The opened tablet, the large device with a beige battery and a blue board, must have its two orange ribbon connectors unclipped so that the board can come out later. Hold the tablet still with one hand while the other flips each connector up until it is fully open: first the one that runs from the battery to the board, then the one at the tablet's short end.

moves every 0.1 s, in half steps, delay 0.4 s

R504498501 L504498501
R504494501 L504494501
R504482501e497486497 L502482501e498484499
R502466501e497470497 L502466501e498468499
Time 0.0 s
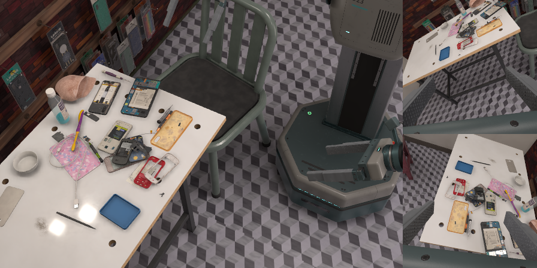C554 R469753526456567440413486548128e498716652 L555770416419551530551536578128e659798424

R502446501e497454497 L502448501e498450499
R502432501e495446496 L504432501e497438497
R504430501e495442496 L504432501e497436497
R504434501e495442496 L504434501e498438499
R504436501e497442497 L502438501e498440499
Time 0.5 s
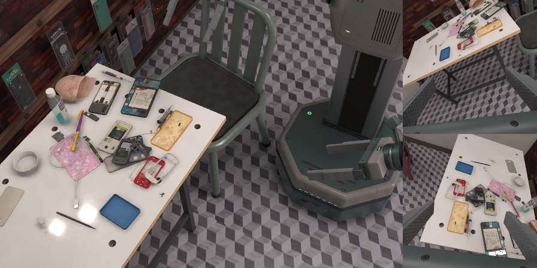C554 R469752526456567440413486548128e498714652 L555768416419551530552536578128e659796424

R502440501e497444497 L502440501e498442499
R502442501e497446497 L502442501e500446500
R502444501e497448497 L504444501e499446502
R504442501e497446497 L504444501e499446502
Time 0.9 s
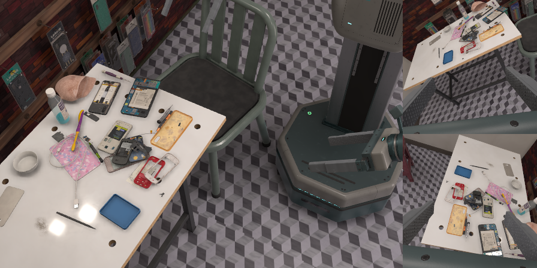C554 R469742526456567440413487548128e498705652 L555759416420551530552536578128e659787423

R504442501e497446497 L504444501e499446502
R504450501e496448499 L504452501e501450504
R504466501e496460499 L504466501e503464505
hold
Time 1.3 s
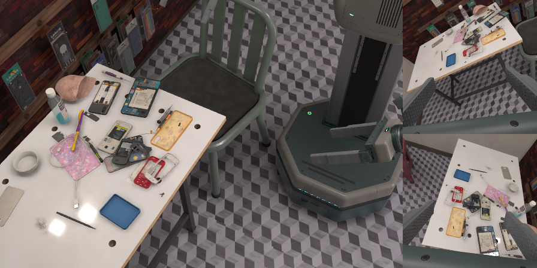C554 R469733526456567440413487548128e498696652 L555750416419551530552536578128e659778423

hold
hold
hold
R489518503494502500500
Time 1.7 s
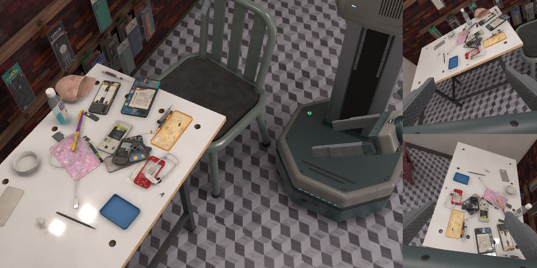C554 R469725526456567440413486548128e498688652 L555742416420551530552536578128e659770424

R473544507488506499500
R454574509480510498500
R440596514473512499500
R431610515471512498500 L502498501
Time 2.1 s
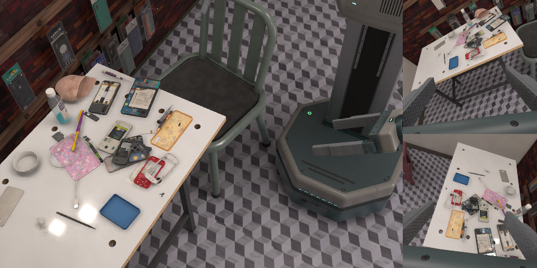C554 R469725526456567440413487548128e498687652 L555742416419551530552536578128e659770424

R427616516473510499500e501554519
R424618518476508497500e492566512
R424620518480506498500e484572504
R424622518484504497500e481572501
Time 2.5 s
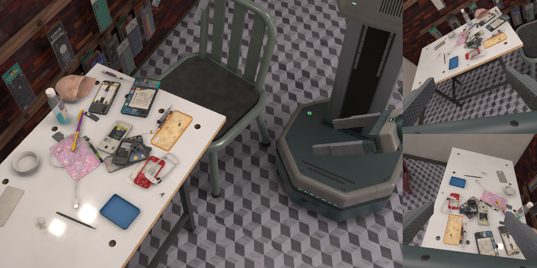C554 R461736527453560435416493554128e501689655 L555742416419551530552536578128e659770424

R426622518488500499500
R426622518490498499500
R425624520494496498500
R428626519499492498500
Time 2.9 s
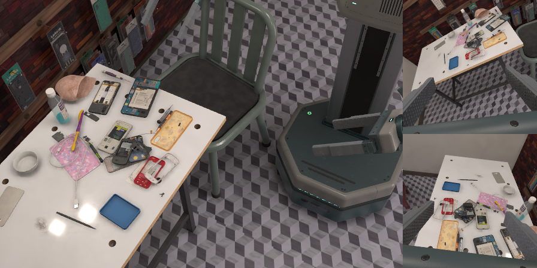C554 R449754530451552430418502558128e501698658 L555742416420551530552536578128e659769424

R430628519502488499500
R432630518509484498500
R434630518513482498500
R441634518518478497500
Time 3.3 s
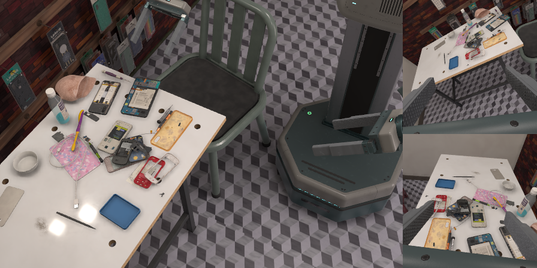C554 R437773532453548426418506556128e497708656 L555742416420551530552536578128e659769424

R447636516522474496500
R458634515526470497500
R469630514530468496500
R482614511530470496500
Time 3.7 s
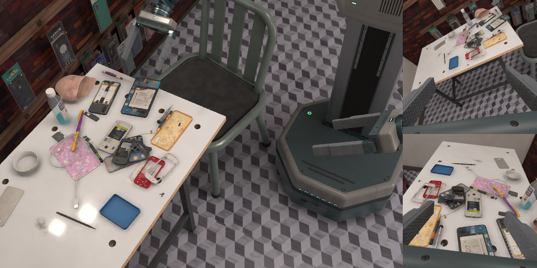C554 R426794535460551424413505549128e491715650 L555742416420551530552536578128e659769424

R493592508526476495500
R500560508518484497500
hold
hold
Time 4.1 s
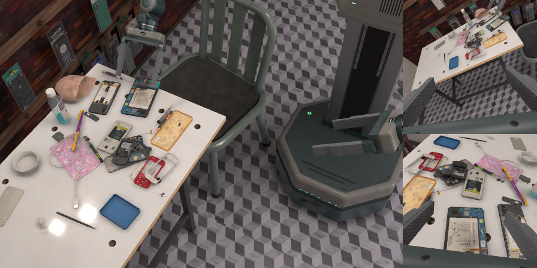C554 R418814536473562426406501535128e481718638 L555742416420551530552536578128e660769424

R501500502502500501500
hold
hold
hold
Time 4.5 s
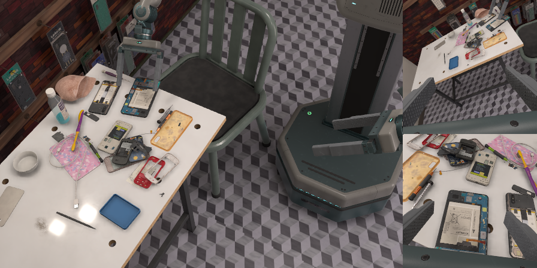C554 R418824537481569430403500526128e476720630 L555742416420551530552536578128e660769424

R506516500500502500496
R509538498
R509556498
R507560498
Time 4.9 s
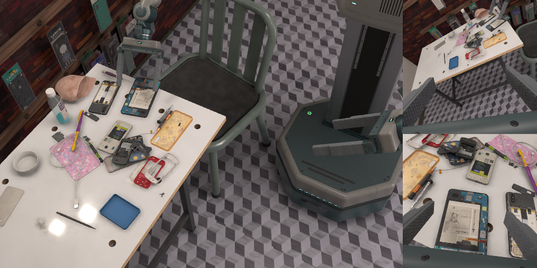C554 R418824538481569431403500526128e476721629 L555742416419551530552536578128e660769424

R504552501
R504540501
hold
R502510501
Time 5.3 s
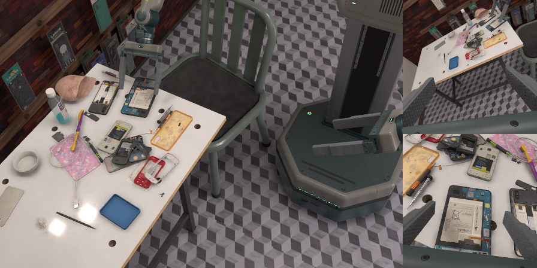C554 R418830537481569431404500527124e475722627 L555742416419551530552536578128e660769424

hold
hold
hold
hold
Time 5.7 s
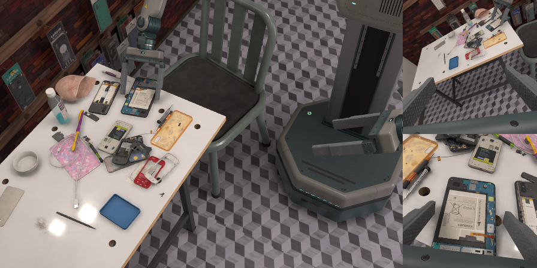C554 R419836537481569431404500527124e474726623 L555742416420551530552536578128e660769424

hold
R504496501
R506494502
hold
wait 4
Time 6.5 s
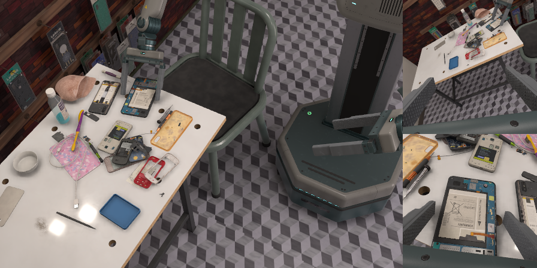C554 R419837537481570431404500527124e474726623 L555742416420551530552536578128e660769424

R502498501
R502500501
R502502501
hold
R502502501
R502502501500500500492
hold
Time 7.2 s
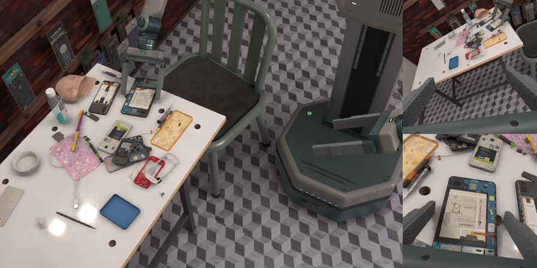C554 R419836537481569431404500527124e474726623 L555742416420551530552536578128e660769424

R502502501500500500492
hold
R499500502501500502492
hold
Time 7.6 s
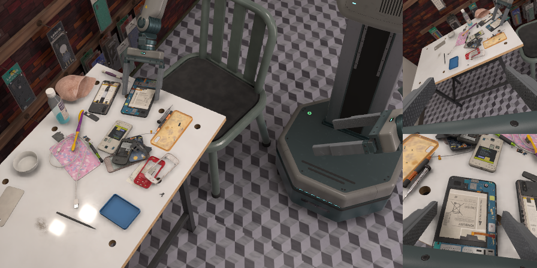C554 R419837537481569431404500527116e474726623 L555741416419551530552536578128e660769424

R499500502501500502492
hold
hold
hold
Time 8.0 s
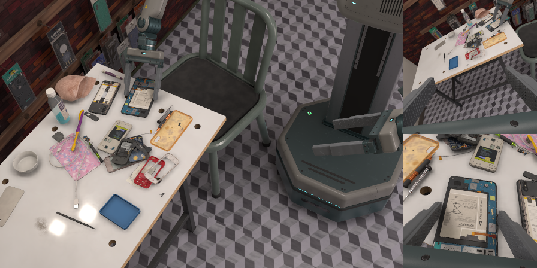C554 R419837537481569430404501527102e474726623 L555742416419551530552536578128e660769424

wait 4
R499494502
R499486502
R499476502
R502464501
R504454499
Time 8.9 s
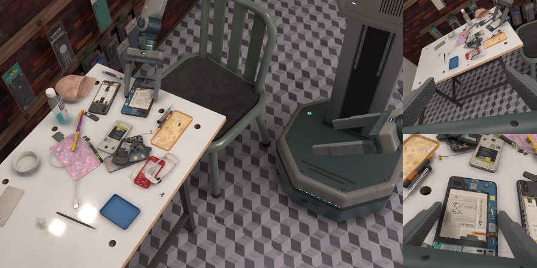C554 R419837537481569430404501526102e474726623 L555742416419551530552536578128e659769424

R504450501
R504460501
hold
hold
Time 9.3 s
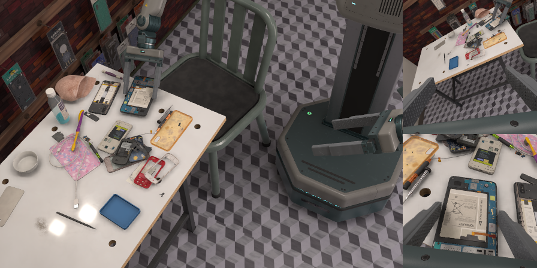C554 R419834537480570431404499527102e474725624 L555742416420551530552536578128e660769424

hold
hold
hold
R519492493500502500500 L487512517500500500460
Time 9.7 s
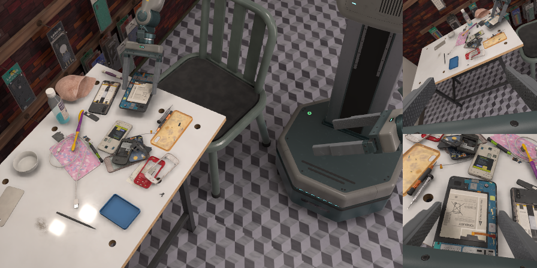C554 R419829537481570431404500527102e475722627 L555742416419551530552536578128e660769424

R536492483 L467528534502500499460
R560490472500504500500 L442550558505500497460
R575490463498506499500 L425562572505500497460
R587490459 L413572583507502496460
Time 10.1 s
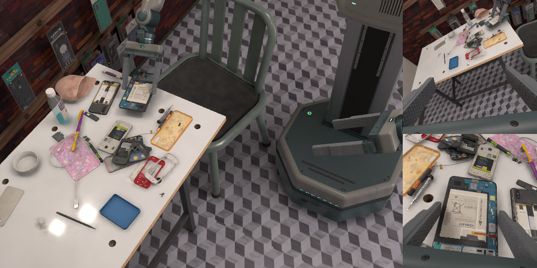C554 R419829537481569431404500527102e475722628 L555742416420551530552536578126e660769424

R592492456498506499500 L410576586507502496460
R594492454 L410580588507502496467
R594494454498504499500 L410580588507500496500
R594494454498504499500 L410580588507500496500
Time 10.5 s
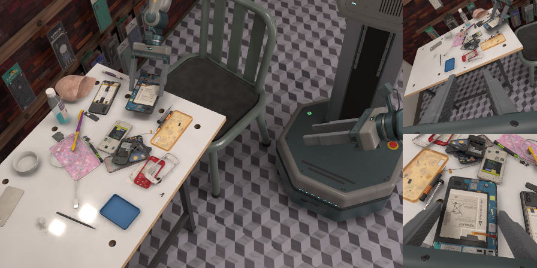C554 R427828533479570431404499529102e476721629 L546749424420552531552534578035e655773427

R594496454498504499500 L410580588507500496500
R594496454498506499500 L410582586508502494500
R594498454500506500500 L412584587508502494500
R594500454500506500500 L413586585508502494500
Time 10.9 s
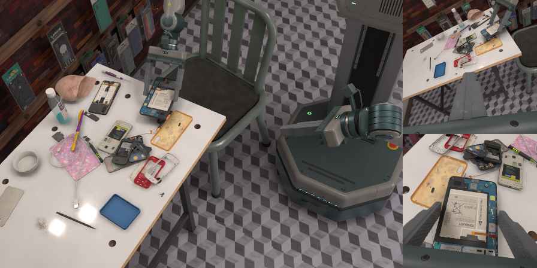C554 R441827526477570432405500532102e477721630 L532762437422553534554529579000e646781435

R594502454500506500500 L415588586508500494500
R594506456 L415588586508500494500
R594510456498506499500 L417590586510500495500
R592514456498506499500 L417590584510502495500
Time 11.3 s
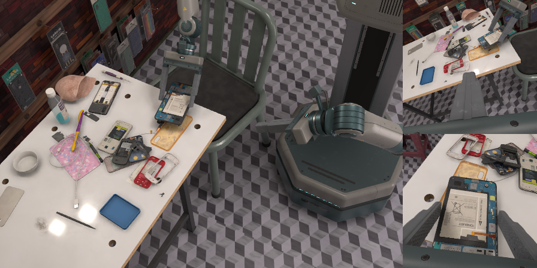C554 R455827519475569432406500535102e476722628 L517774450424553537555524580000e637786444

R589518457500508500500 L420594583510502493500
R575520463500508500500 L422596584510502493500
R560520472500508500500 L424600582513500491500
R538514484 L429604579513500491500
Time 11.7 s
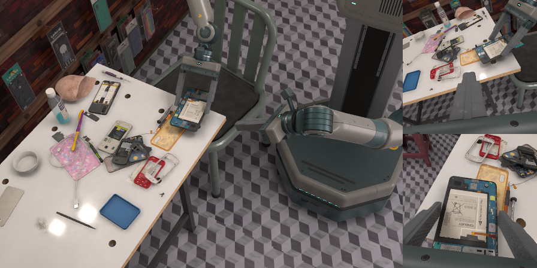C554 R469829512472569433408500538102e473727622 L504788463426554540557518581000e628791454

L437606575513502489500
L448594564513502491500
L463578550510502493500e460486530
L479550529e478488512
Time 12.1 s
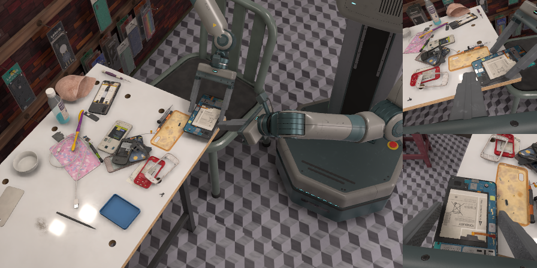C554 R480832507470569435409500542102e471734613 L491804475429554545558510581000e619793464

L492526514
hold
hold
hold
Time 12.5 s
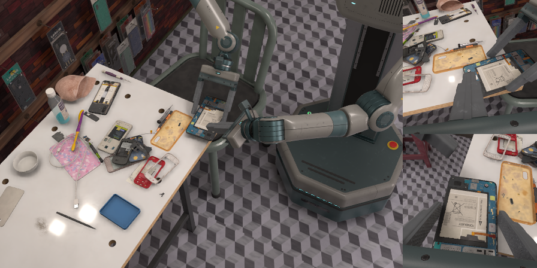C554 R481833506469569435410500543102e470736610 L482819485432554549560501580000e611792473

hold
hold
L504494501
hold
L506494500
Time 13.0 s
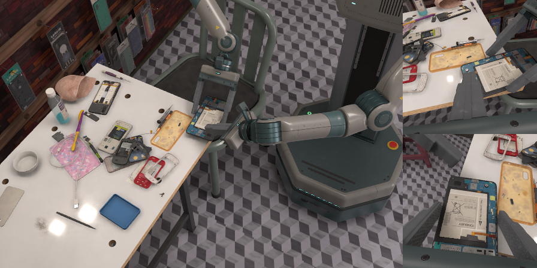C554 R482833506469569435410500543102e470736610 L481821486432555550559501580000e610791473

hold
hold
hold
hold
R504504501
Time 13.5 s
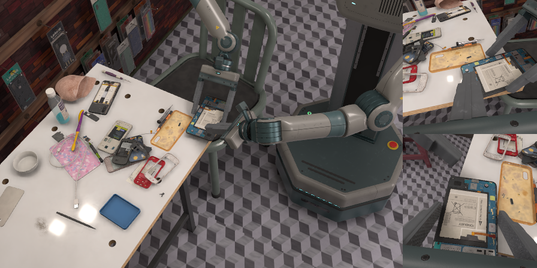C554 R482833506469569435410500543102e470736610 L482820486432555550559501580000e610791473

R505512504
R505516504
R503514503
R501510502
R502508501500500500511
hold
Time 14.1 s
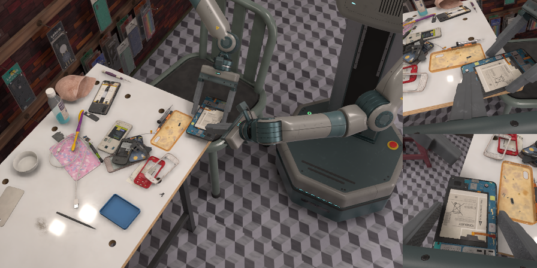C554 R482834506469569435410500543102e470737610 L482820486432554550559501580000e610791473

hold
hold
hold
hold
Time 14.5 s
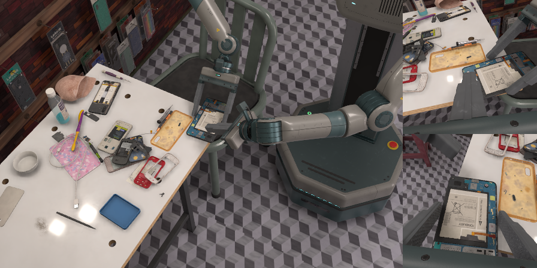C554 R482837506469569435410500543104e470738610 L482820486432555550559501580000e610791473

R502492501
R502484501
R502470501
R504460501500502500500
R501462504500516500500
R494468507500532500500e494504477
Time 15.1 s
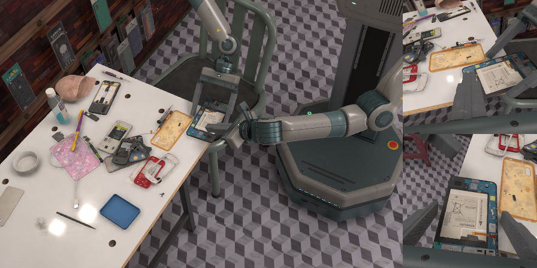C554 R482837506469569435410500543113e470738609 L482820486432554550559501580000e610791473

R491476510501544498500 L502498501
R488480511501550498460
R490484514502554499460
R492484514502554501474
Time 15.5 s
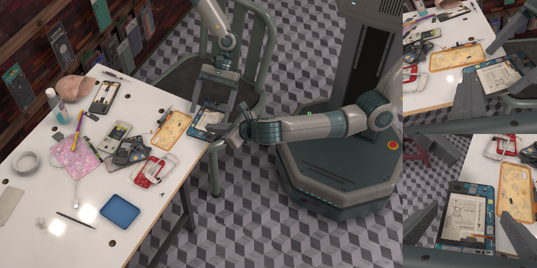C554 R482832507468569435410500544113e470736611 L482820486432554550559501580000e610791473

R492486514502554501500
R493486517500554500500
R493488517500554500500
R493488517501554498500
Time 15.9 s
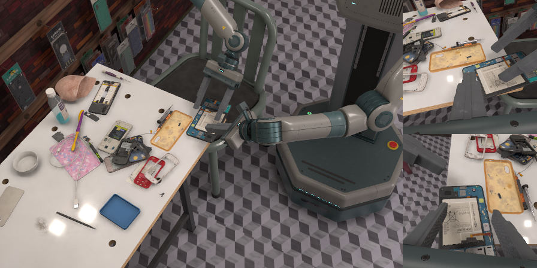C554 R480829508454570445424501565073e469739605 L482820486432555550559501580000e610791473

R493490517502554499500
R493490517502554499500
R495492517502554501500
R495492517500554500500e506528437
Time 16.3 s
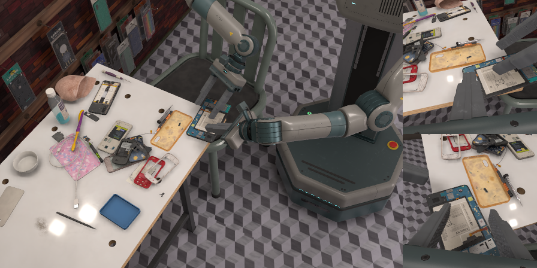C554 R478827510441570461445501584070e469745596 L482820486432555550559501580000e610791473

R497492516500554500500
R497492516501554498500 L501498502
R499494516501554498500 L498506506
R499496518502554499500 L494516513
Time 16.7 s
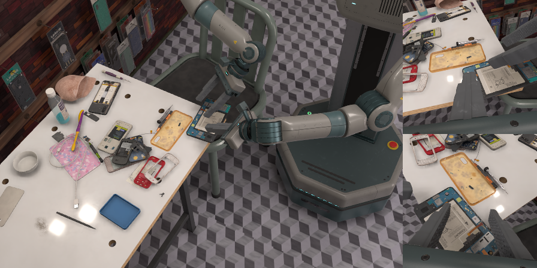C554 R477826513433571479471501596070e469750587 L482820486432555550559501580000e610791473

R501498519502552499500e505508447 L491524516
R501496519502554501500e497484437 L490528520e488492507
R501496517500554500500e493466431 L490530520e489490501
R502498515500552500500e491462437 L491528516e488490497
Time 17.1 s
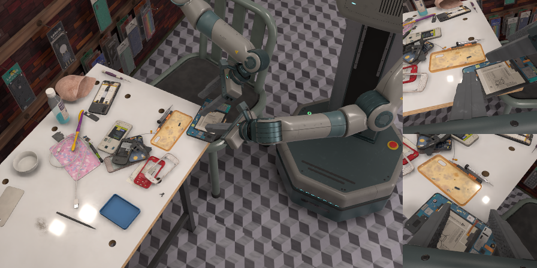C554 R476825515431572499500501600070e470754578 L482821486432555550559501580000e610791473

R501498511500538500500e494472457 L495520511e490492499
R502498507 Le492494500
L501502504
hold
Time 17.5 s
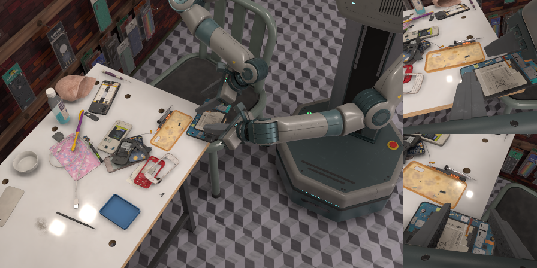C554 R476825518434572519528500596070e471754569 L480825489432554550560501580000e609791475

hold
hold
R502516501500502500460e501498490 L500508500
R502532501500502500460e501496482 L498518501500502500500e487486496
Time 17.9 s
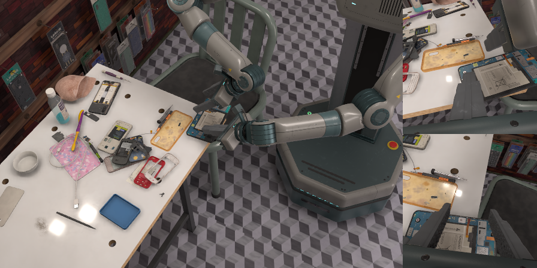C554 R475826519438572530543500590070e470751564 L478828490432554550559501580000e608790474

R502540501500502500460e502494478 L498526501e485484494
R502534501500502500479e502494480 L500526500e488484490
R502522501 L502518499e492488493
Le493492496
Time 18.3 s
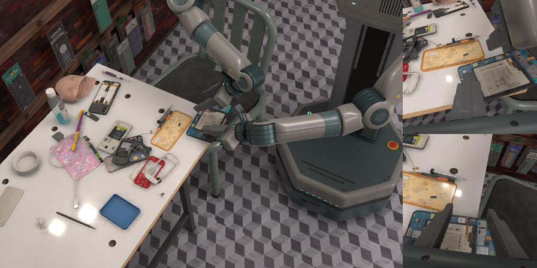C554 R476827519438572530544500590046e470750564 L478828490432554550559501580000e608790474

hold
hold
hold
hold
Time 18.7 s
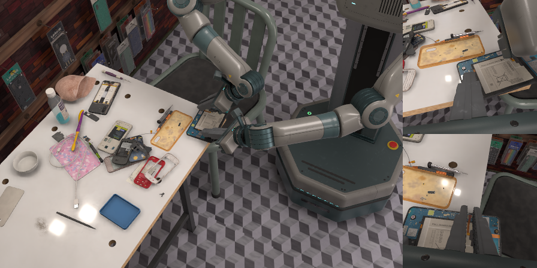C554 R475832519438572531545500590010e470750561 L478832490433555550560500580000e607789473

hold
L504500501
L504506501
L504512501
L502516501
L502516501
L502518501e489492501
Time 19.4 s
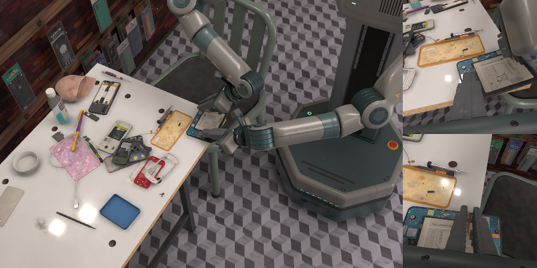C554 R475832519438572531545500589010e470750561 L478833490433555550560501580000e607788473

L504522501
hold
L506522500
L506522500
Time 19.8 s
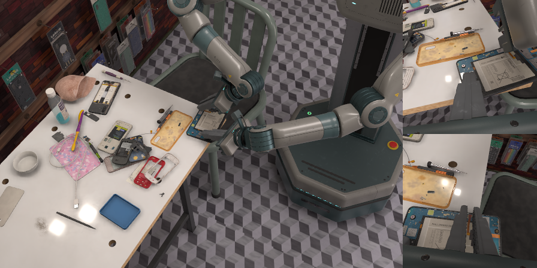C554 R475832519438572531545500589010e470750561 L478834490432554550560501580000e606788474

L506524500
hold
hold
hold
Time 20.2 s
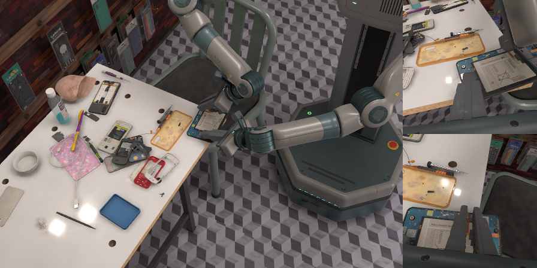C554 R476832519438572531545500589010e470750560 L477835490432553551560501580000e606788474

hold
L506526500
R500500500
R500504500500498500500
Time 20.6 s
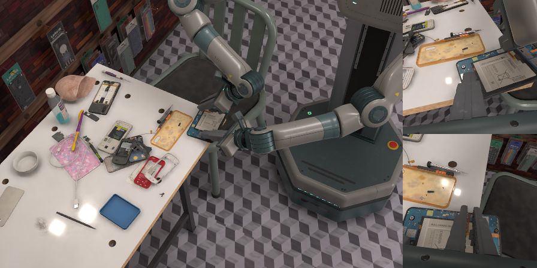C554 R476832519438572531545500589010e470750561 L477835490432552551560501580000e606788474

R502508499e499494489
R502512499e498490485
R502512499500496500500e499488481
R502510499e499490487
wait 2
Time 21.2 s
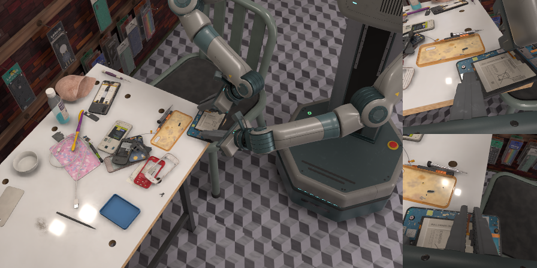C554 R475833519438572530544500590010e470750560 L477835490432552551560501580000e606788474

R500500500
hold
hold
hold
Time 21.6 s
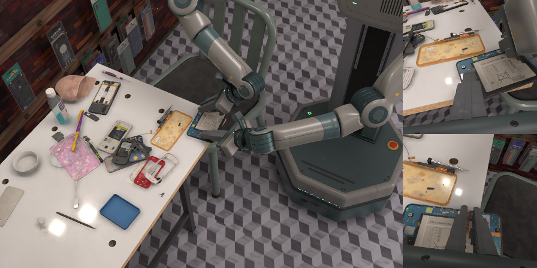C554 R476834519438572530543500590010e470748558 L477835490432552551560501580000e606788474

hold
R500500500
hold
hold
R500502500
R500504500
R500506500
R502506501
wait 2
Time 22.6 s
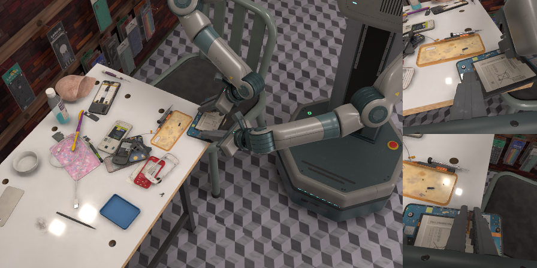C554 R476835519438572529543500590010e470748558 L477835490432552551560501580000e606788474

hold
hold
hold
hold
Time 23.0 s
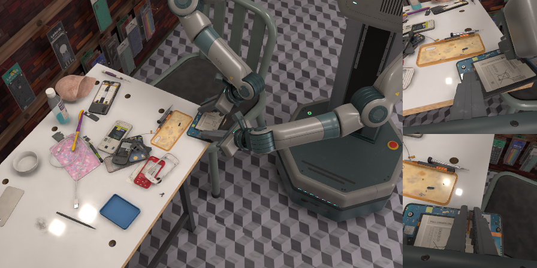C554 R476835519437572529543500590010e470748558 L477835490432552551560501580000e606788474

R500506500
R499506502
R498504501
R495504503
hold
R493506504
hold
hold
R494504505
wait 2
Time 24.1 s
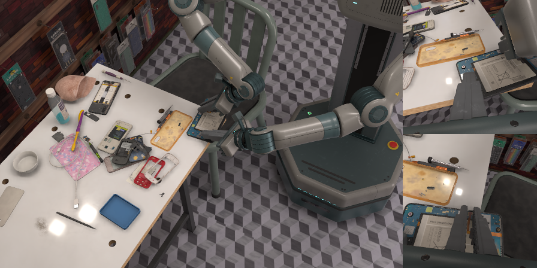C554 R476835519437572529542500591010e470748558 L477835490431552551560501580000e606788474

R495506503
R497510503
R499516502
R499522502
R499528502
R499530504 L506528500
R499532504
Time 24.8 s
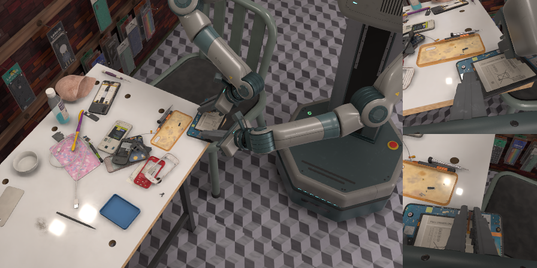C554 R475835519438573529542500591010e470748559 L477835490431552551560501580000e606788474

R499534504
L506530502
R497536503
hold
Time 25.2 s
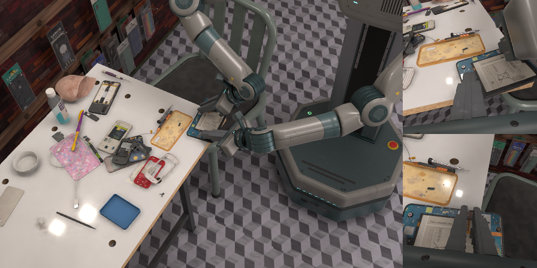C554 R475835519436571529543501590010e471749558 L477835490431552551560501580000e605788474

hold
hold
hold
R499536504498500491497 L506530500
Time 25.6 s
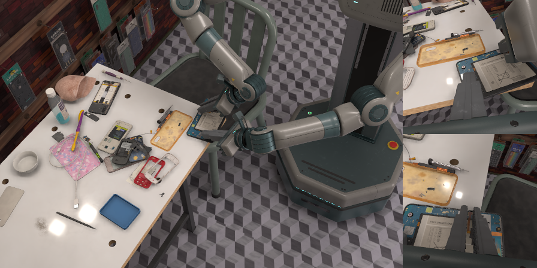C554 R475835519435570530543501590010e471749557 L477835490431552551560502580000e605788474

hold
R499536502498500491497
hold
R498536501
hold
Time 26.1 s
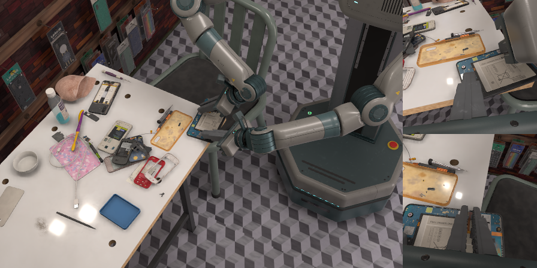C554 R475835519435570530543501590005e471750557 L477835490431552550560502580000e605788474

R498538501
R498538501496500493508
hold
R498536501
L506532500
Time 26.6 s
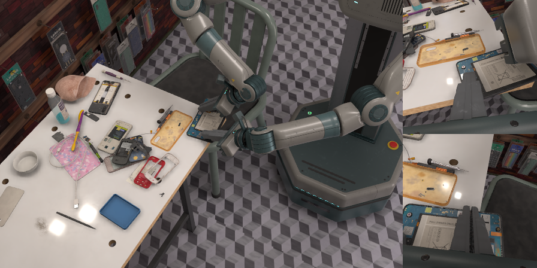C554 R475835519435570531543500590002e471750557 L477835490431552550560502580000e605788474

hold
hold
hold
R498536501498500491490
R498538501
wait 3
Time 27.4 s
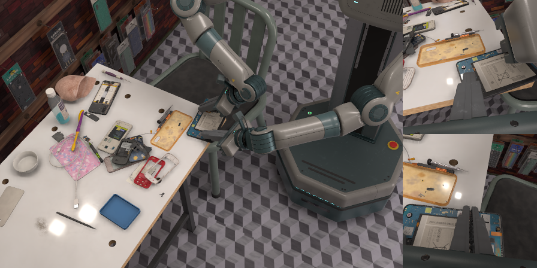C554 R475835519435570531543500590003e471750557 L477835490431552551560502580000e605788474

hold
R498532501
R498524501
R498520501
R498516501
R498514501
R498512501497500495500
L506530500
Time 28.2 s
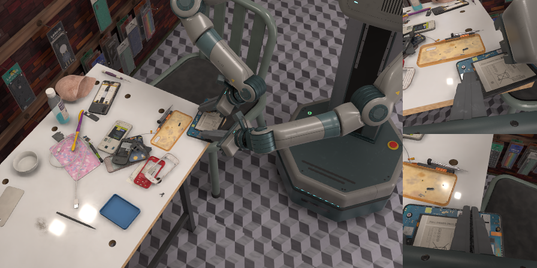C554 R475835519435570531543500590002e471750557 L477835490431552551560502580000e605788474

hold
hold
hold
R498510501
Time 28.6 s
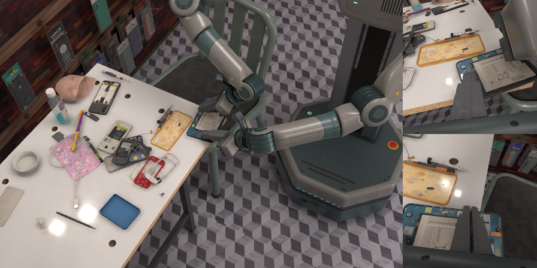C554 R475835519437571530543499590002e471749558 L477835490431552551560501580000e605788474

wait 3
R499508502
hold
R499506502
hold
R499504502
hold
R498502501
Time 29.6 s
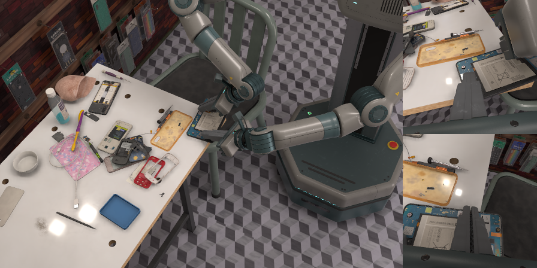C554 R475835519437572529542500591002e470749558 L477835490431552551560501580000e606788474

hold
hold
R498500501 L506528500
hold
hold
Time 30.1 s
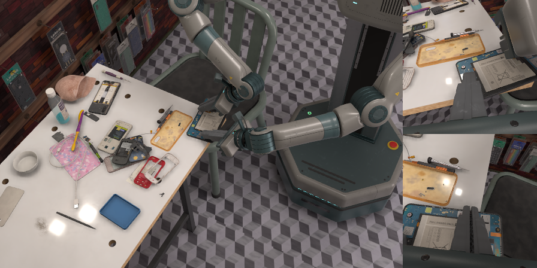C554 R475835519438572530542500591002e470748559 L477835490431552551560501580000e606788474

R500498500
hold
R500500500
hold
R500500500500500500513
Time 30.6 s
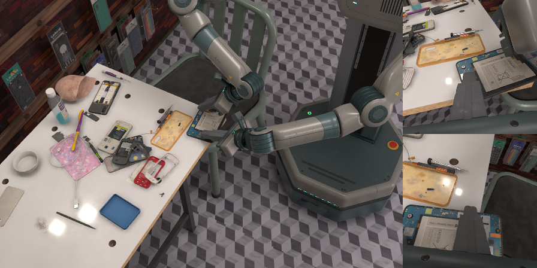C554 R475835519438572530543500590000e470748559 L477835490432552551560501580000e606788474

R502500501
R502500499499500502500
R502498499
R502496499
hold
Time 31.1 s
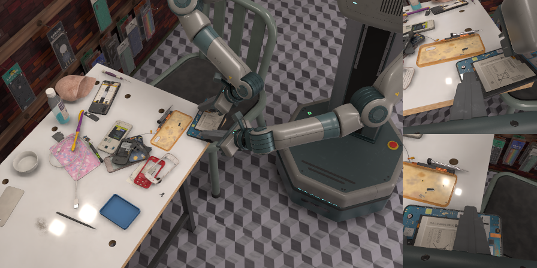C554 R475835519438572530543500590011e470748559 L477835490432552551560501580000e606788474

hold
R500498500
hold
hold
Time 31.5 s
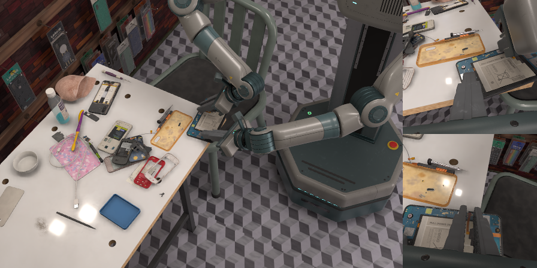C554 R475834519437572530543500590013e470748559 L477835490432552551560501580000e606788474

R502500501501498498497
R504502501
R504502501499498496500
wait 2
R500500500500500500500
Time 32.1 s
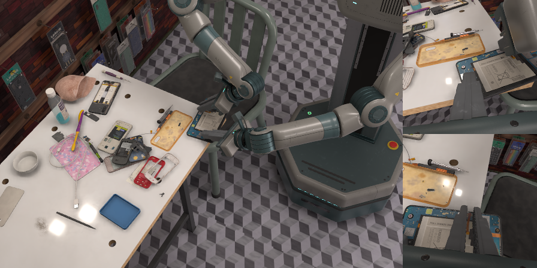C554 R475834519437572530543500590010e470748559 L477835490432552551560501580000e606788474

hold
hold
hold
hold
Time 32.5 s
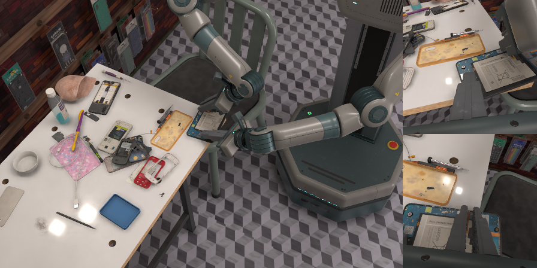C554 R476834519438573529542500591010e470748560 L477835490432552551560501580000e606788474

R500502500
R500508500
R500514500
R500518500
R500520500
R500526500
R500530500
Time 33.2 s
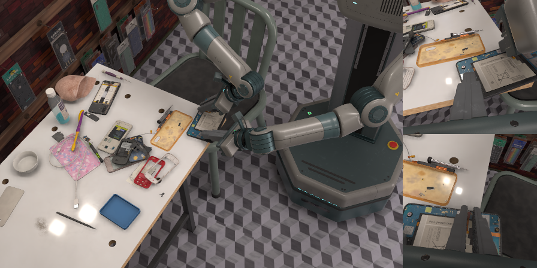C554 R475835519438573529542500591010e470748559 L477835490432552551560501580000e606788474

R500532500
R500534500 L506530500
hold
R499536502
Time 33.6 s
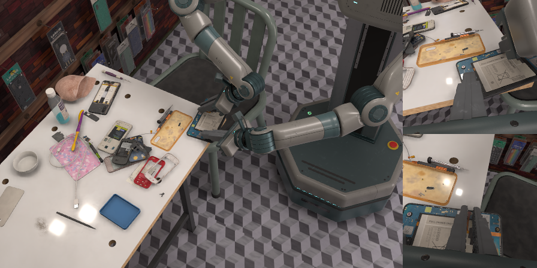C554 R476835519437572529542500591010e470749559 L477835490431552551560501580000e605788474

hold
hold
hold
hold
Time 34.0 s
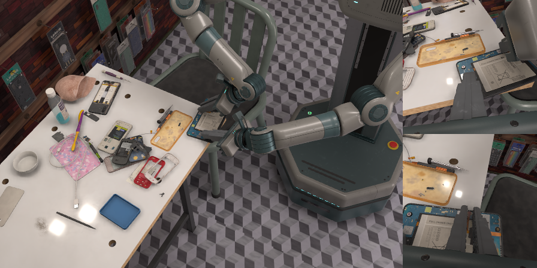C554 R476835519436571530542500591009e471749558 L477835490431552551560502580000e605787474

hold
R499536502498498491497
hold
hold
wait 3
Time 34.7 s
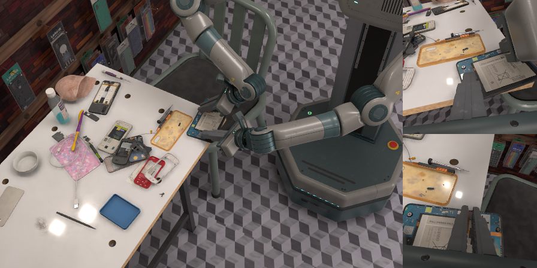C554 R475835519435570530542501591006e471750558 L477835490431552551560502580000e605788474

R501538504
R501538504498500491500
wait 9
L506532500
hold
hold
hold
hold
hold
hold
hold
hold
R501540504
hold
R501538504
hold
hold
hold
hold
R501540504
hold
R501538504
hold
hold
hold
R501540504
hold
R501538504
hold
hold
R501540504
hold
R501538504
hold
hold
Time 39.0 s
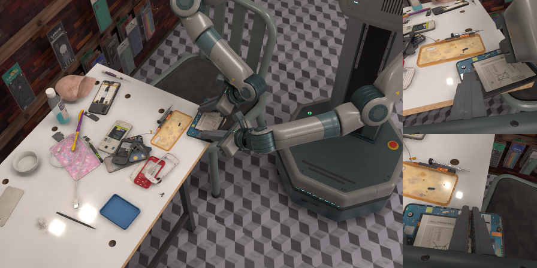C554 R475835519435570530542501591005e471750557 L477835490431552551560502580000e605788474

R501540504
hold
R501538504
hold
hold
R501540504
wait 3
R501538504498500491495
hold
R501540504
R501540502
hold
hold
R501534502
R501526502
R501520502
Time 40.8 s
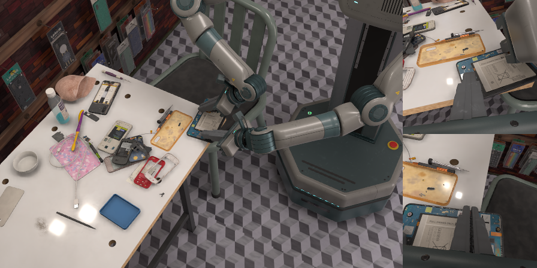C554 R475835519435570530542500591002e471750557 L477835490431552551560502580000e605788474

R501518502
R501516502
R501514502498500493500
L506530500
R499512502
hold
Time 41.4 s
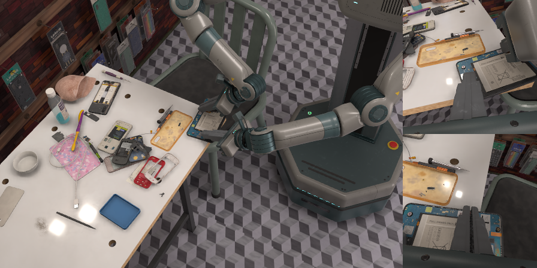C554 R475835519436571529542500591002e471750558 L477835490431552551560501580000e605788474

hold
hold
hold
hold
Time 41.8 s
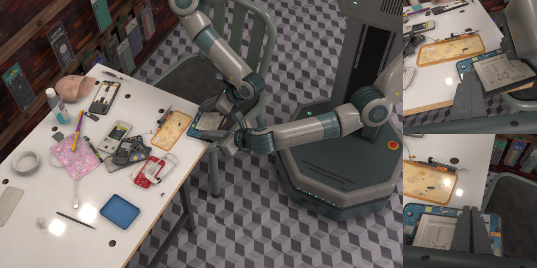C554 R475835519437572529542500591002e470749559 L477835490431552551560501580000e606788474

R499510502
hold
hold
R499508502
hold
R499506502
hold
hold
R499504502
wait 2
R499502502
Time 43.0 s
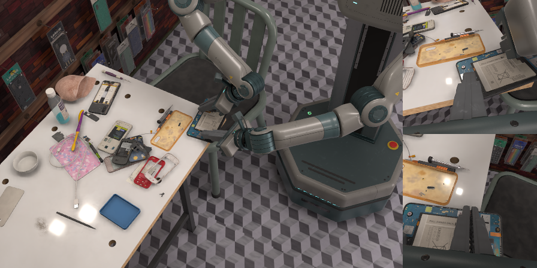C554 R475835519438573529542500591002e470749559 L477835490431552551560501580000e606788474

hold
hold
R499500502
L506528500
R499498502
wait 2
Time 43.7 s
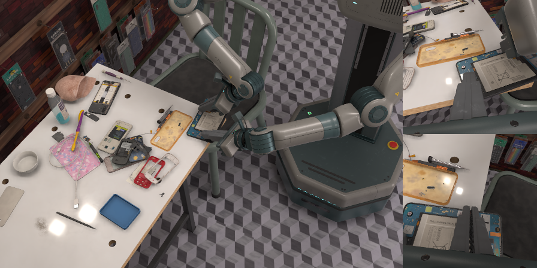C554 R475835519438573529542500591002e470749560 L477835490431552551560501580000e606788474

hold
R501500502
hold
hold
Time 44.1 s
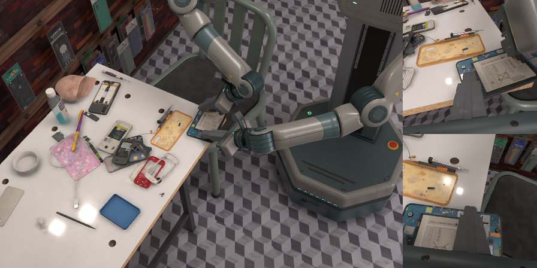C554 R475835519438573528542500591000e470748560 L477835490432552551560501580000e606788474

R500500500
R501500498500500500513
hold
R501500498501500502500
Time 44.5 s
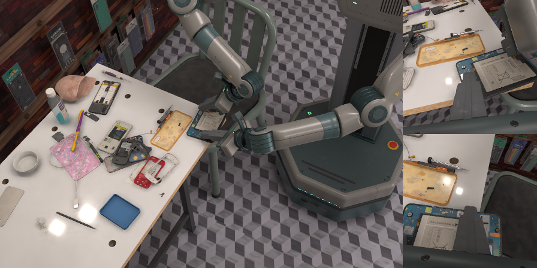C554 R475835519438573529542500591000e470748560 L477835491432552551560501580000e606788474

R501498498
R501496498
hold
hold
R502498501
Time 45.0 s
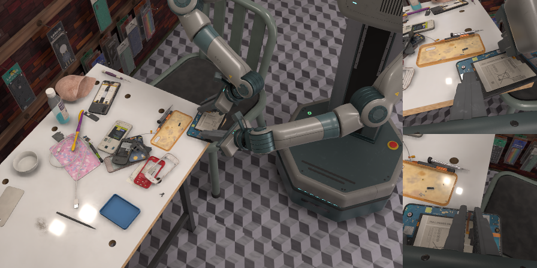C554 R475835519438573529542500591013e470748560 L477835491432552551560501580000e606788474

hold
hold
hold
R500500500498500499497
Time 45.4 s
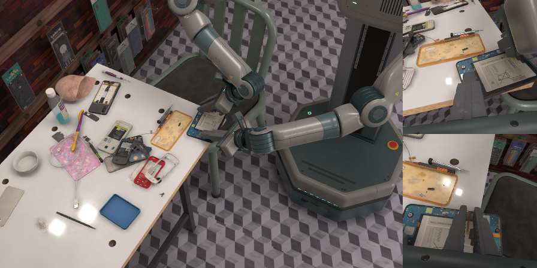C554 R475834519437572529542500591013e470749559 L477835491432552551560501580000e606788474

R500502500499500498500
hold
R500502500499500498500
hold
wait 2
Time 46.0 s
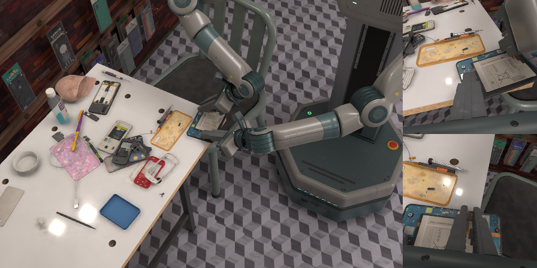C554 R475834519437573529542500591010e470748559 L477835490432552551560501580000e606788474

hold
hold
R502502501
R502508501
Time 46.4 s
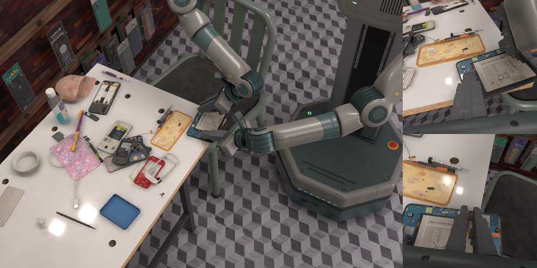C554 R475835519438573528542500591010e470748560 L477835490431552551560501580000e606788474

R502514501
R502518501
R502520501
R500526500
R500530500
R500532500
R500534500499500496500
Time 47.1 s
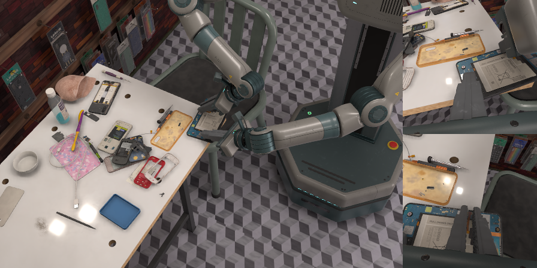C554 R476835519438573528542500591010e470749560 L477835491431552551560501580000e606788474

L506530500
R500536500
hold
hold
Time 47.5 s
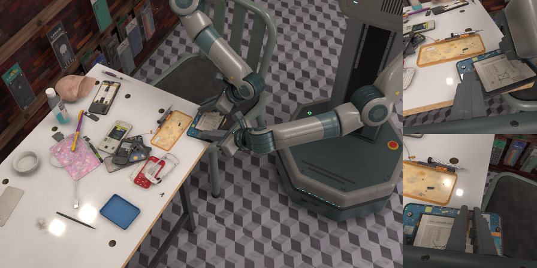C554 R476835519437572529542501591010e471750559 L477835491431552551560502580000e605788474

hold
hold
hold
R500536500498500491497
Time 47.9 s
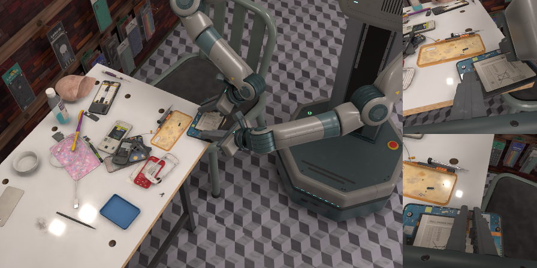C554 R476835519436571530543501591010e471750558 L477835491431552551560502580000e605788475

hold
R501538502498500491497
hold
R502536501496498493500
hold
R502536501496498491497
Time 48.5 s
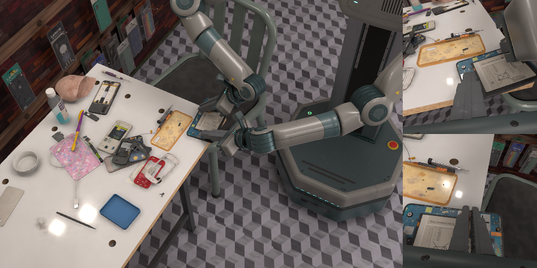C554 R475835519436571530543500590004e471750558 L477835491431552551560502580000e605788475

R502538501
hold
R502538501496500491504
hold
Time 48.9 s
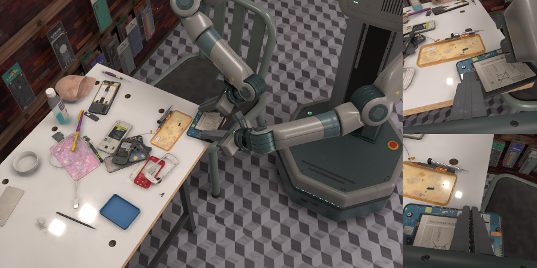C554 R476835519436570530543501590003e471750558 L477835491431552551560502580000e605788474

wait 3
R500532500
R500524500
R500520500
R500516500
R500514500
hold
R500512500
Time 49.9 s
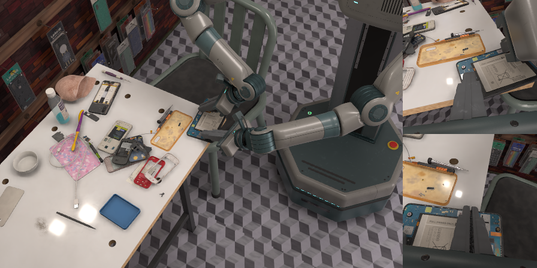C554 R476835519436571530542500591002e471750558 L477835491431552551560501580000e605788474

hold
R500510500499500498500
hold
hold
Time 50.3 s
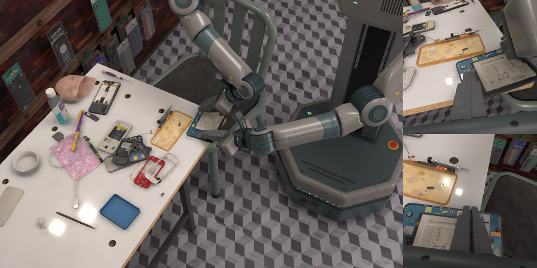C554 R475835519437572529542500591002e471749559 L477835491431552551560501580000e605788474

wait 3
R500508500
hold
R500506500
hold
R500504500
hold
R500502500
hold
R500500500
hold
R500498500 L506528500
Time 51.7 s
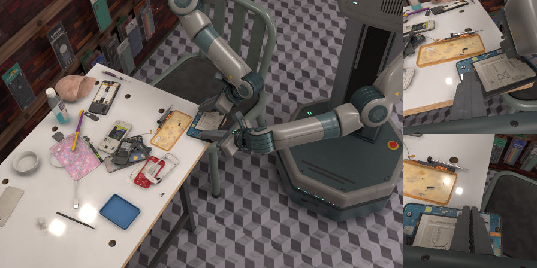C554 R476835519438573529542500591003e470749560 L477835491431552551560501580000e606788474

hold
R500498500
R500498500
R500498500500500500490
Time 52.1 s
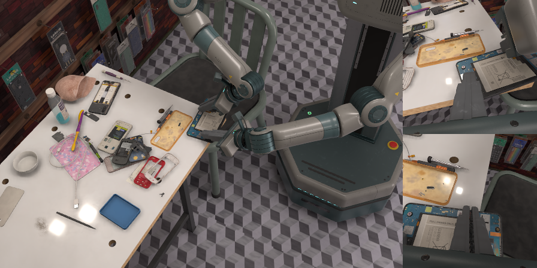C554 R476835519438573529542500591003e470749560 L477835491432552551560501580000e606788474

hold
hold
R502500501500500500513
R502500501501500502500
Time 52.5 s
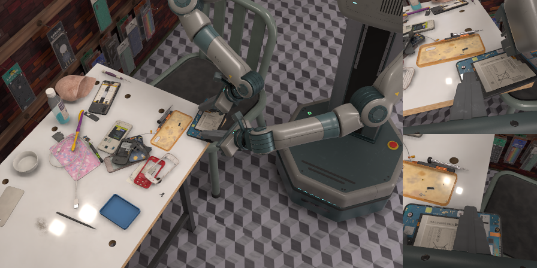C554 R475835519438573529542500591000e470749560 L477835491432552551560501580000e606788474

R502498501
R501496498
hold
hold
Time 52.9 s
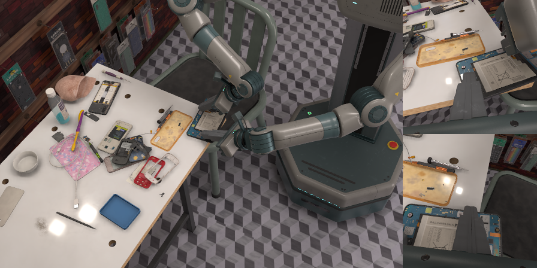C554 R475834519438573529542500591012e470749560 L477835491432552551560501580000e606788474

hold
hold
R504502499500500500497
R506504500499500498500
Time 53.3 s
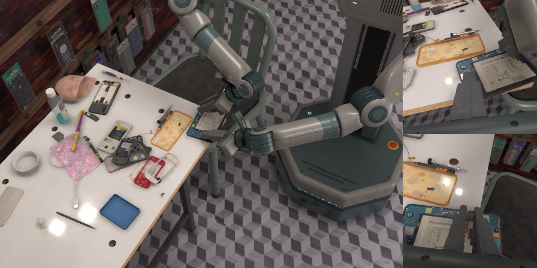C554 R475834519438572529542500591013e470749560 L477835491432552551560501580000e606788474

hold
hold
hold
hold
hold
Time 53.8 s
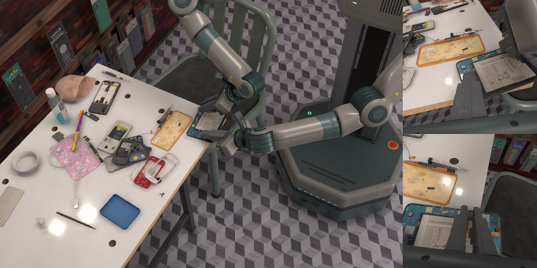C554 R476834519438573529542500591010e470749559 L477835490432552551560501580000e606788474

hold
R500502500
R501504498
R501506498
R501506498
R501508498
hold
R501506498
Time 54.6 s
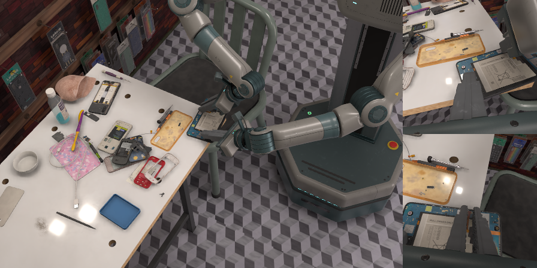C554 R476835519438573529542500591010e470749560 L477835490432552551560501580000e606788474

hold
hold
hold
R500504500
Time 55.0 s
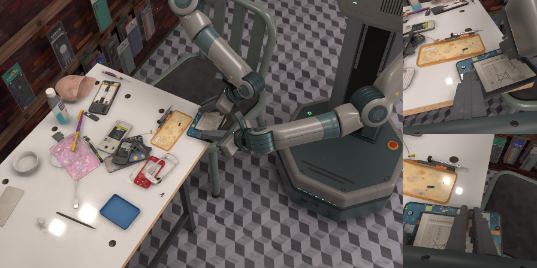C554 R476835519438573529542500591010e471749559 L477835491431552551560501580000e605788474

R498504499
R498506501
R496506501
R495504503
hold
R493504502
hold
R495506503
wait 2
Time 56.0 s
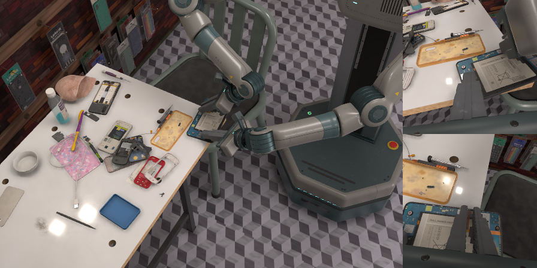C554 R476835519438573529542500591010e470749560 L477835490431552551560501580000e605788474

hold
R495504503
hold
R493506504
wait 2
R495504503
hold
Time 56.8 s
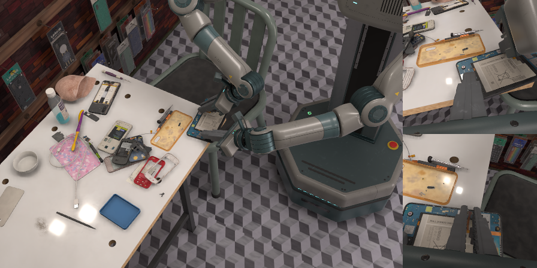C554 R476835519438573529542500591010e470749560 L477835490431552551560501580000e605788474

hold
R497506503
R498512501
R499518502
R499524502
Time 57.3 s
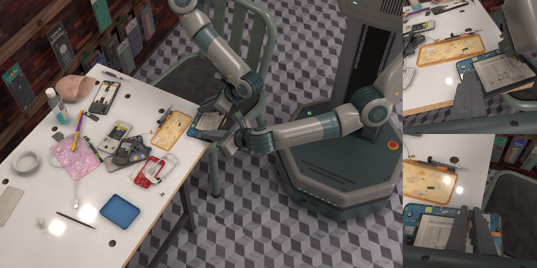C554 R475835519438574528542500591010e470749560 L477835491431552551560501580000e605788474

R499528502
R499532502
R499534502
R499536502
L506530500
hold
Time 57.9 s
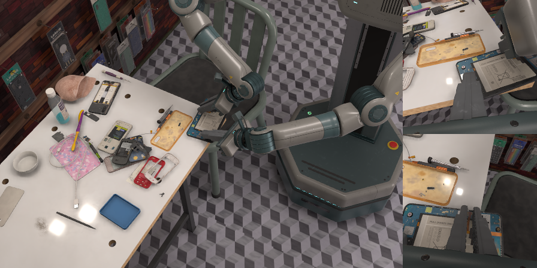C554 R475835519437572529542501591010e471750560 L477835491431552551560501580000e605788474

hold
R499538502
hold
hold
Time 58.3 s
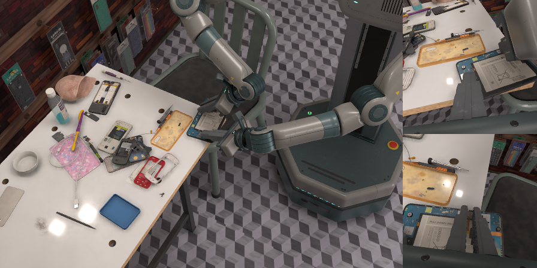C554 R475835519436571529543501590010e471750559 L477835491431552551560502580000e605787475

R499538502498500491490
hold
R499538502
hold
hold
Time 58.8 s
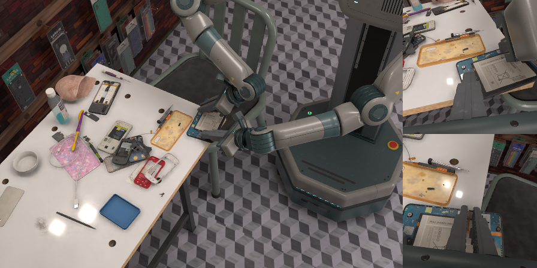C554 R475835519436571530543501590008e471751558 L477835491431552551560502580000e605788475

R499538502
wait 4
R499532502
R499524502
R499516502
R499512502
R499510502
R499508502
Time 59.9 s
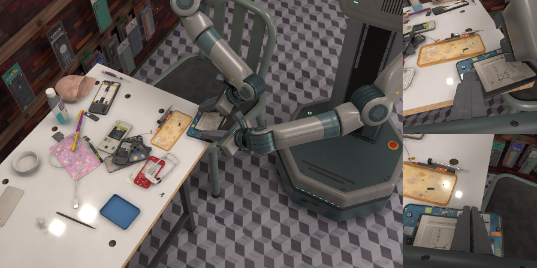C554 R475835519436571530543500590002e471751558 L477835490431552551560502580000e605788475

R499506502 L508530500
hold
L508528500
hold
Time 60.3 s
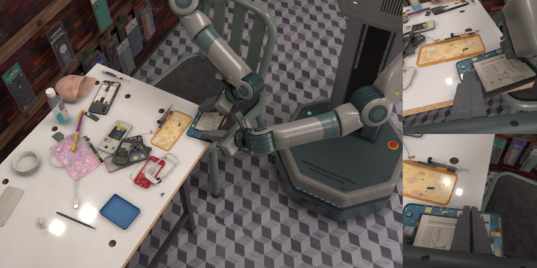C554 R475835519437572529542500591002e471750560 L477835490431552551560501580000e605788474

R498504501
hold
hold
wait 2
R498502501
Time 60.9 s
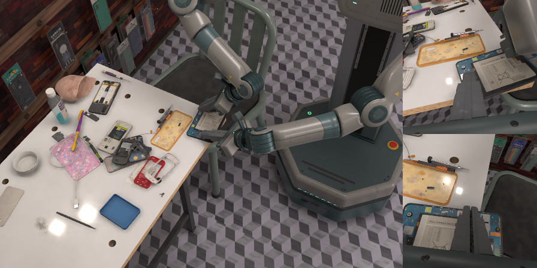C554 R475835519438573529542500591002e470749560 L477835490431552551560501580000e606788474

hold
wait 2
R500500500
hold
hold
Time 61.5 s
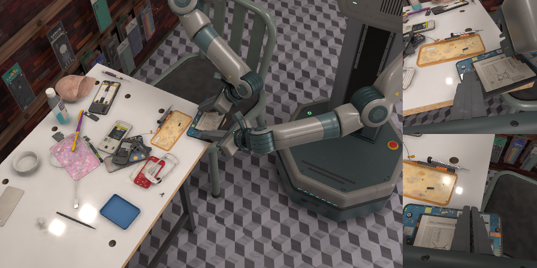C554 R475835519438573529542500591002e470749561 L477835490431552551560501580000e606788474

R500500500
hold
R500502500
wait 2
R500500500500500500500
hold
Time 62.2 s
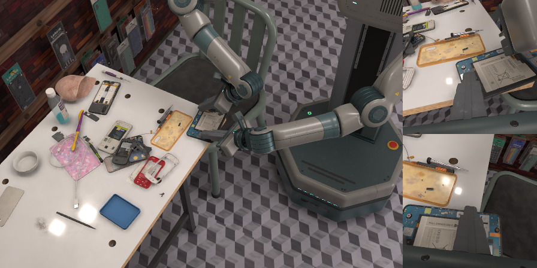C554 R475835519438573529543500590000e470749560 L477835490431552551560501580000e606788474

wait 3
R502500499500500500513
R502498499
hold
R502494499
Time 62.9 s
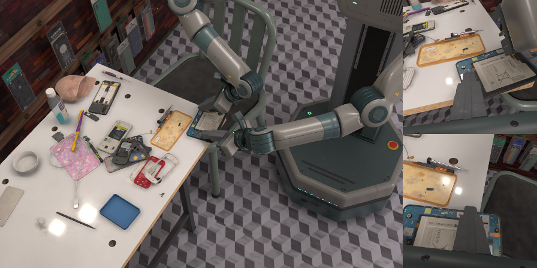C554 R475835519438573529543500590000e470749560 L477835490431552551560501580000e606788474

hold
hold
hold
hold
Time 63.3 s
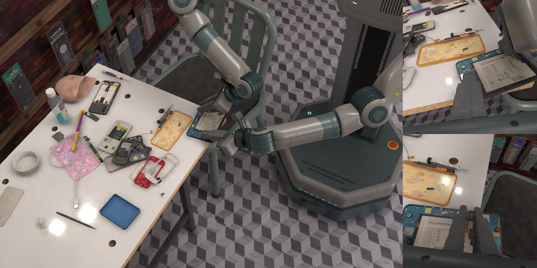C554 R475835519439573529543500590013e470749560 L477835490431552551560501580000e606788474

R502502501500500500497
R502504501
hold
hold
hold
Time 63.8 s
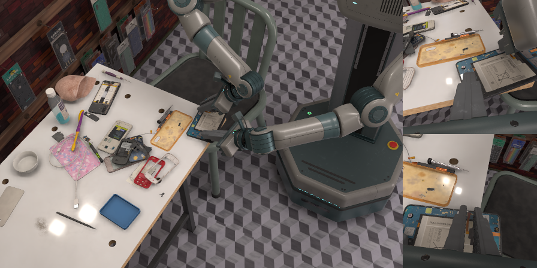C554 R475834519439573529543500590013e470749560 L477835490431552551560501580000e606788474

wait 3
R502502501
R502506501
R502510501
R500512500
R500512500
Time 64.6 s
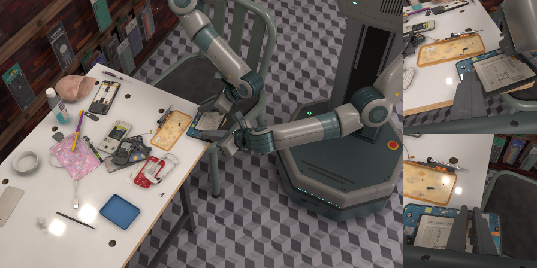C554 R476835519439573529543500590010e470749560 L477835490431552551560501580000e606788474

hold
R500510500498498499500
hold
hold
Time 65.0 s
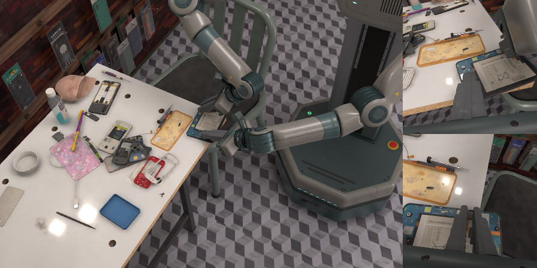C554 R476835519438573530543500590010e470750560 L477835490431552551560501580000e606788474

hold
R500510500499500498497
hold
hold
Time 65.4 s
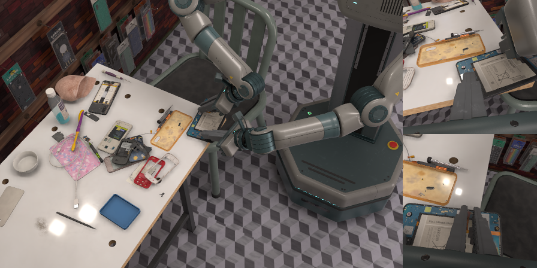C554 R476835519438572529543500591010e471750560 L477835490431552551560501580000e606788474

R500508500499500498497
hold
hold
R501510502
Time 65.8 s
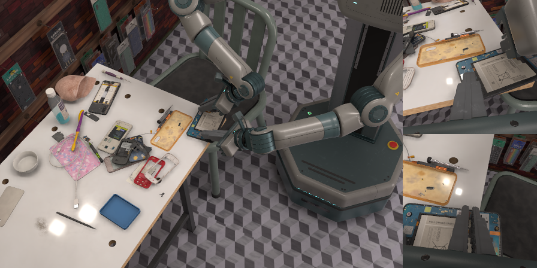C554 R476835519438572529543500590006e471750560 L477835490431552551560501580000e606788474

hold
R501508502501500498507
hold
R502510501
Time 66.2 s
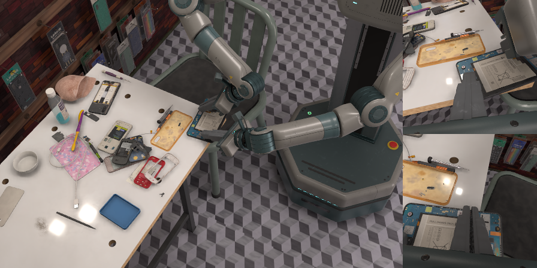C554 R476835519438573529542500591002e471750560 L477835490431552551560501580000e606788474

R502508501
hold
hold
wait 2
R502512501
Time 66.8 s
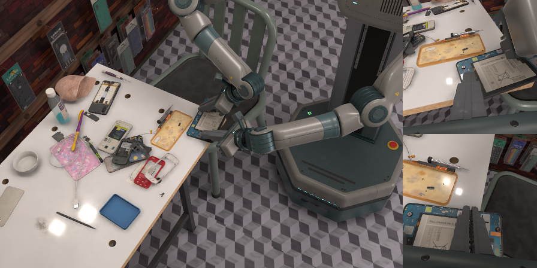C554 R476835519438572529542500591003e471750560 L477835490431552551560501580000e606788474

R502516501
R502522501
R502528501499500498500
R502532501
R502534501
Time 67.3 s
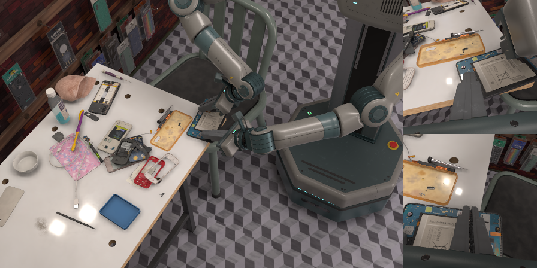C554 R476835519438572529542500591003e471750560 L477835490431552551560501580000e606788474

L506530500
R501536502
hold
hold
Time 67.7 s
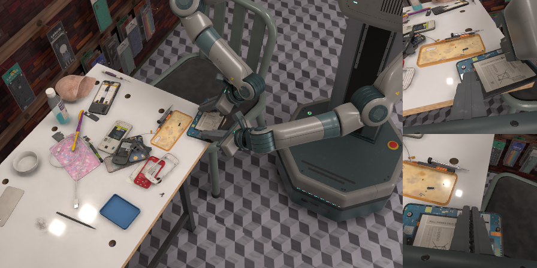C554 R476835519436571530543500591003e471751559 L477835490431552550560502580000e605788474

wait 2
R501532502
R501524502
R501520502
R501516502
hold
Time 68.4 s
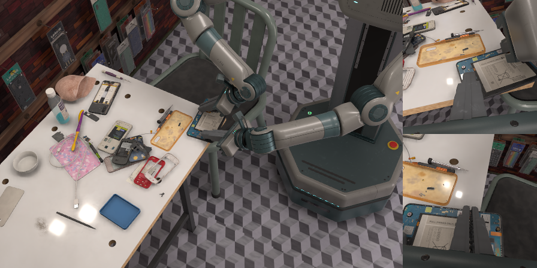C554 R476835519436570530543501590003e471751559 L477835490431552551560502580000e605788475

R502514501
hold
R502512501
hold
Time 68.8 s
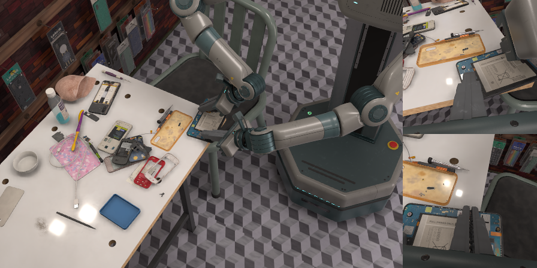C554 R476835519437572529542501591003e471751559 L477835490431552551560501580000e605788474

hold
R502510501
R502508501
R502506501
R502504501
hold
L506528500
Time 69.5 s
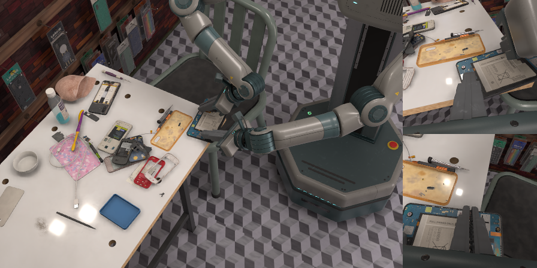C554 R475835519437572529542500591003e471750560 L477835490431552551560501580000e605788474

hold
hold
hold
hold
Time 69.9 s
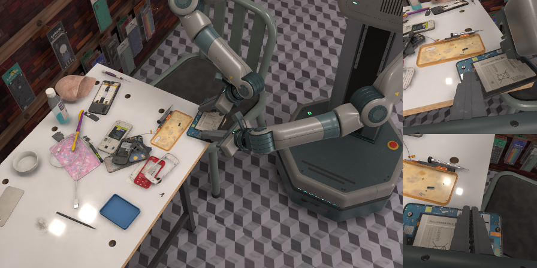C554 R476835519438573529542500591003e471750560 L477835490431552551560501580000e605788474

R502502501
R502500501
hold
hold
R500500500
hold
R500500500500500500507
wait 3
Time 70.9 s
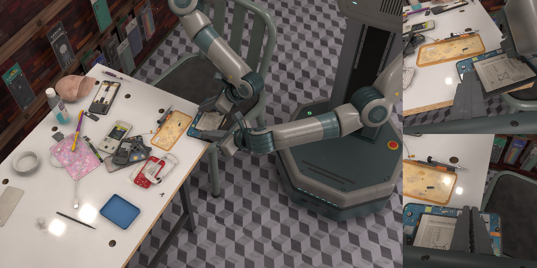C554 R476835519438573529542500591003e470750560 L477835490432552551560501580000e606788474

hold
hold
R500500500
hold
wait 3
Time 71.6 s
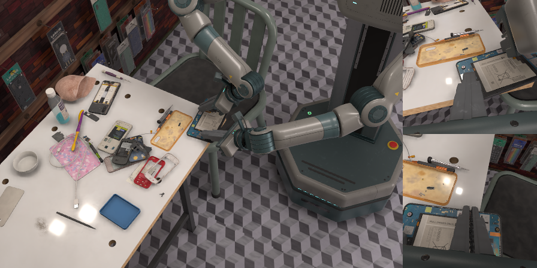C554 R476835519438573529542500591003e470750560 L477835490432552551560501580000e606788474

hold
hold
R500500500500500500513
R500498500
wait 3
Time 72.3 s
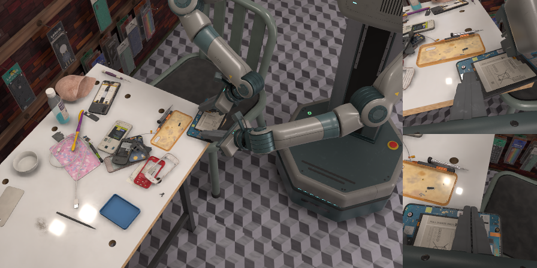C554 R476835519438573529542500591000e470750560 L477835490432552551560501580000e606788474

R500498500
R500496500
hold
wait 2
R502496501
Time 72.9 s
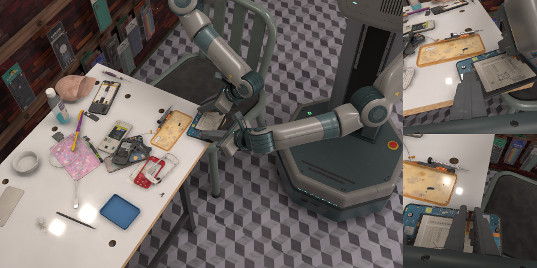C554 R475835519438573529542500591013e470750561 L477835490432552551560501580000e606788474

R502482501
R500468500500498500500e492474498
R495466503500486500500e487458502
R490474505500472500500e485456516
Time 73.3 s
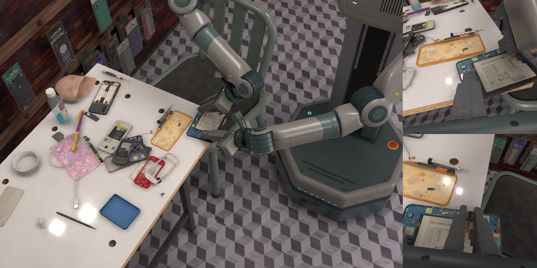C554 R475834519438573529542500591013e470749561 L477835490432552551560501580000e606788474

R488484507500460500500e484462533
R487490509500454500500
R487492509500452500500
R488494507500452500500
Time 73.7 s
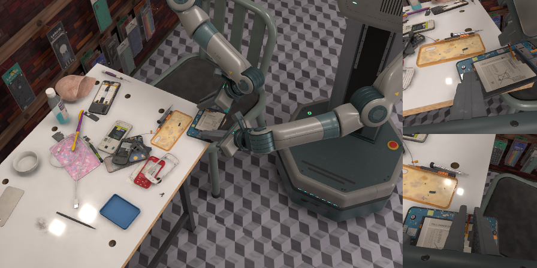C554 R475830519437573527539500592013e469746561 L477835490432552551560501580000e606788474

R490498505500452500500
R491500504500450500487e494484571
R491502504500450500500
R493504502500450500500
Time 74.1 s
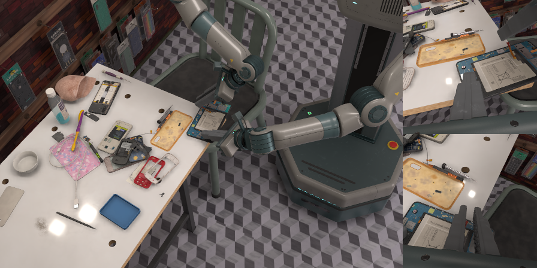C554 R473828521433573511516500599013e467741567 L477835490431552551560501580000e606788474

R495506503500452500500
R498510501500452500500
R498512499500452500500
R498514499500450500500
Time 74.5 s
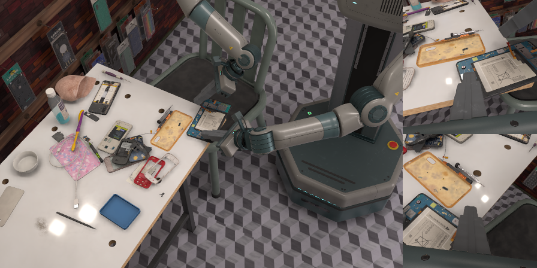C554 R471829521432573493490500600000e466738577 L477835490432552551560501580000e606788474

R501516498500450500500e509486584
R501518498500452500500e510486580
R502518501500466500500e510496559
R502516501500480500500e505498533
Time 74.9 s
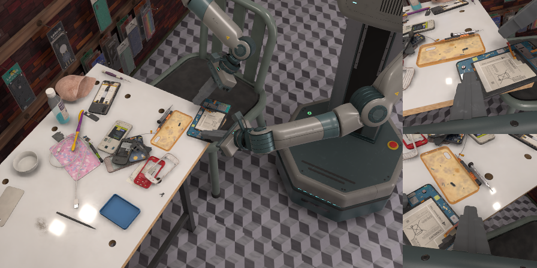C554 R471830522436573476465500594000e466735588 L477835490431552551560501580000e606788474

hold
R501506498
hold
hold
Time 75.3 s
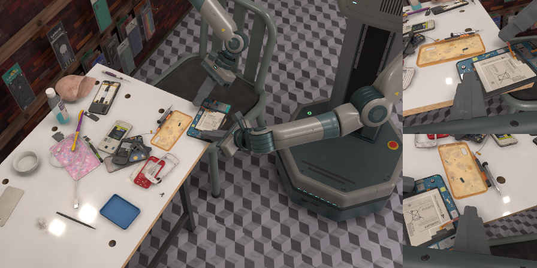C554 R471833522443573462445500583000e467733600 L477835490431552551560501580000e606788474

hold
R505500497
R509500496
R514498494
R517496492
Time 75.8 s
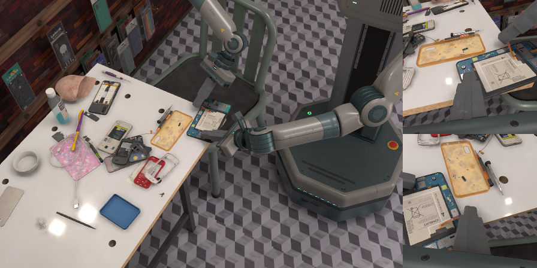C554 R471834521444573461443500582000e467734601 L477835490431552551560501580000e606788474

R521492492
R524488488
R531484486
R534484483
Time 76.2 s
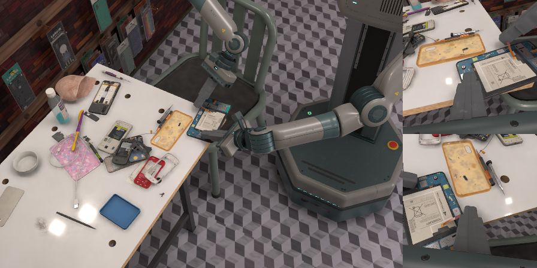C554 R472834521444573461443500582000e467734600 L477835490431552551560501580000e606788474

R536484483
R536488483
R531492486
R526496489
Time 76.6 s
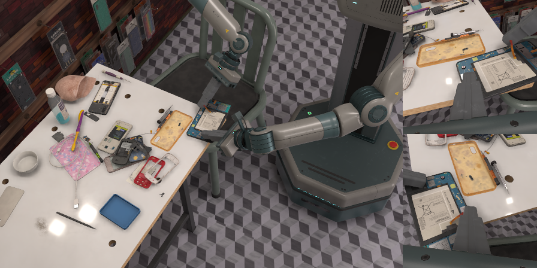C554 R476832519444573461443500582000e467735598 L477835490431552551560501580000e606788474

R520498489
R517498492
hold
hold
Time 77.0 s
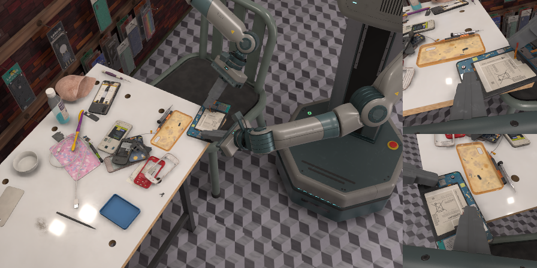C554 R481830517444573461443500582000e467737593 L477835490431552551560501580000e606788474

R502500499
hold
hold
hold
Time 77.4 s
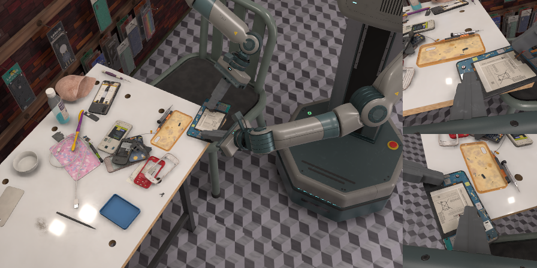C554 R483830516444573461443500582000e467739591 L477835490431552551560501580000e606788474

R502500499
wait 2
R493498502500498500512
R483496508500496500500
R484496518501484498500
R490496526501472498500
R503500532501460498500
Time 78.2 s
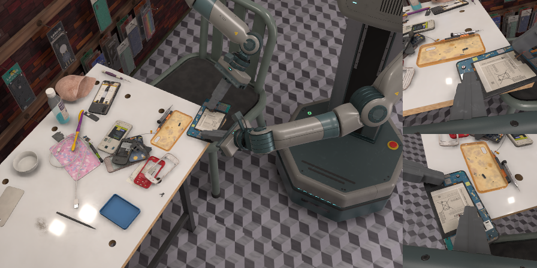C554 R483830515444573461443500582000e467739590 L477835490431552551560501580000e606788474

R512502531500454500500
R517508528500450500500
R522512523502450499500 L508528500
R527518520502450499500e523478573
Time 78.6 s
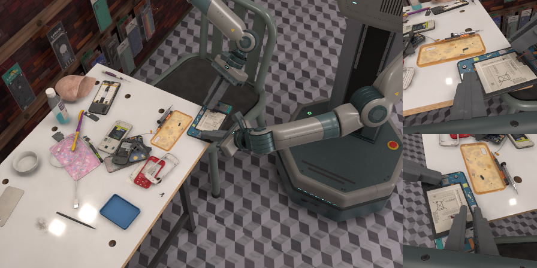C554 R481830517446573458438500579012e467736597 L477835490431552551560501580000e606788474

R529520515501452498500e522486561
R522518511501466498500e516492546
R515510506e509496526
R508504502500492500500e504500509
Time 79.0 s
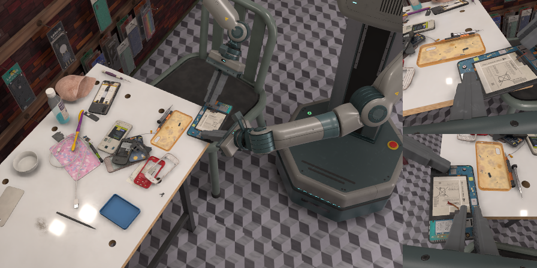C554 R483831522458574447421500561012e469730611 L477835490431552551560501580000e606788474

hold
hold
hold
R505502497500504500500
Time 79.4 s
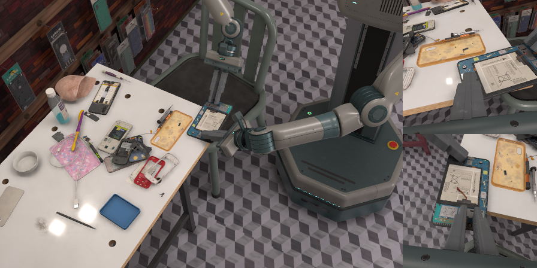C554 R487834524471574440410500544012e472729619 L477835490431552551560501580000e606788474

R509504496500506500500
R512504495500506500500
hold
hold
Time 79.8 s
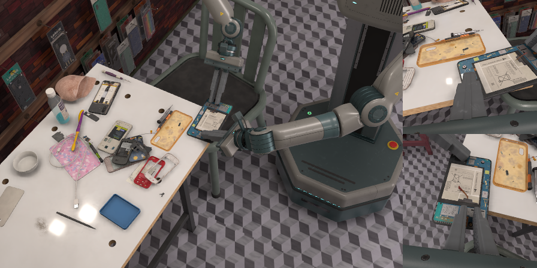C554 R487834524471574439409500542012e472729619 L477835490431552551560501580000e606788474

hold
hold
R500502500
R500504500
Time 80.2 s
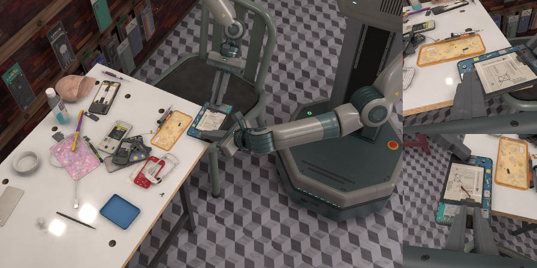C554 R488835523470574440411500545012e472730617 L477835490431552551560501580000e606788474

R500508500
R500510500
R500512500
hold
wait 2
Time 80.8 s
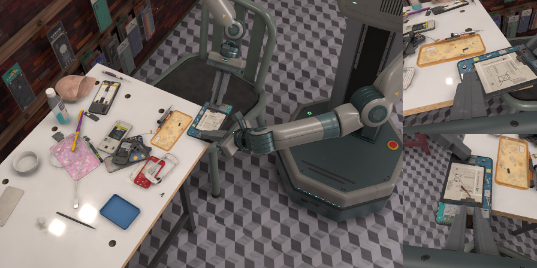C554 R488835523470574440411500545012e471731617 L477835490431552551560501580000e606788474

R500510500502500499496
hold
hold
R500510500502500499497
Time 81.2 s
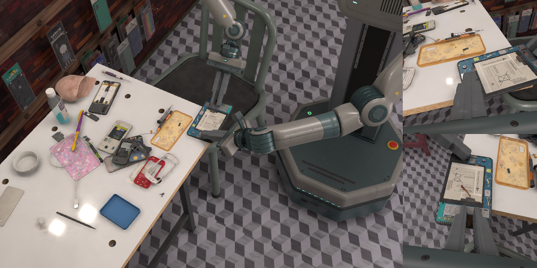C554 R488835523469574440411500545012e471731616 L477835490431552551560501580000e606788474

R500508500
hold
hold
hold
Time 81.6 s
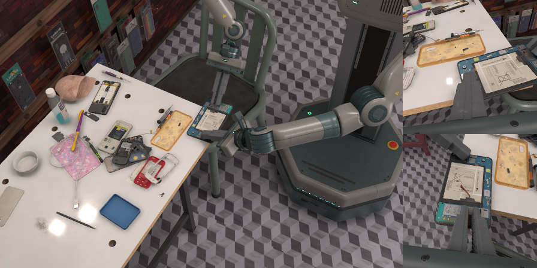C554 R488835523469574440411500545005e472731617 L477835490431552551560501580000e606788474

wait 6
R502502499
R502496499
R502494499
R502490499500500500500
R502488501
R502486501
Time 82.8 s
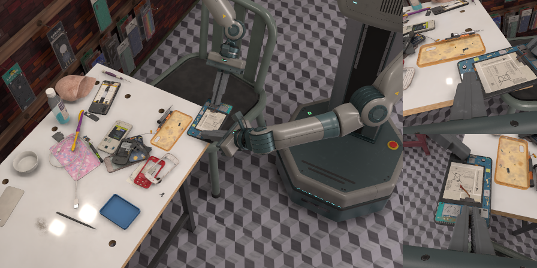C554 R488835523470574440411500545005e472731617 L477835490431552551560501580000e606788474

R502488501
R502490501
R502492501
hold
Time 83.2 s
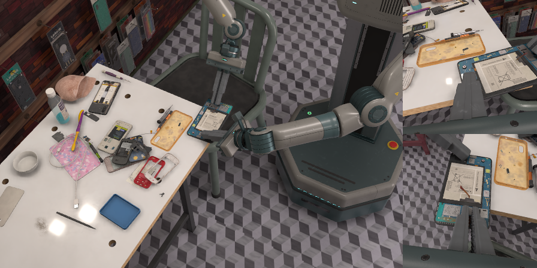C554 R488834523470574441411500545005e472730617 L477835490431552551560501580000e606788474

hold
hold
hold
hold
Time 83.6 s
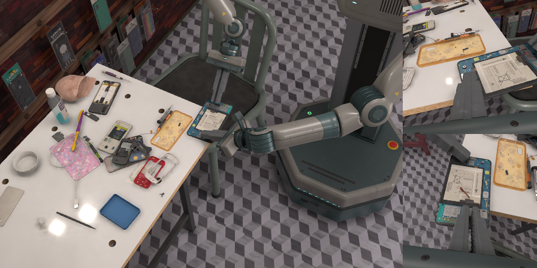C554 R488833524470574440411500545002e472730618 L477835490431552551560501580000e606788474

hold
R500494500
R501488498500502500500
R499484496500514500500
R498486491500528500500
R499490489500540500500
R496492491500548500500
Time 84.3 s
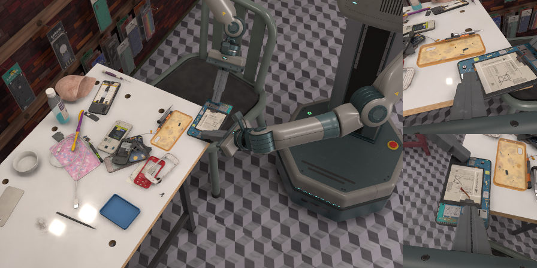C554 R488833524470574440411500545000e472729618 L477835490431552551560501580000e606788474

R496494491500550500500
R496494493500550500500
R497498495500550500500
R497498495500550500500
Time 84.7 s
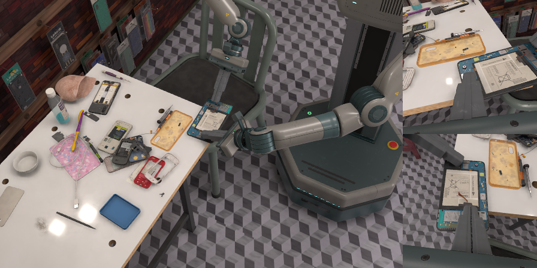C554 R488831523462574445418500557000e471731615 L477835490431552551560501580000e606788474

R499500496502550501500
R499502496502550501500e496546412 L508528500
R499504496502548501500
R499504498499548502500
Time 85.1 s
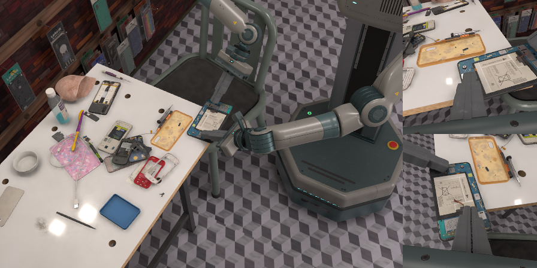C554 R487830521449574457436500577000e469738604 L477835490431552551560501580000e606788474

R499506498499550502500
R500508500499550502500
R500510500500550500500
R502512501502546501500
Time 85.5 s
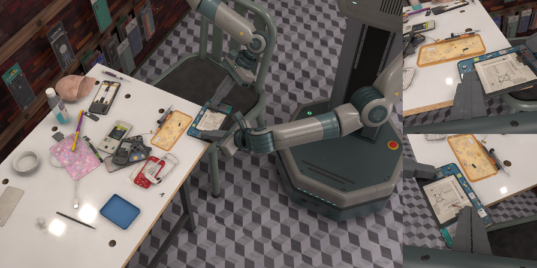C554 R487830521440575472458500591000e468745591 L477835490431552551560501580000e606788474

R502514501502534501500
R502516501
hold
hold
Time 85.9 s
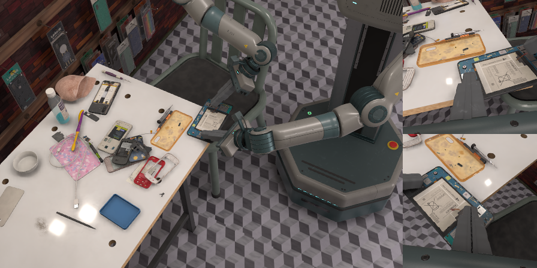C554 R487832521434574488483500599000e470752580 L477835490431552551560501580000e606788474

hold
hold
R503500505
R505500510
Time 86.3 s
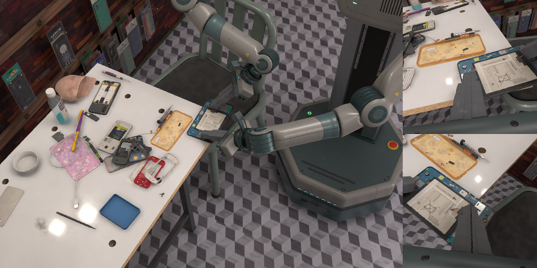C554 R487834521433574497495500600000e471756575 L477835490431552551560501580000e606788474

R508498515
R510494517
R511494520
R514494525
R513498527e498496508
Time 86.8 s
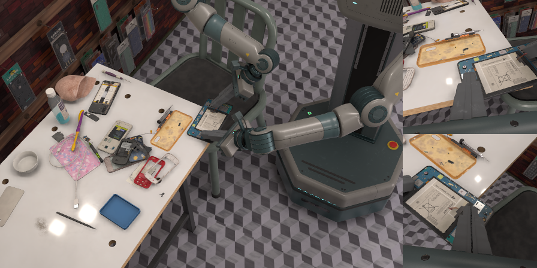C554 R487834521433574497495500600000e471756575 L477835490431552551560501580000e606788474

R511498526
R509498519 L508528500
R508498515
hold
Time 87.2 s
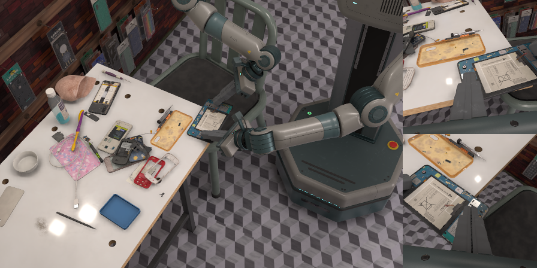C554 R489833524433574496495500600000e471757577 L477835490431552551560501580000e606788474

hold
R503500503
hold
hold
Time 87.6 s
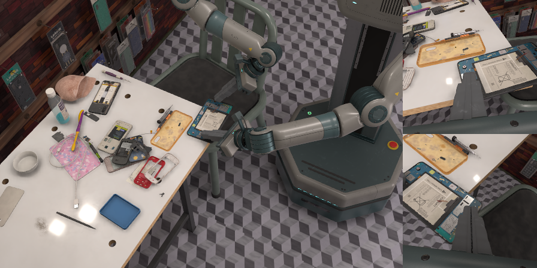C554 R490833527433574497495500600000e471756578 L477835490431552551560501580000e606788474

R499494498
R498486493501500498540
R495468488501500498540
R494452486500498500540
R492456485499486504540
R488466476496472505540
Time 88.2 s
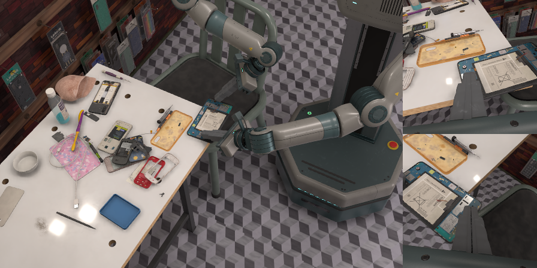C554 R490833527433574496495500600000e471756578 L477835490431552551560501580000e606788474

R487480471496460507540
R486488471495454509533 L507528498
R487492471495452509500
R488494469493452508500
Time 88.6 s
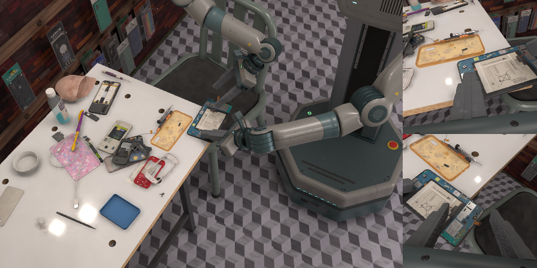C554 R489826525433574494491500600085e470753578 L477835491431552551560501580000e606788474

R488494469493450508500
R488494469493450508500
R490494470493450508500
R490496470493450508500e499456560 L507528496
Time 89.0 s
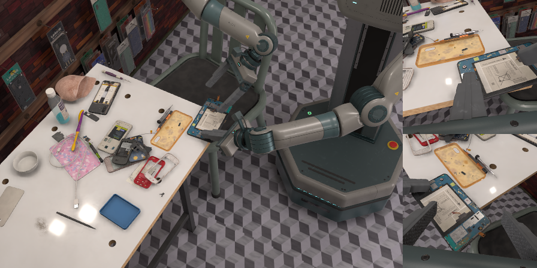C554 R487825521433571477468502595118e469749584 L477835491431552551560501580000e606788474

R492496471495452509500
R492496471495452509500
R494498469495452509500
R494498469493450508500
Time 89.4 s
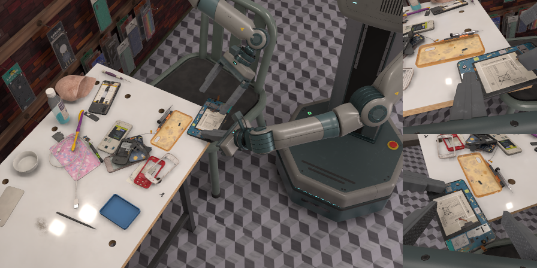C554 R485824516439567457445503583118e468744593 L477835491432552551560501580000e606788474

R496500470494450507500
R498500472494452507500
R500500479496464505500
hold
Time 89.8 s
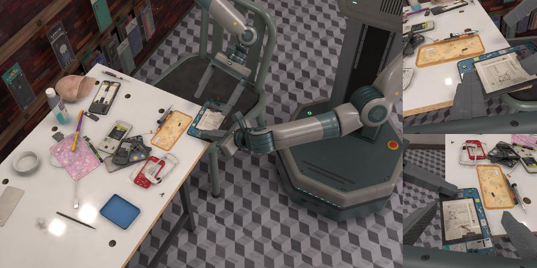C554 R484824511449563441425501567118e468738602 L477835491432552551560501580000e606788474

hold
hold
hold
hold
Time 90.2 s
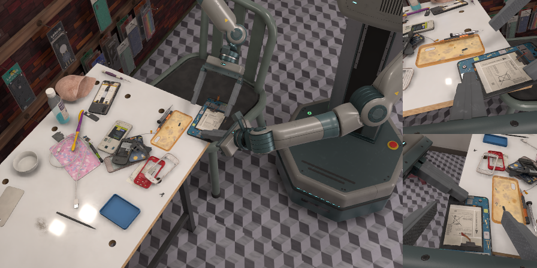C554 R483824507462559429412500547118e469733609 L477835491432552551560501580000e606788474

R500508500 L507520498
R499518502 L507512498
R499534502 L507496498
R502544501 L509478496
R502548501 L521452485
R504546501 L536422475499500498540
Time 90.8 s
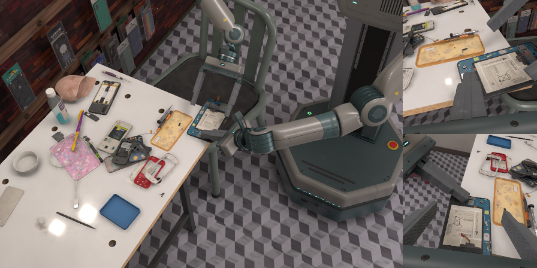C554 R483824507463559428411500545118e470732610 L477835491432552551560501580000e606788474

R504538501 L555404462500500500540
R504530501 L570400452500502500540
R502520501 L581408442500502500540e567502426
R502514501500500500492 L587418438500502500540e571500427
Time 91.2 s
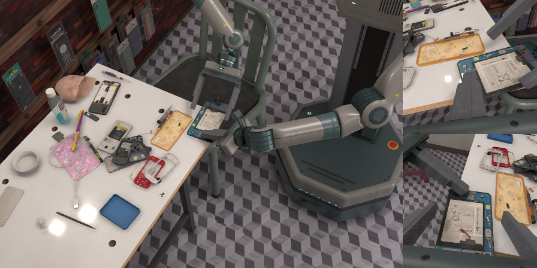C554 R483830507464559428411500545118e469736608 L478833490433554550560500580000e607788473

L584436441500502500540
R502502501500500500492 L570452452502502501540
L549470468502502501516
R502500501500500500492
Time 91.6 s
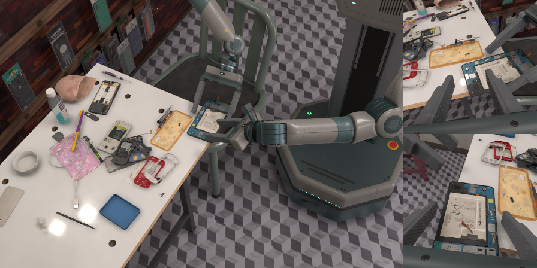C554 R483835507463559428411500545118e469739605 L487818483433555550560501580073e616790463

hold
L504498499500500500500
hold
R502500501500500500492
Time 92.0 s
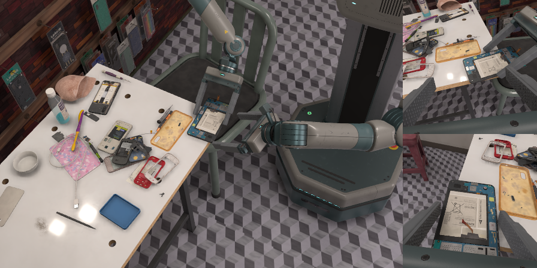C554 R483836507463559428411500545105e469739605 L498810475433555550560500580128e626790455

hold
hold
hold
hold
L502500501
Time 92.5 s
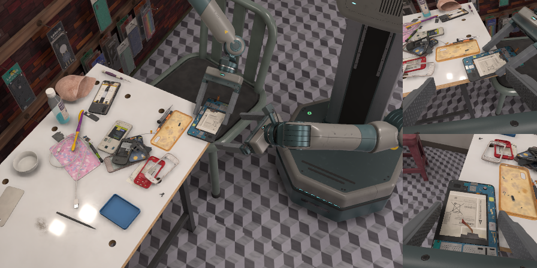C554 R483836507463559428411500545102e469739605 L499809474433554551561500580128e627790454

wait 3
R502494501
R502488501
R502480501
R502468501e498480508
R504462501
R504462501
R502470501
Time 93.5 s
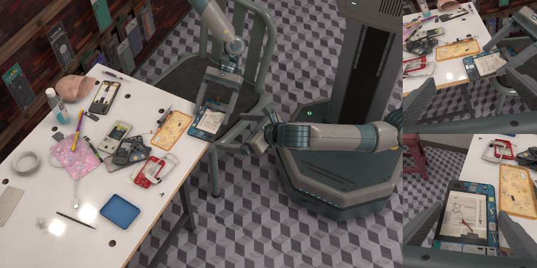C554 R483836507463559428411500545102e469739605 L499810474433555551561500580128e627790454

hold
hold
hold
hold
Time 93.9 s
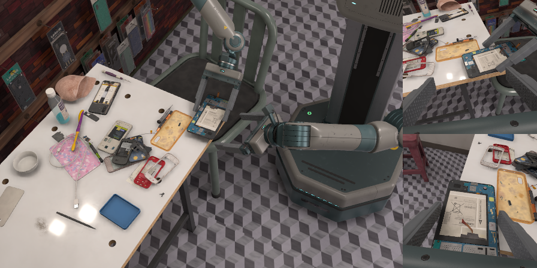C554 R483831507463559428411500545102e469736607 L499810474433554551561500580128e627790454

hold
hold
R504496501
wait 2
R490494507500498500500
R473492515500496500500
R450490527500494500500
R434490535499492502500
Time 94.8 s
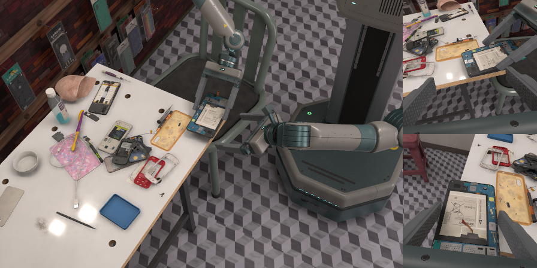C554 R483830507463559428411500545102e469735608 L499810474433554551561500580128e627790454

R426490539
R421492542499494502500
R419494541500494500500
R417494541
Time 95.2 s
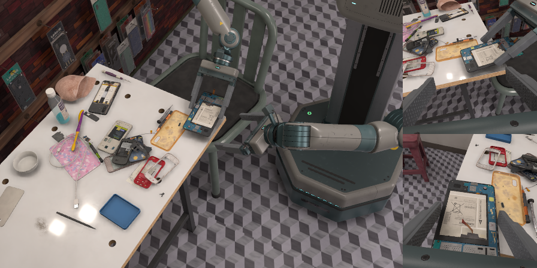C554 R478829509465559427410500543102e470733611 L499810474433554551561500580128e627790454

R419494541500494500500
R419496543
R419496543499496502500
R419498543499496502500
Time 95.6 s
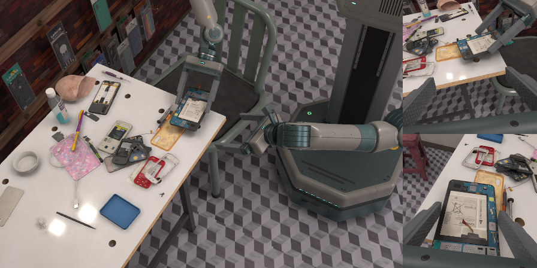C554 R466829515468559426408500540102e473727621 L499810474433554551561500580128e627790454

R417498543499496502500
R419498541499496502500
R419500541501496502500
R421500542501496502500
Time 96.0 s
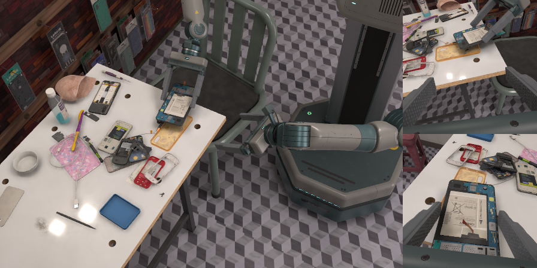C554 R453828521470559425407500537102e475724626 L499810474433554551561500580128e627790454

R421502542502496501500
R421504542500494500500
R422506540500494500500
R424512538500492500500
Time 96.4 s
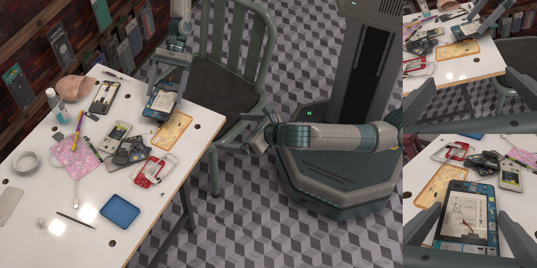C554 R440829527472558424406500535102e476722629 L499810474433555551561500580128e627790454

R436516535502492501500
R450518529
R470518518500496500500
R484518512500498500500
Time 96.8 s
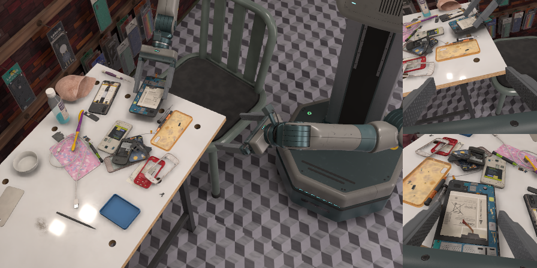C554 R428830533474558423405500532102e476723628 L499810474433555551561500580128e627790454

R494516505e489512474
R499514502
R502508501
hold
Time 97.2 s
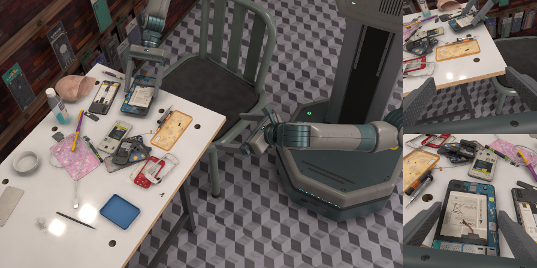C554 R419833537477559422404500528102e474725625 L499810474433555551561500580128e627790454

R504502501
hold
hold
hold
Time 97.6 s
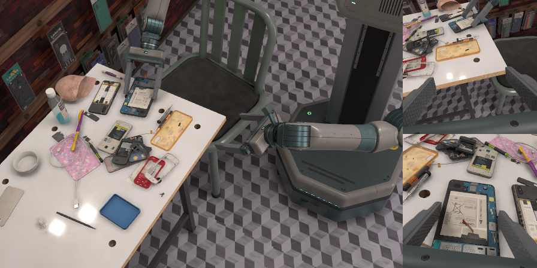C554 R419836538477559422404500528102e473727622 L499810474433555551561500580128e627790454

R504498499500498500525
hold
hold
R502496501
R502492501
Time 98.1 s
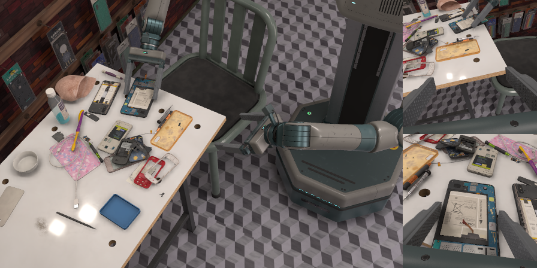C554 R419836538477559422404500528102e473727621 L499810474433554551561500580128e627790454

R502480501
R503460505
R507434512
R510414530
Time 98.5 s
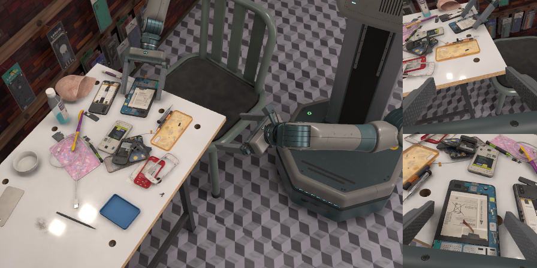C554 R419836537478559422404500527127e473727621 L499810474433554551561500580128e627790454

R519398551
R523396571
R527404585e555438585 Le496500501
R526424583e544442563
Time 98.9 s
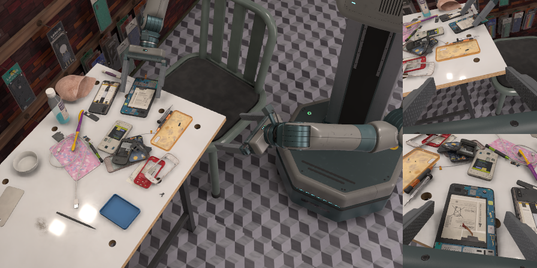C554 R419832538478559422404500527127e474724624 L499810474433554551561500580128e627790454

R521450558e529456537
Re511478513
R505488510
hold
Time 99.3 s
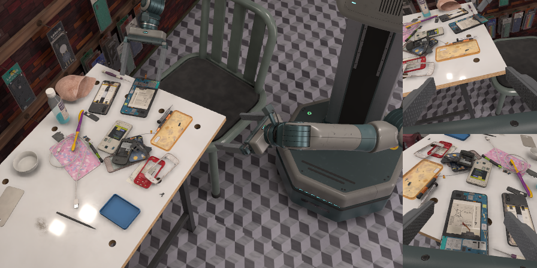C554 R422817547478559422404500528127e482716639 L499810474433554551561500580128e627790454

hold
hold
hold
hold
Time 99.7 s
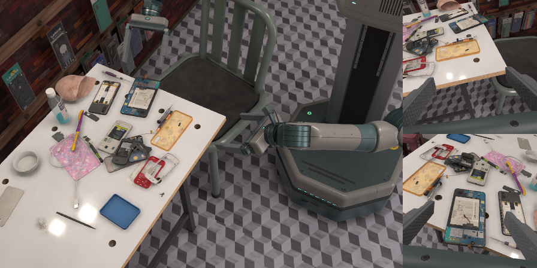C554 R424811554478559422404500527127e486710644 L499810474433554551561500580128e627790454

hold
R504498501
hold
hold
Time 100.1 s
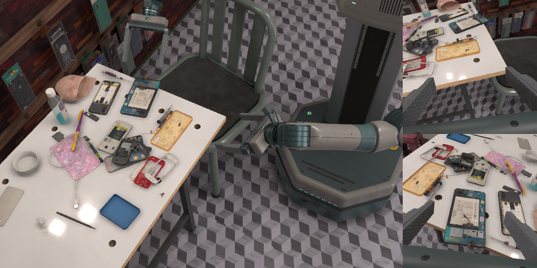C554 R424811554478559422404500527127e486710644 L499810474433554551561500580128e627790454

hold
hold
hold
hold
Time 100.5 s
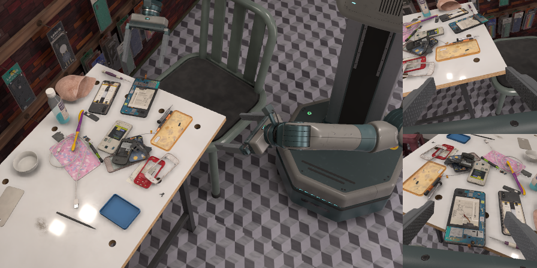C554 R424811554478559422404500527127e486710644 L499810474433555551561500580128e627790454

done
